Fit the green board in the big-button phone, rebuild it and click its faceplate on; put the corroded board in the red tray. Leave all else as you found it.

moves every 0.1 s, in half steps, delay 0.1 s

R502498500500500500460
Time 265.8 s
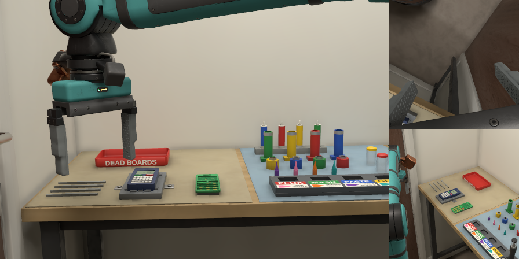C510 R463546434500600500430500429110

R504498509500504500460
R505498526500510500469
R506500550500518500500
R507502575500522500500
R508504598500524500500
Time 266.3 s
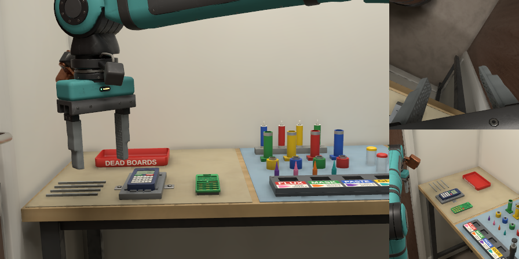C510 R464546443500600500423500436069

R511506613500528500500
R511506623502530500500
R513506625502532500500
R512506627502532500500
R511506627502532500500
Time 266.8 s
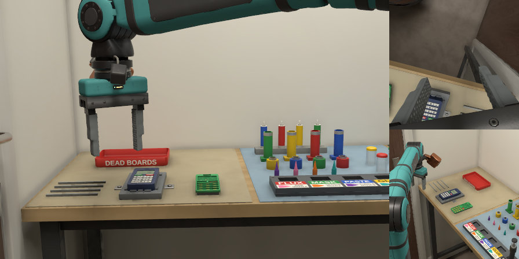C510 R466548471500600499410499456069

R511506627502532498500
R511506625502534498500
R511510625502532500500
R511516623502532500500
R510530608502528500500
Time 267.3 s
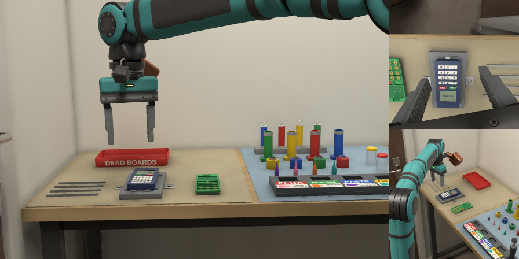C510 R468550501500600500402500482069

R509548586502526500500
R505554554500524500500
R503546527500520498500
R502528509502514498500
R502512500
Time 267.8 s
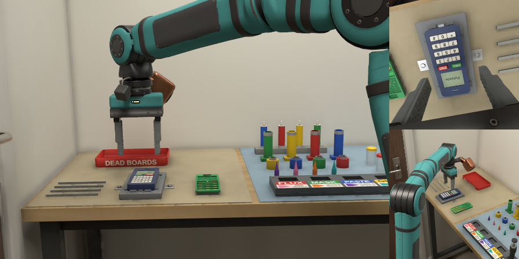C510 R469561514500600500400500500069

hold
R500498498500500500500
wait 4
R500496498
hold
R502496498
hold
hold
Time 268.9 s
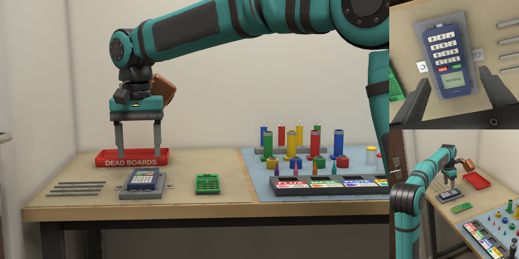C510 R470561514500600500400500501069

hold
R505512497
R507528497
R511540496
R511544496500502500500
R509540496
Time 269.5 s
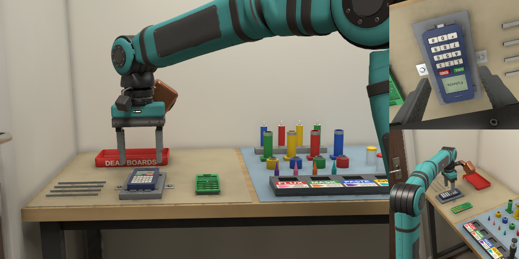C510 R471567513500600500400500501069

R505532497
R502520498
R500512500
R500506500
hold
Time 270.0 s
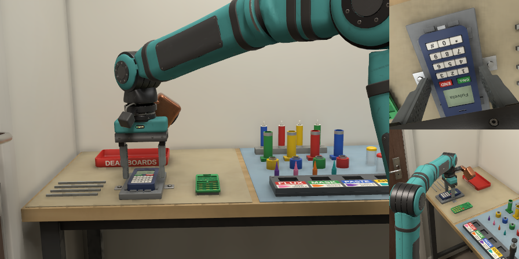C510 R471574513500600500400500502069

R502500498
R502498498500500502480
hold
hold
hold
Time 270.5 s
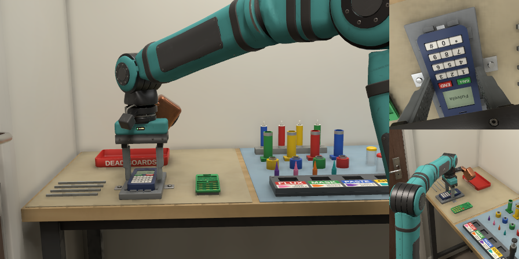C510 R471574513500600500400500502057

hold
R500494498
R500490498
R500484498
R502478498
R502482498
R502480500
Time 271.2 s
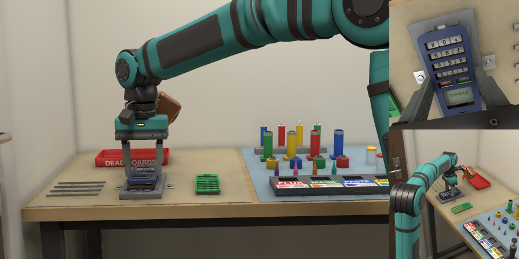C510 R472571513500600500400500502057

R507480507
R514480521
R526484540
R539488559
R549492578
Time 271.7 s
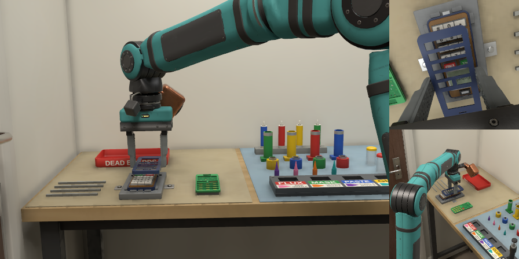C510 R476568520499600500400499502057

R555494589
R560498594
R561502592
R556510585
R546518573502500498500
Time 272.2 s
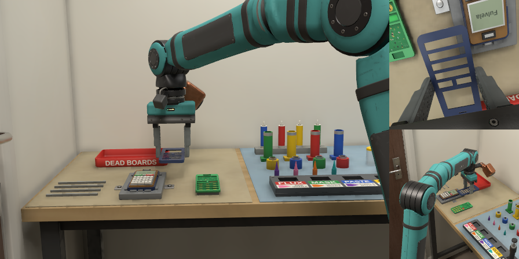C510 R489568542499600499400499502057

R532528552
R521532529
R510530510
R502526502
R500520498
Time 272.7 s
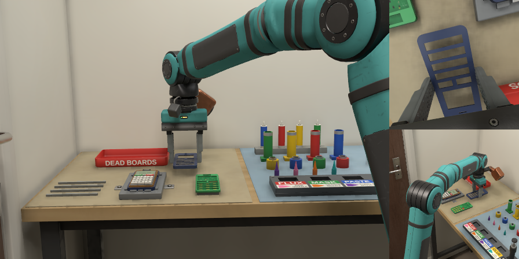C510 R494576549500600500400500501057

R498516498
R501510496
R498506498
hold
hold
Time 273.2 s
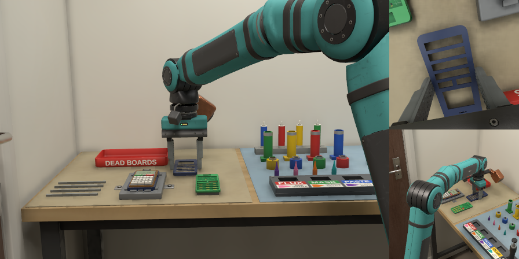C510 R494578549500600500400500501057

R500498498500500500510
R500498498500500500508
hold
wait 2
R500490498
R501482496
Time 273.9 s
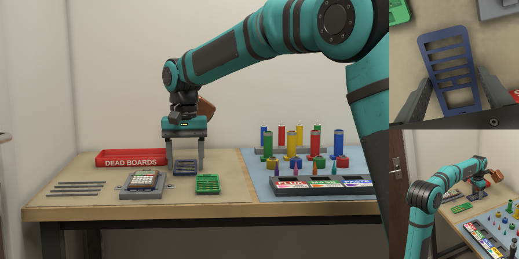C510 R494579549500600500400500501065

R497470493
R493462484
R479458465
R465462442
R452472418
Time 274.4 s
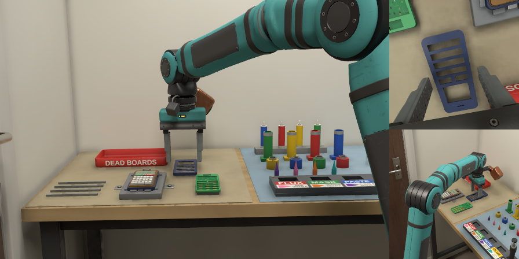C510 R491571545500600500400500501065

R444482405500500500496
R441492400
R441496400
R445498409
R453500421
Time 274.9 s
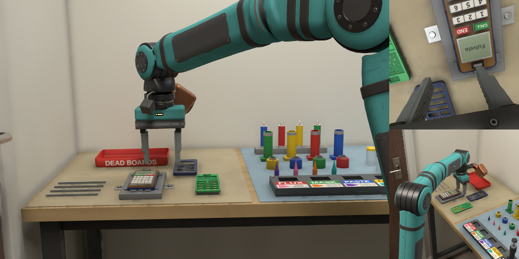C510 R478569524500600500400500501061

R467502444
R479506463
R490504480
hold
hold
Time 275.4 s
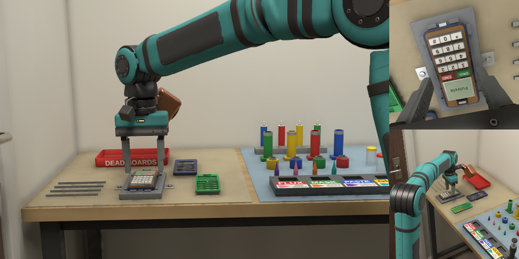C510 R472570513500600500400500501061

hold
R500506500
R500514498
R500518498
R500516498
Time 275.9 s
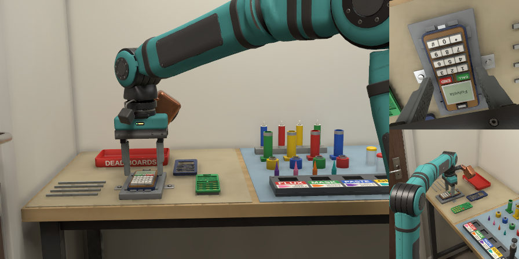C510 R471572513500600500400500501061

R500512498
hold
hold
hold
R502498500500500500487
hold
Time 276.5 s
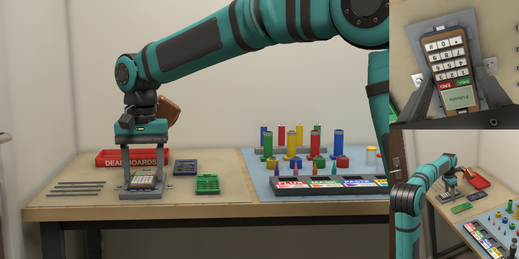C510 R471574513500600500400500501061

hold
R500498498
R500496498
R500494498
R500488498
R500484498
R496484499
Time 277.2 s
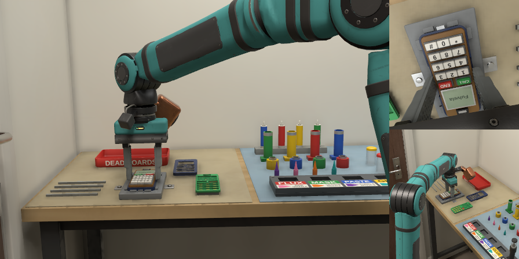C510 R471573513500600500400500501052

R488486500
R472488498
R455490499
R437492499
R422496500
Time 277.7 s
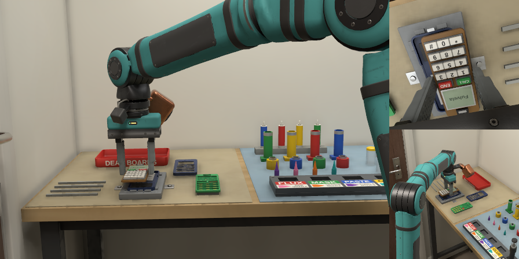C510 R465571513500600500400500501052

R412498500
R410502500
R418510499
R435518499
R455524499
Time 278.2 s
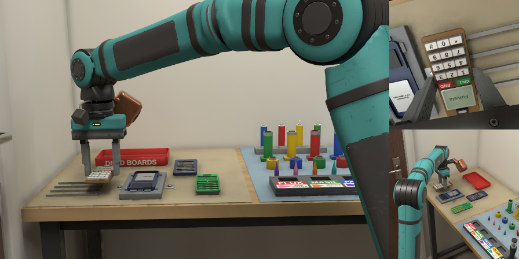C510 R445572513501600500400501501052

R476524499
R490518500
R498512500
R502508500
R502506498
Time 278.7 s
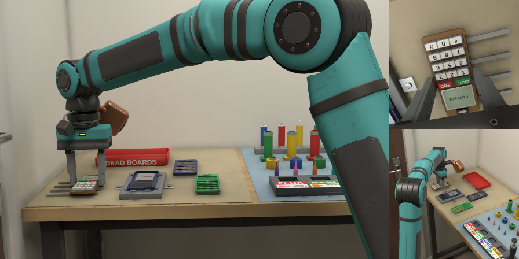C510 R440577513500600500400500501052

hold
R502500498
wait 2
R502500500500500500510
R502500500500500500508
hold
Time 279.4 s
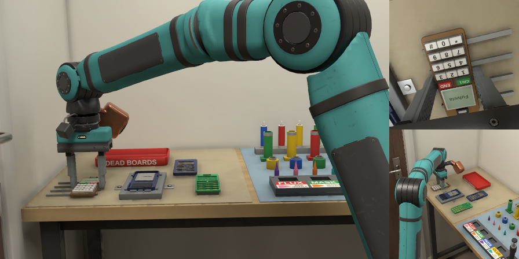C510 R440578513500600500400500501061

hold
R502492498
R500484498
R504472499
R513464499
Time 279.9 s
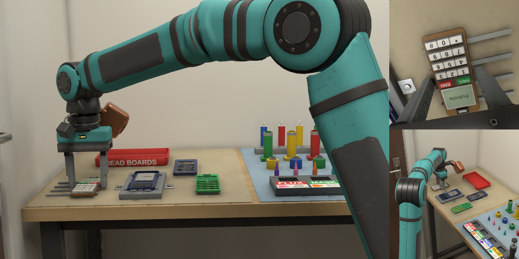C510 R440577513500600500400500501060

R533460499
R562460498
R590468498
R609480498
R619490498
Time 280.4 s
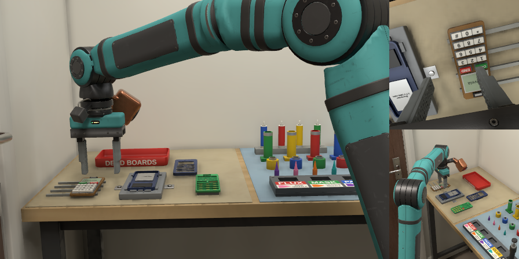C510 R453569513500600500400500501060

R623496497
R625496497
R623496497
R621498496
R621500496
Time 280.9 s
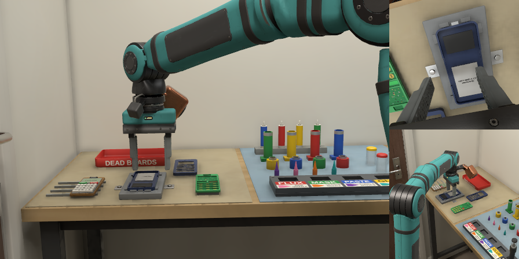C510 R481568513500600500400500501060

R615506497
R600514498
R576522497
R547526498
R523520499
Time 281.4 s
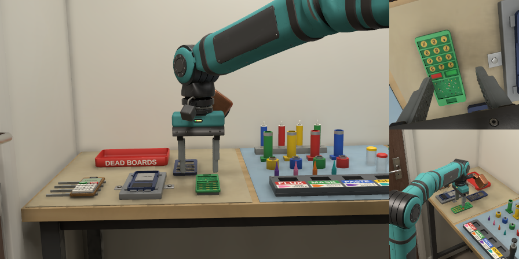C510 R505572513500600500400500501060

R508510500
R502502498
hold
hold
hold
R500504498
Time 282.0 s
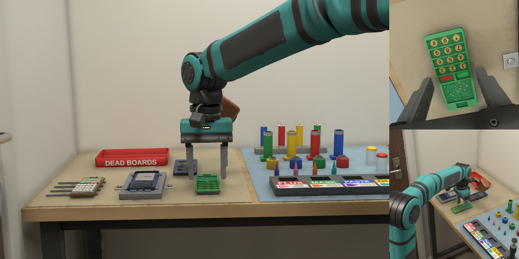C510 R506574513500600500400500501060

R500510498
R500512498
R500512498
hold
R500504500
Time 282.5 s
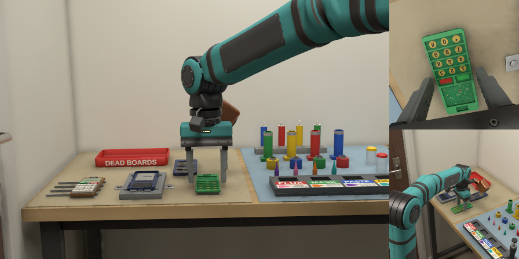C510 R506577513500600500400500501060

hold
R502500498502500500488
hold
R500496498
hold
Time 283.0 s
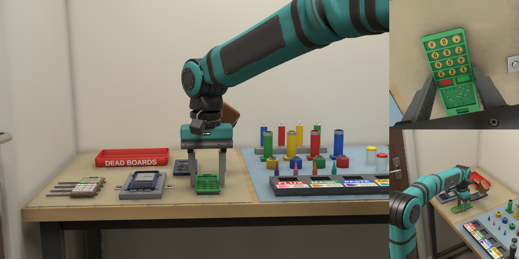C510 R507578513500600500400500501052

hold
R500492498
R500486498
R492476498
R480470498
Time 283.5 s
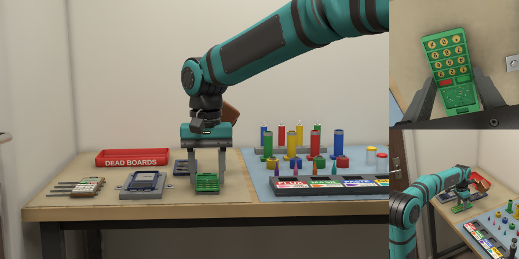C510 R506576513500600501400500501052

R451472498
R423476498
R398486499
R386492499
R390498498
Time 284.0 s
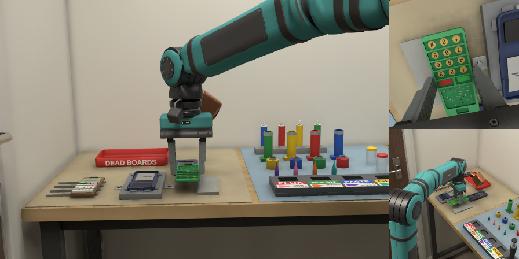C510 R490571513501600501400500501052

R402500498
R429504500
R453506499
R478504499
hold
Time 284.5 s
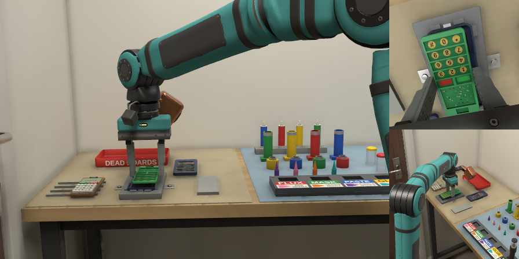C510 R472572513500600501400500501052

hold
hold
R500502498
R500504498
hold
R502502498
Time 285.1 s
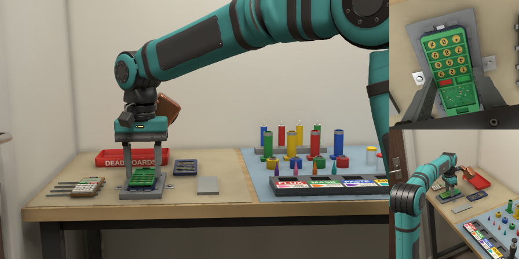C510 R471573513500600501400500501052

R502502498
R502502498
R500502498
R500502498
hold
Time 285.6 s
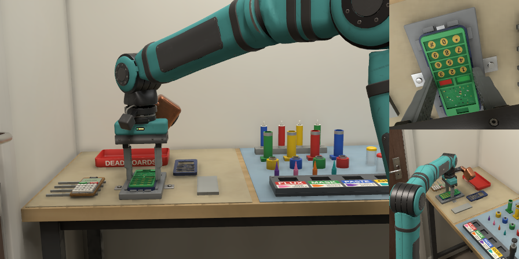C510 R471574513500600500400500501052

hold
R500500498500500500500
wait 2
R500500498500500500510
R500500498500500500508
hold
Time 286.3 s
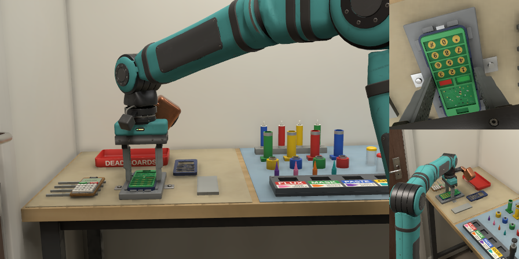C510 R471575513500600500400500501062

hold
R502492498
R502486500
R496480501
R486474507
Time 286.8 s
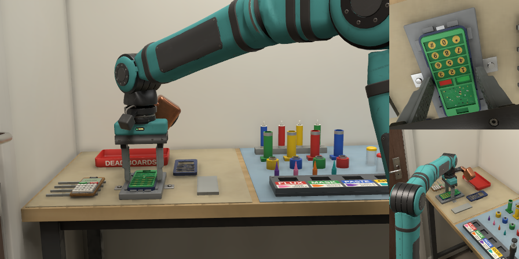C510 R471573513500600500400500501060

R464474515
R439478528
R417486538
R400494547
R400500549500500500467
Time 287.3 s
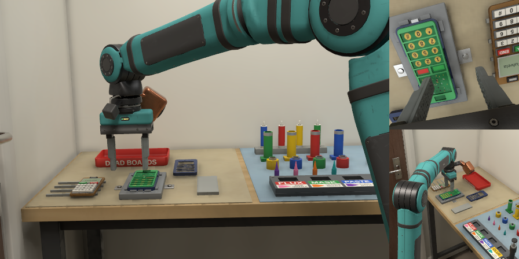C510 R458569519500600500400500501060

R407508544
R430516532
R455522519
R478518510
hold
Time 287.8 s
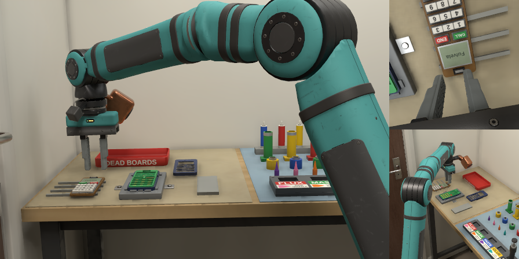C510 R441573528501600500400501501027

hold
hold
R502506500
R500512500
R500514500
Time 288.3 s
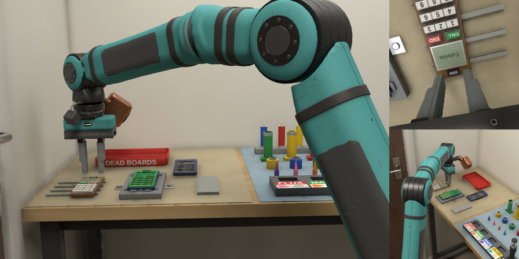C510 R440575528500600500400500501027

R500510498
R502506498
R502504498
hold
hold
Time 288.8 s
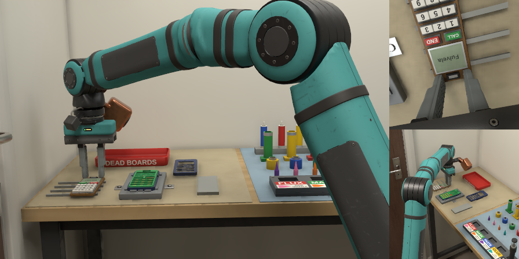C510 R440577528500600500400500501027

R500498498500500500488
hold
hold
hold
R502496500
R502490500
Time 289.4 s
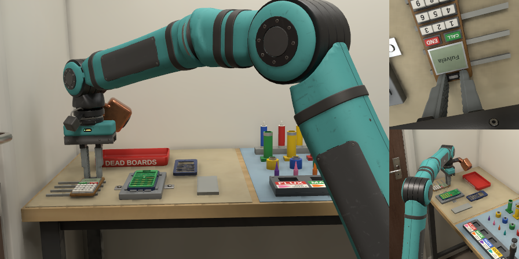C510 R440577528500600500400500501017

R502484498
R507474497
R515466499
R539462498
R568464498
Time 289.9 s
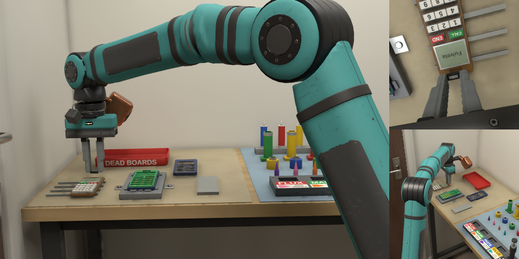C510 R443572528500600500400501501017

R595472497
R609486498
R606496500
R594502499
R568506498
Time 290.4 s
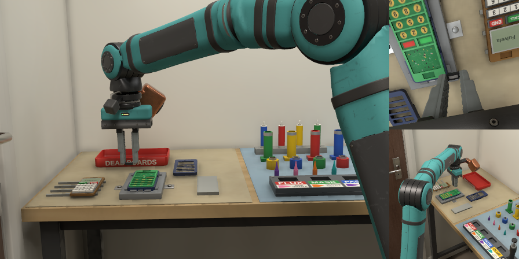C510 R466569528500600500400500501017

R544510497
R523506499
hold
hold
hold
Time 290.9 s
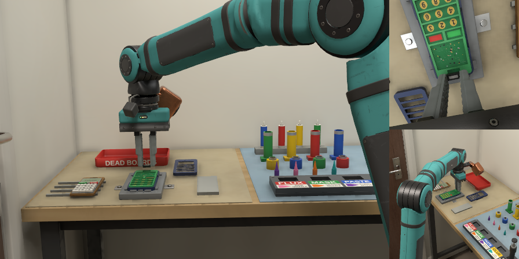C510 R472570528500600500400500501017

R500502498
R501506496
R500508498
R500508498
R500506498
R500504498
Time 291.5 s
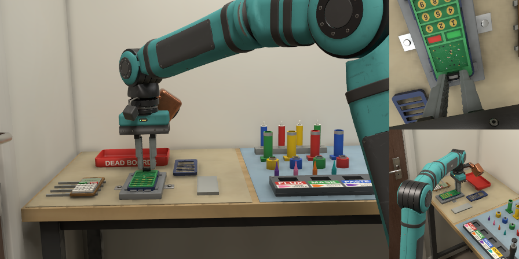C510 R472572528500600500400500501017

R500502498
R500502498
hold
hold
hold
R500498498500500502508
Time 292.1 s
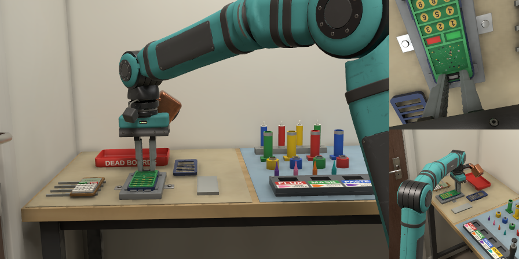C510 R471573528500600500400500501017

hold
hold
hold
R502494498
R502488498
R497482495
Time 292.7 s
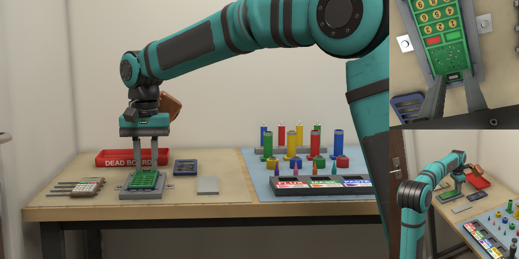C510 R472573528500600500400500501025

R486480487
R470482475502500500527
R455484462
R437488448
R424492435
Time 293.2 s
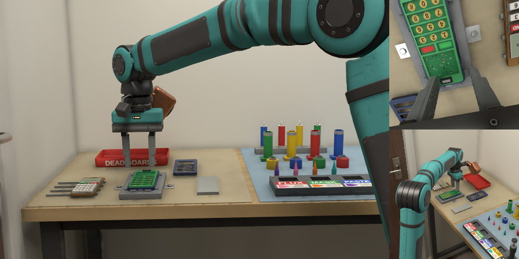C510 R465569523500600501400500501052

R417498430
R415500429
R422504435
R432510443
R450514455
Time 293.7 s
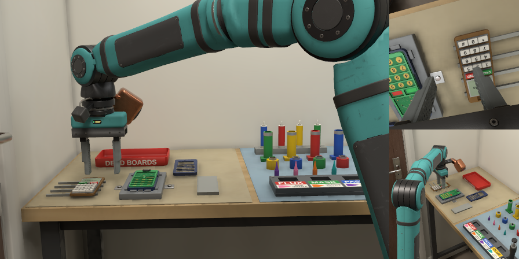C510 R446570507500600501400500501052

R467520471
R484516487
R495510495
hold
hold
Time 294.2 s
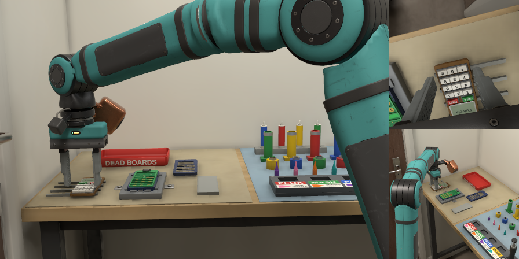C510 R440574502500600501400500501052

hold
R502502500
R502506500500498500500
R502510498
R502508498
R502506498
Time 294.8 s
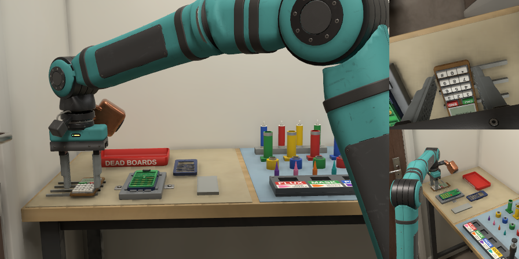C510 R440575502500600500400500501052

hold
R502500500
R502498500500500500487
hold
R502498498
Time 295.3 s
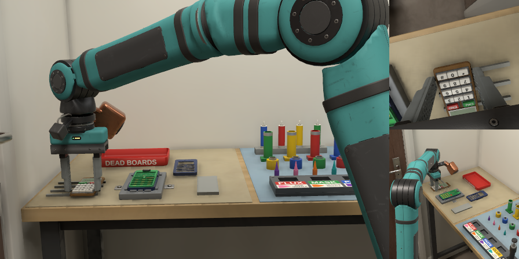C510 R440576502500600500400500501042

hold
R502496498
R502492498500500500496
R502484498
R506474499
R516466499
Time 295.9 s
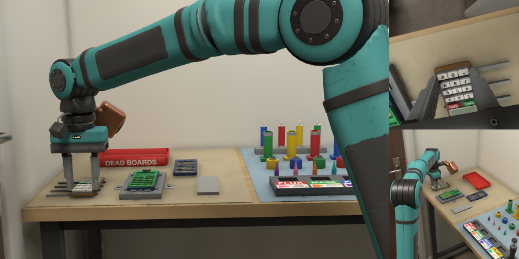C510 R440575502500600500400500501042

R541464500
R566466499
R592474499
R609484498
R607496498
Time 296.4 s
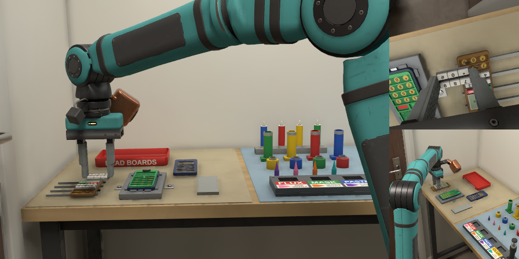C510 R453568502499600500400499501042

R594502499
R568508498
R546508497
R523506499
hold
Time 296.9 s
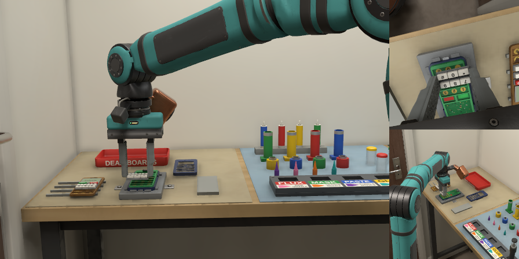C510 R471569502500600500400500500042

R502498500500502500500
hold
hold
R500502498
R500508498
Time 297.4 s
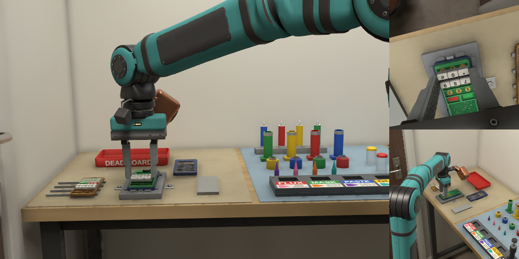C510 R471570502500600500400500501042

R502510498
R502508498
R502504498
R500504498
hold
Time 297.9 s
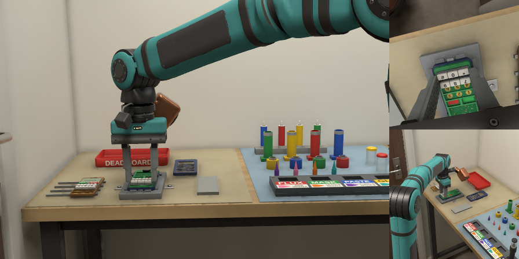C510 R471572502500600500400500501042

R502502498
R502500498
hold
hold
hold
R500500500500500500510
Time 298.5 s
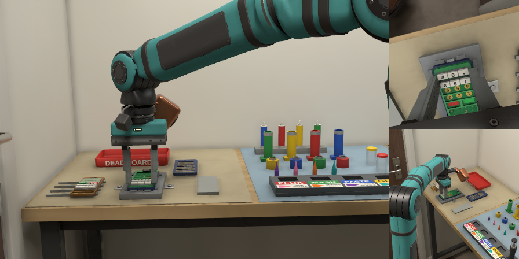C510 R471572502500600500400500501042

R500500500500500500508
R502498500
R502490498
R500482498
R488480500
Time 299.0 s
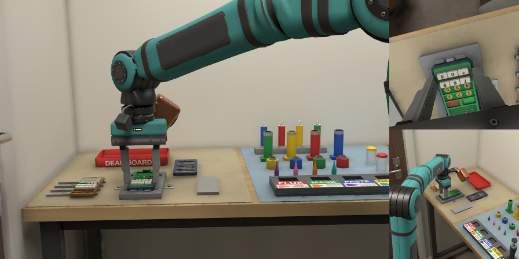C510 R471572502500600500400500501050

R473482505
R449486512
R427490516500500500503
R408494520
R397500522
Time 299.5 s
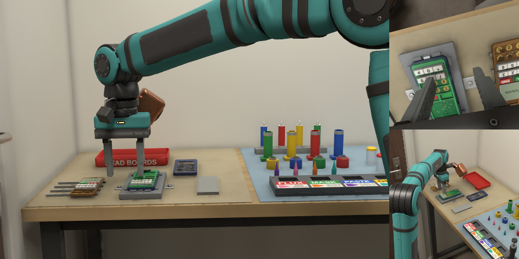C510 R458569505500600500400500501053

R403506523500498500500
R417512517
R445518511
R468520506
R487514501
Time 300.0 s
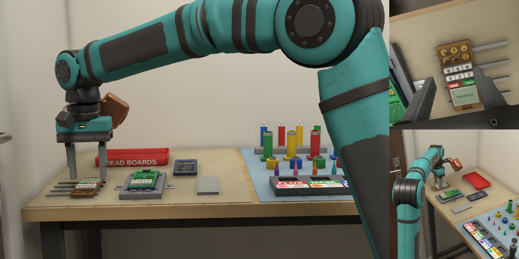C510 R441573509501600500400501500053

hold
hold
hold
R502502498
R502508498
R502510498
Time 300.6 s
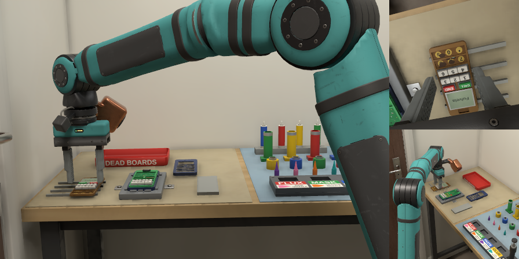C510 R440574509500600500400500501053

R502508500
R502504500
R502502498
R500500498
hold
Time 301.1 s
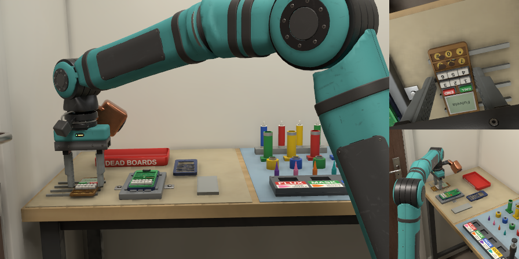C510 R440576509500600500400500501053

R502498500500500500485
R502498498
hold
hold
hold
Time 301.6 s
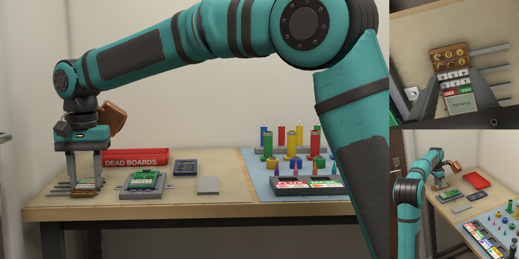C510 R440576509500600500400500501042

R502492500
R502488498
R501486486
R500486471
R501492464
R503500468
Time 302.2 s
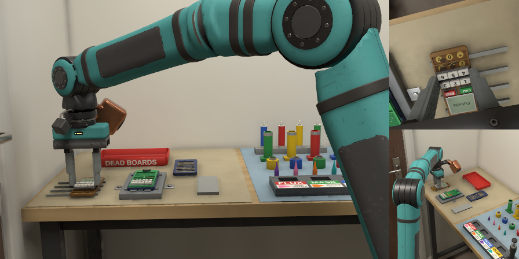C510 R440574506500600500400500501042

R502504478
R500504490
R501504496
R502504500
R502502498
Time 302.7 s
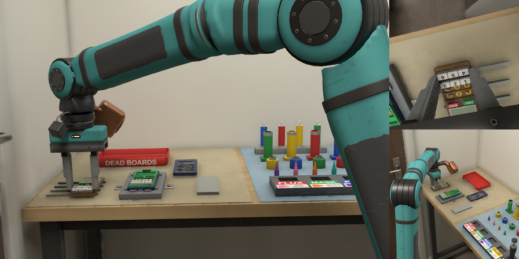C510 R440576502500600500400500501042

R502502498
hold
hold
R502498500500500500510
R502498500500500500508
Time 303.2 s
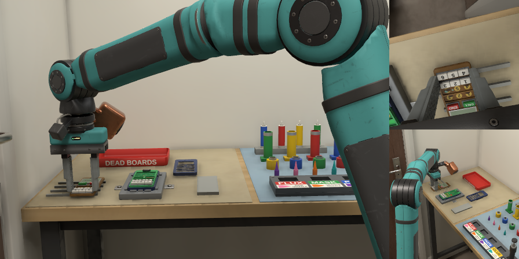C510 R440576502500600500400500501042

hold
hold
hold
R502490498
R502484498500504500500
R502482500500522500500
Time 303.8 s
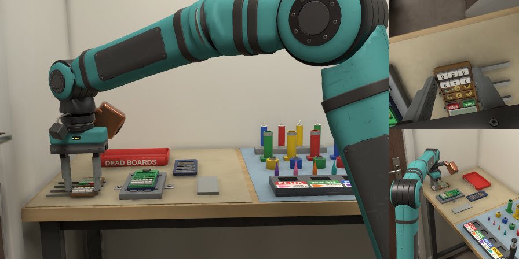C510 R440575502500600500400500501050

R501484504500542500500
R501488513500562500500
R500488518502576500500
R501492527502588500500
R502494531500594500464
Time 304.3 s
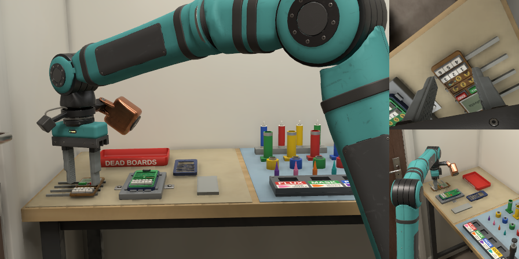C510 R440573505500600501413500550050

R503498533500596500500
R503498533500594500500
R503498527500592500500
R502500521500586500500
R501502515500574500500
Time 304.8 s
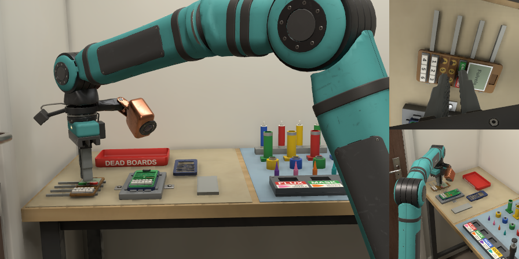C510 R440573513500600500472500596014

R502502511500560500500
R501500504500538500500
hold
hold
R502498500
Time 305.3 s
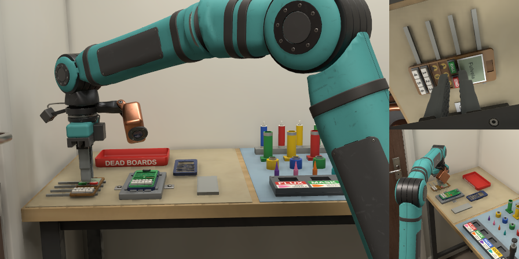C510 R440573514501600500501500600014

hold
hold
hold
R502502498
R502506498
R502508500
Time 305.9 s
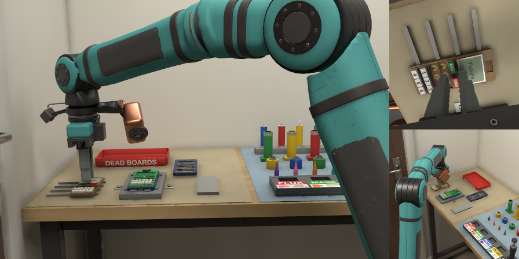C510 R440574514501600500501500600014

R502508500
R502506500
hold
R500500498
R500498498500500502493
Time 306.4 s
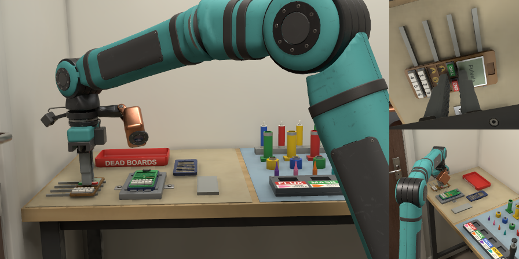C510 R440576514501600500501500600014

hold
hold
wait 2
R502492498
R502484498
R506474499
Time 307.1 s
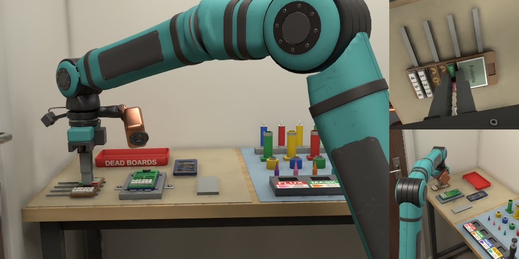C510 R440575514500600500501500600008

R516466499
R541462498
R568464498
R594474499
R609486498
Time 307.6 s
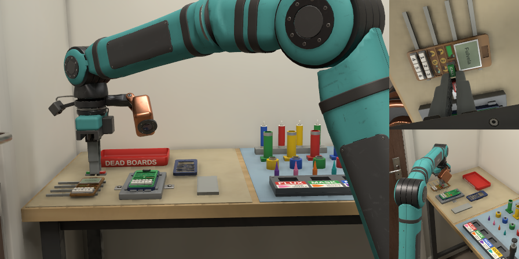C510 R449568514500600500501500600008

R607496498
R593502497
R568506498500502498500
R545508499
R523506499
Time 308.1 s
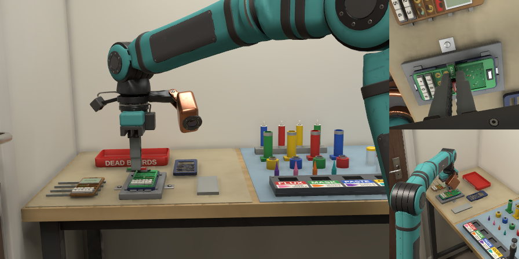C510 R470569514500600500501500600008

hold
hold
hold
R500502498
R500506500
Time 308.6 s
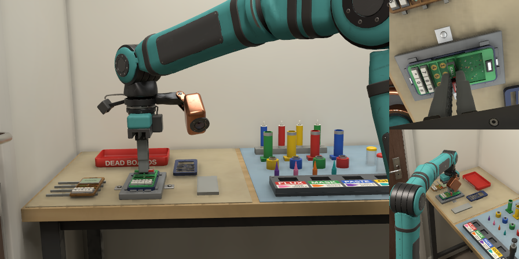C510 R472570514500600500501500600008

R500508500
R500506500
R500506498
R500504498
R500504498
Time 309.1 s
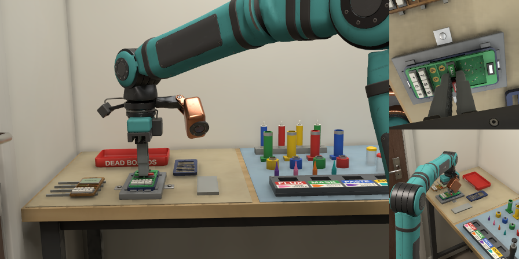C510 R471572514500600500501500600008

hold
hold
hold
R502498498500500500505
hold
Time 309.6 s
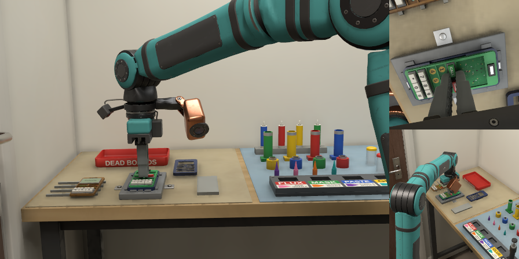C510 R471572514500600500501500600013

hold
R500498498
R500494498
R500488498
R496482497500488500500
R487482493500468500500
R472486488500446500540
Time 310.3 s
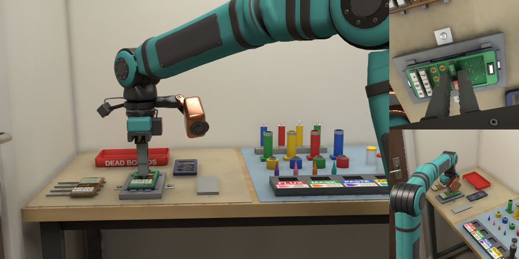C510 R471570514500600500497500600013

R455490482500430500500
R438492475500418500500
R424494470500410500500
R415496466500404502500
R413502466500402502500
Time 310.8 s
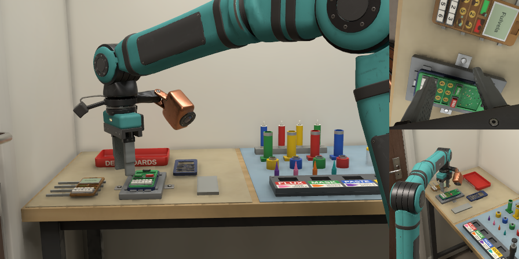C510 R457569509501600500439501579053

R421506469500406502500
R432510474502412500500
R451516482502420502500
R472518488500430502500
R489514494500450502500
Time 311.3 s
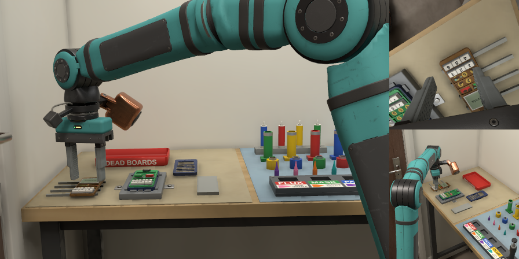C510 R441572503500600500401500517053

R496506497500474500500
R500500498
hold
hold
hold
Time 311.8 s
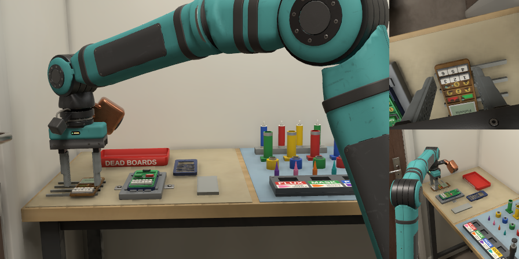C510 R440574502501600500400501500053

hold
hold
R502496500
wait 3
R502504498
R502508498
R502510498
R502508500
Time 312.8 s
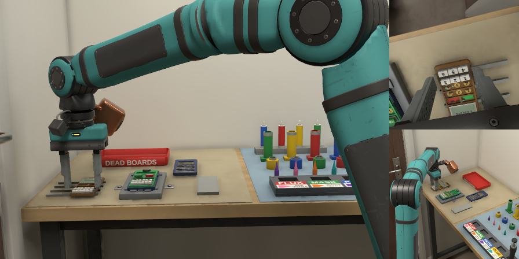C510 R440575502500600500400500501053

R502506498
R502504498
hold
hold
R502498500500500502486
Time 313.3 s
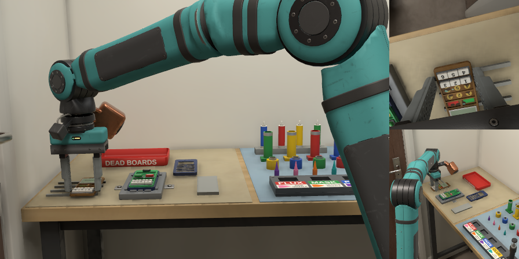C510 R440576502500600500400500501053

hold
hold
hold
R502494498
R502488498
R504478499
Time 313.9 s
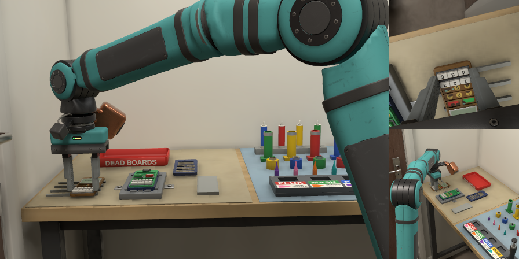C510 R440576502500600500400500501042

R508470500
R527464506
R553462511
R582468517
R604480520
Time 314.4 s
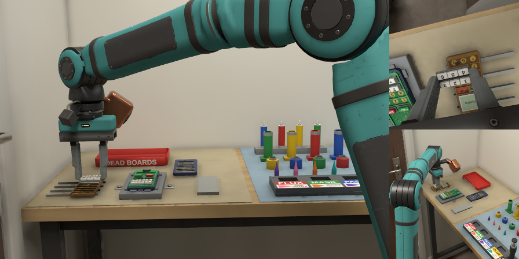C510 R449569504499600500400499501042

R610492521
R602500519500502498500
R580504517
R555508511
R532508505
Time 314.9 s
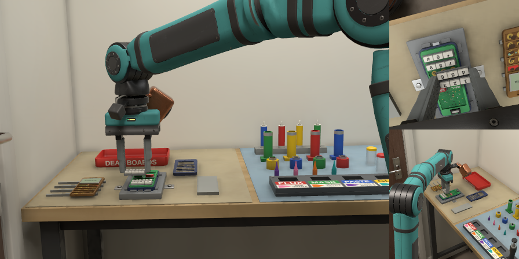C510 R470569509500600500400500501042

R516504501
hold
hold
hold
R500502498
R502506500
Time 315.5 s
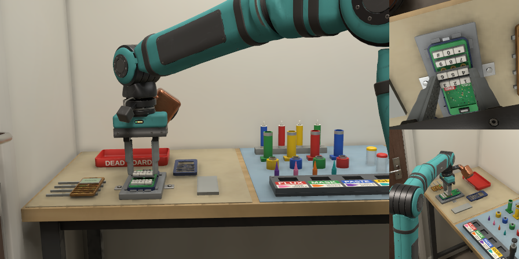C510 R472570509500600500400500501042

R502510500
R502508500
R500504498
R500502498
R500502498
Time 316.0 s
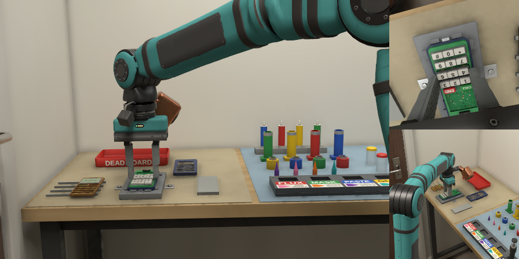C510 R472572509500600500400500501042

R500504498
hold
hold
hold
R502498498500498500510
R502498498500498500508
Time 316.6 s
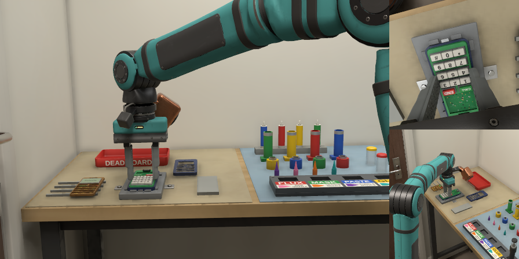C510 R471573509500600500400500501042

hold
hold
hold
R500490500
R498484500
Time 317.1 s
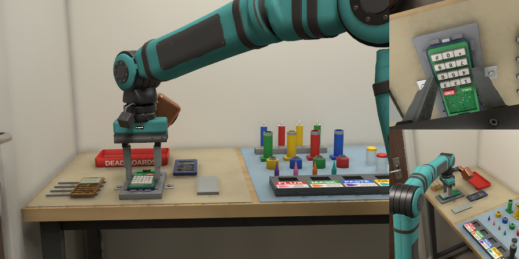C510 R472572509500600500400500500050

R489480504
R474482509
R449486518
R427490526
R407496534
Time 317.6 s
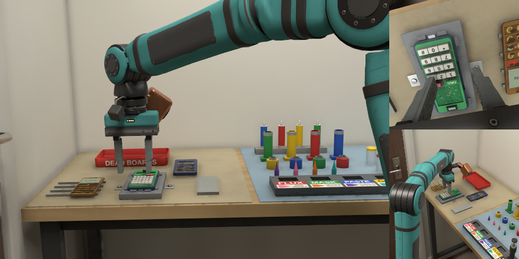C510 R463569512500600500400500501050

R398500538
R403506535
R418512530
R443518519
R469520512
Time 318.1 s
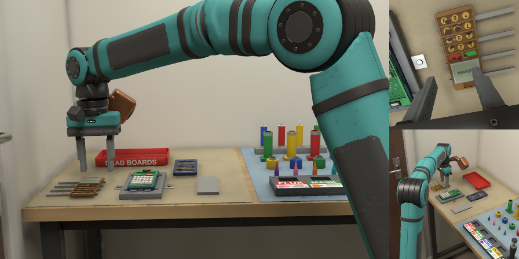C510 R442571520501600500400501500050

R487512505
R498504502
hold
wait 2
R500504498
R500510498
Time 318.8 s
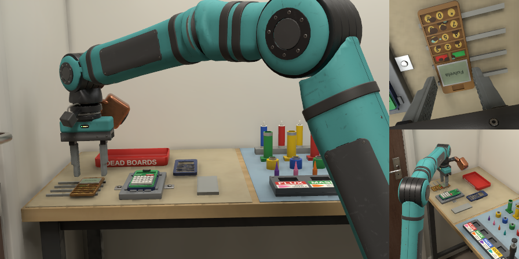C510 R440574521500600500400500500050

R500512498
R502510498
R502508498
hold
hold
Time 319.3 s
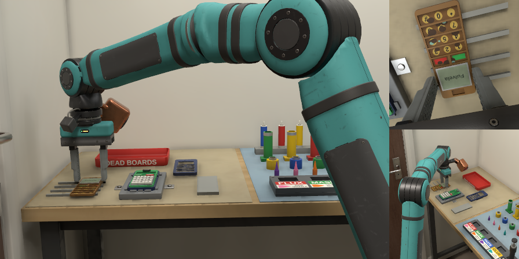C510 R440577521500600500400500500050

hold
R500498498500500500490
hold
hold
hold
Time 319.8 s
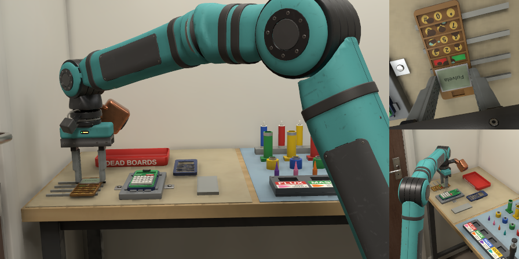C510 R440577521500600500400500501043

R502494498
R502488498
R504478499
R508470500
R527464499
R553464499
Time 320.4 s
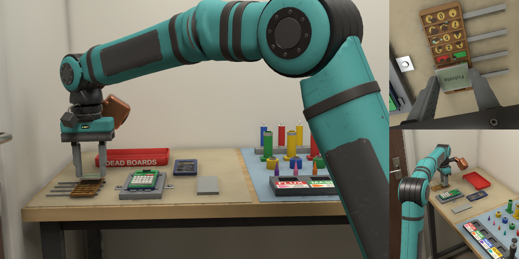C510 R442572521500600500400500500043

R584468499
R605478497
R609490498
R600500498
R580506498500502500500
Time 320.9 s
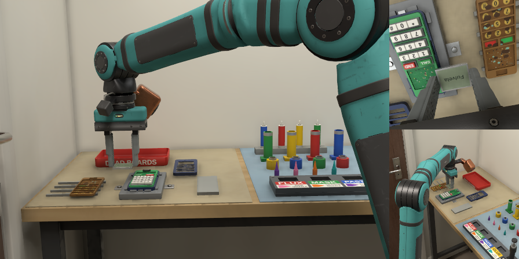C510 R464568521500600500400500501043

R558508498
R533508499
R515504499
hold
hold
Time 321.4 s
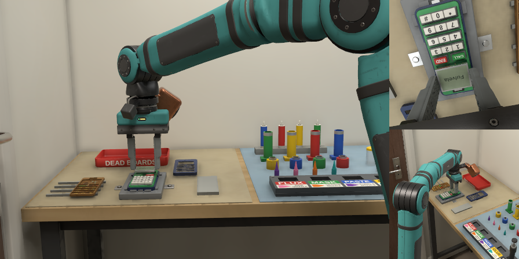C510 R472570520500600500400500501043

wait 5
R500502498
R500506498502498500500
R500508498
R500506498
R500504500
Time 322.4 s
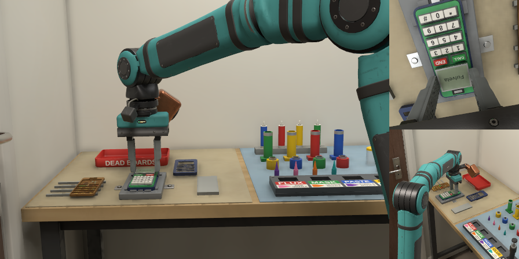C510 R472572520500600500400500501043

R500504500
R500502498
R500502498
hold
hold
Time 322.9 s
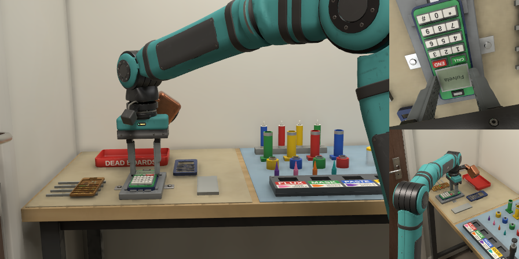C510 R471573520500600500400500501043

R502500498500500500508
hold
hold
hold
R500494498
R500488498
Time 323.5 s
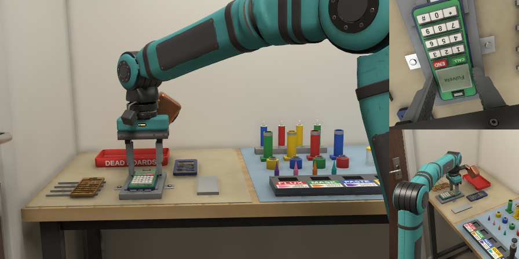C510 R472573520500600500400500501051

R502482500
R510480510
R521480527500500500518
R539484549
R555488569
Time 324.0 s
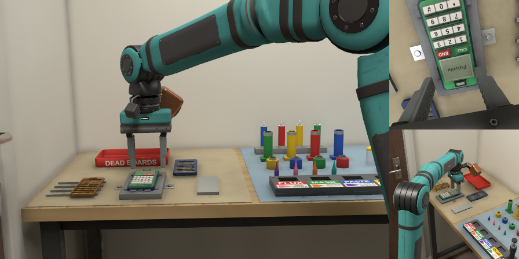C510 R475569525500600500400500500069

R568494584
R575498591
R570508586
R560514576
R540522551
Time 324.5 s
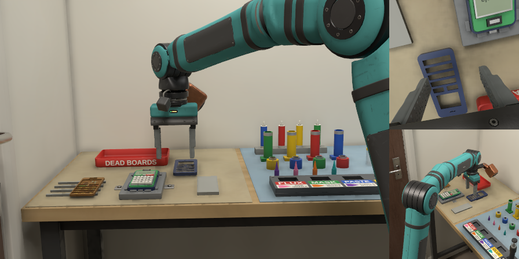C510 R491571545500600500400500501069

R525522528
R510516510
hold
hold
hold
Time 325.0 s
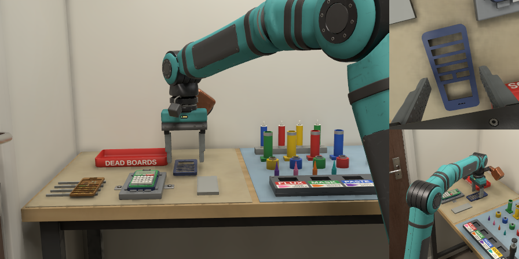C510 R494574549500600500400500501069

R501506496
R500514498
R500520498
R500518498
R500510498
R498504498
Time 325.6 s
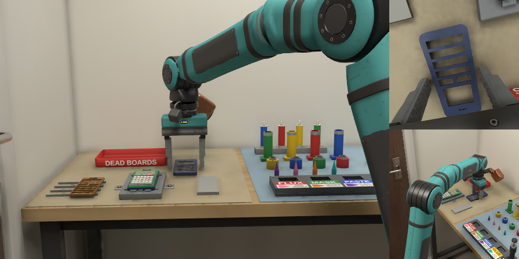C510 R494578549500600500400500501069

hold
R501498496500502500480
hold
R500496498
hold
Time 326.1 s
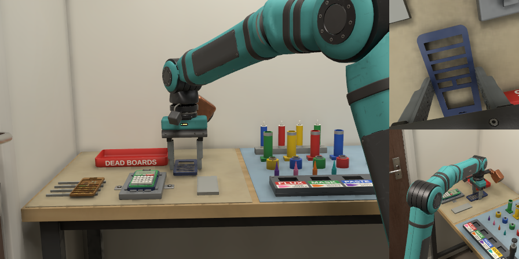C510 R494579549500600500400500501057

hold
R500490498500500500491
R501482496
R500474498
R499470496
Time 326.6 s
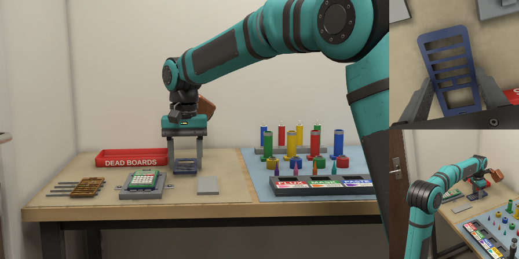C510 R494577549500600500400500501057

R494466489
R488464477
R474468456
R462474435
R450482416
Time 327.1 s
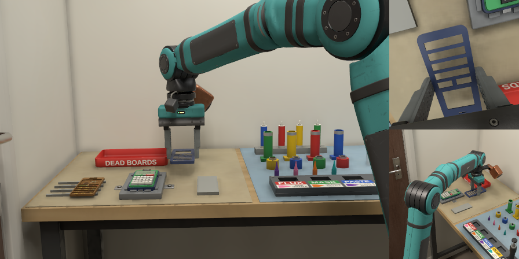C510 R490570544500600500400500501057

R444488407
R441496402
R442498404
R448500414
R458502428
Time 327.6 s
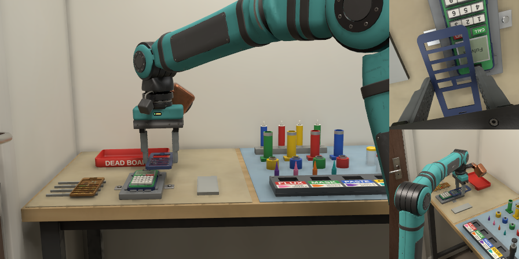C510 R477568523500600500400500501057

R470506447
R481508463
R491506482
hold
hold
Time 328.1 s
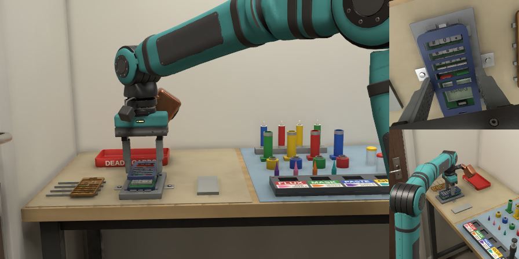C510 R471570513500600500400500501057

R500504498
R500510498
R500512498
R502510500
R502508498
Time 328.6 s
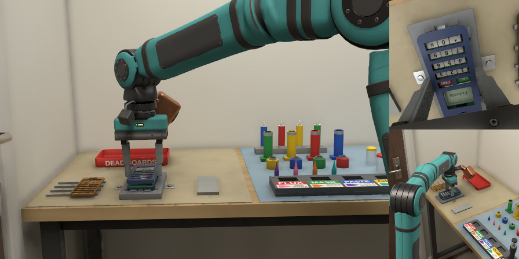C510 R471572513500600500400500501057

hold
R500502498
R500502500
hold
hold
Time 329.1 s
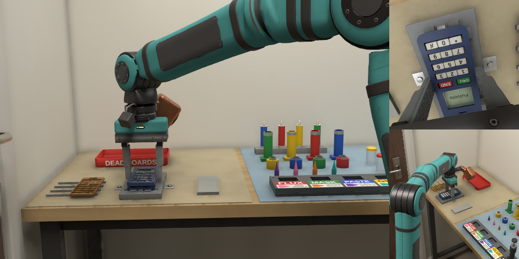C510 R471573513500600500400500501057

R500498500
R500496500
R500494498
hold
hold
R502500500
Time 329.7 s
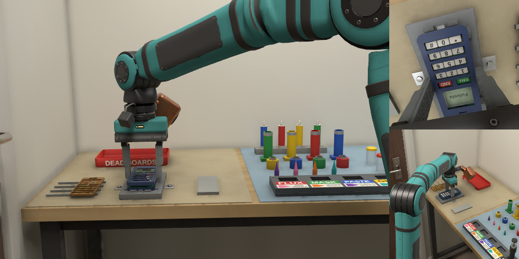C510 R471573513500600500400500501057

R502502500
R500504498
R500502498
hold
hold
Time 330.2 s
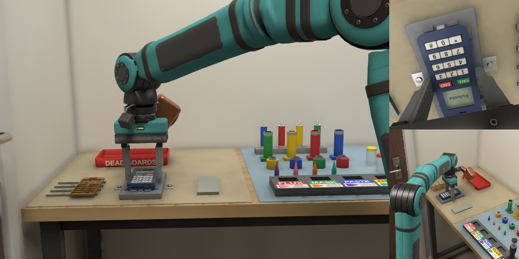C510 R471574513500600500400500501057

R500502498
R500508498
R500516498
R500522498
R500528498
R500532498
R500532498
R500530498
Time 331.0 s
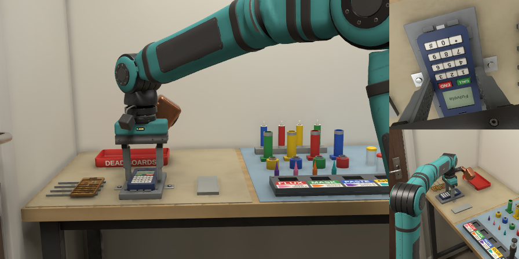C510 R471574513500600500400500501057

R500520498
R500508498
R500500498
R500492498
hold
R500490498
hold
hold
R502496498
hold
hold
hold
R500498498
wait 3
R502498498500500500510
R502498498500500500508
hold
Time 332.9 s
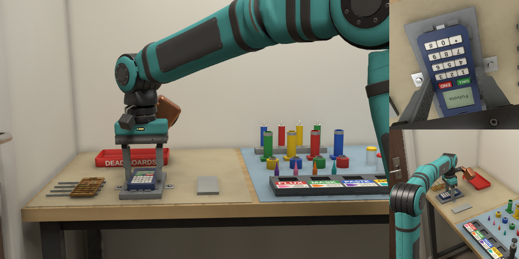C510 R471574513500600500400500501067

hold
R500494500
R500486498
R500480498
R500478498
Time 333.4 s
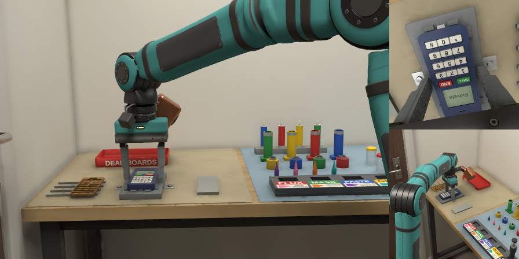C510 R471573513500600500400500501065

R496478499
R486482499
R468486497
R445492499
R423496498500498500497
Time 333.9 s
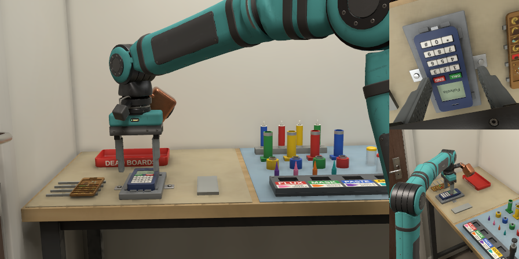C510 R466569513500600500400500501065

R404498501
R396502499
R404510499
R421516498
R449522500
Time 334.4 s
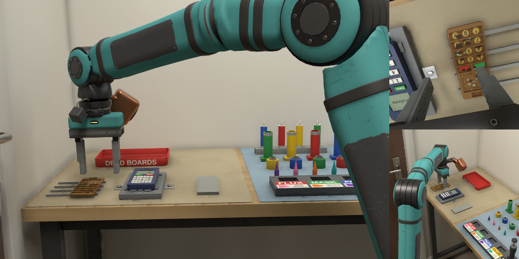C510 R444571513501600500400501501062

R474522499
R492514500
hold
hold
hold
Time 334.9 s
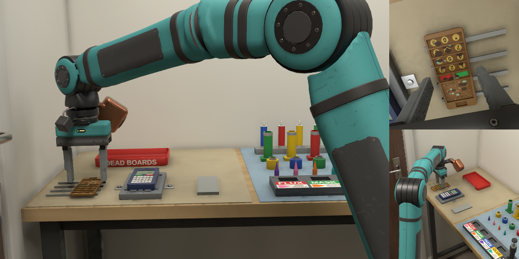C510 R440575513500600500400500501062

R502504498
R502510498
R502512498
R502512498
hold
R500504500
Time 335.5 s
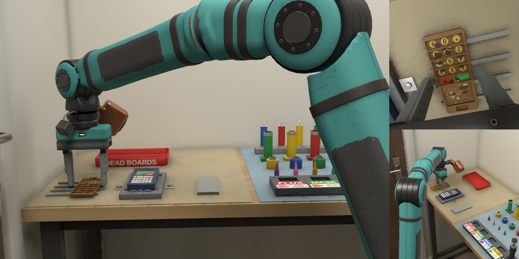C510 R440577513500600500400500501062

R500500500
R500500500500500500486
R502498498
hold
hold
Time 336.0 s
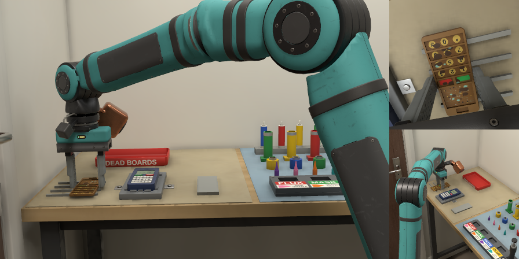C510 R440578513500600500400500501052

R502496498
R502490498
R502484500500502500500
R503474505500514500500
R504468511500530500500
R512462531500544500500
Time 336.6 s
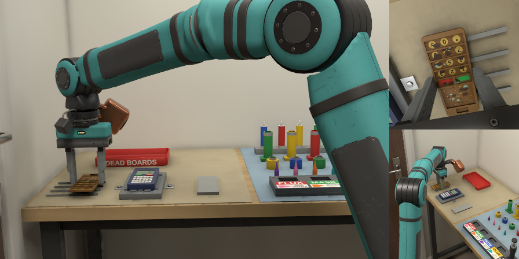C510 R440574514500600500400500509052

R519460555500552500500
R528470581500560500500
R531482598500564500500
R535490609500568500500
R536496612500572500500
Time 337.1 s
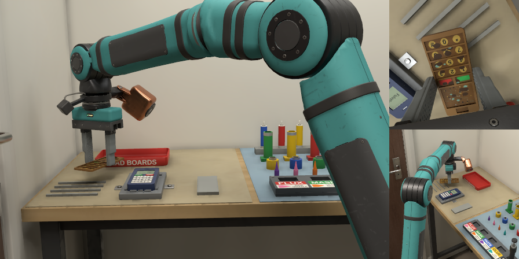C510 R446568533500600500417500555052

R537496610502572500500
R537498610502572498500
R537498610500570498500
R535500607500568500500
R529502596500564500500
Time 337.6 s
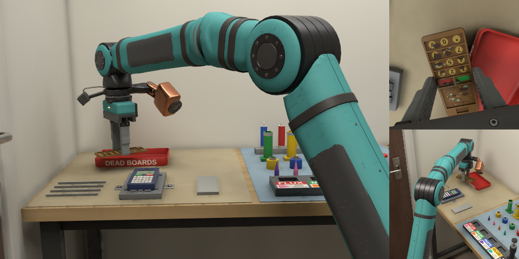C510 R454569560500600500462501592052

R526504581502558500500
R519506557502550500500
R513508535500542500500
R507506516500526500500
hold
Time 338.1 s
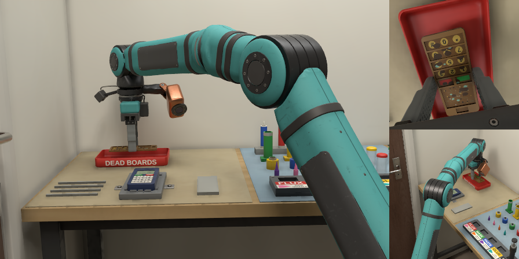C510 R459571573500600500500500600052

hold
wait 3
R498496498
hold
hold
hold
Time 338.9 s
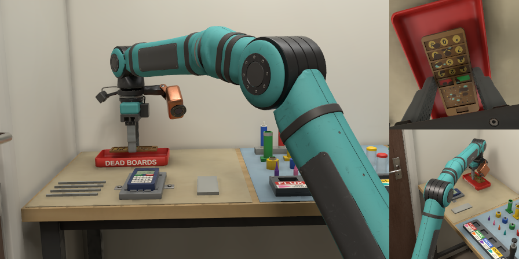C510 R458571573500600500500500600052

R501508496
R501518496
R501524496
R498524498
R500520498
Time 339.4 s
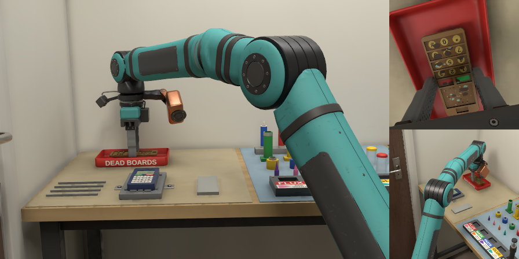C510 R458575573500600500500500600052

R500516498
R500508498
R500504498
hold
hold
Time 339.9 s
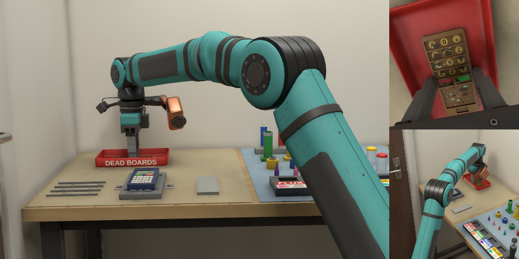C510 R458578573500600500500500600052

hold
R500498498500500500510
R500498498500500500508
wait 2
R501492496
R501482496
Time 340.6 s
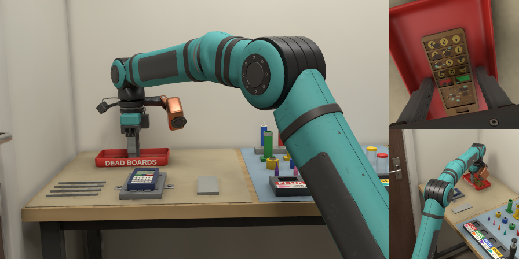C510 R458578573500600500500500600060

R500468498
R498456498
R504446493
R512436482
R520426473
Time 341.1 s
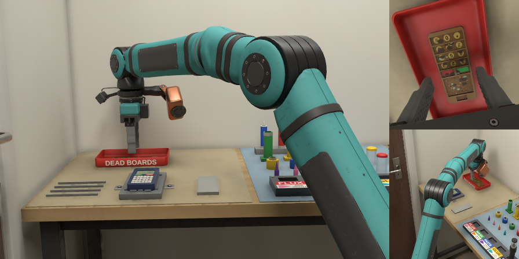C510 R459568572500600500500500600060

R523420466
R521428468
R515442475
R509466486
R504482493
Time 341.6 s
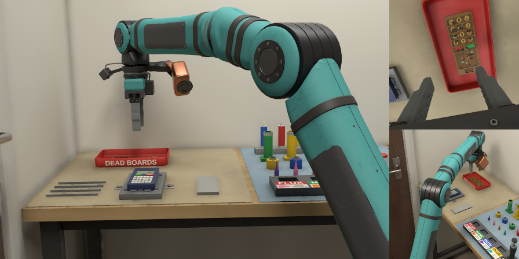C510 R463554566500600500500500600060

hold
hold
hold
hold
hold
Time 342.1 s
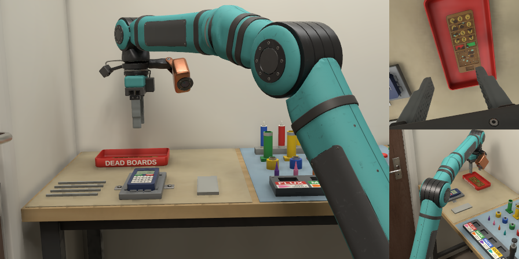C510 R463553566500600500500500600060

hold
hold
hold
hold
hold
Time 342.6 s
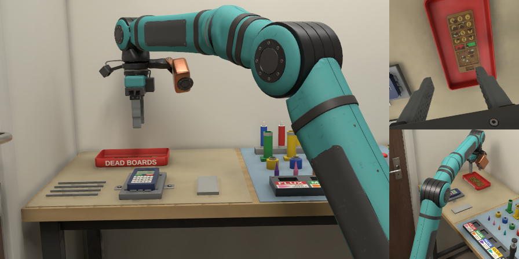C510 R463553566500600500500500600060

done
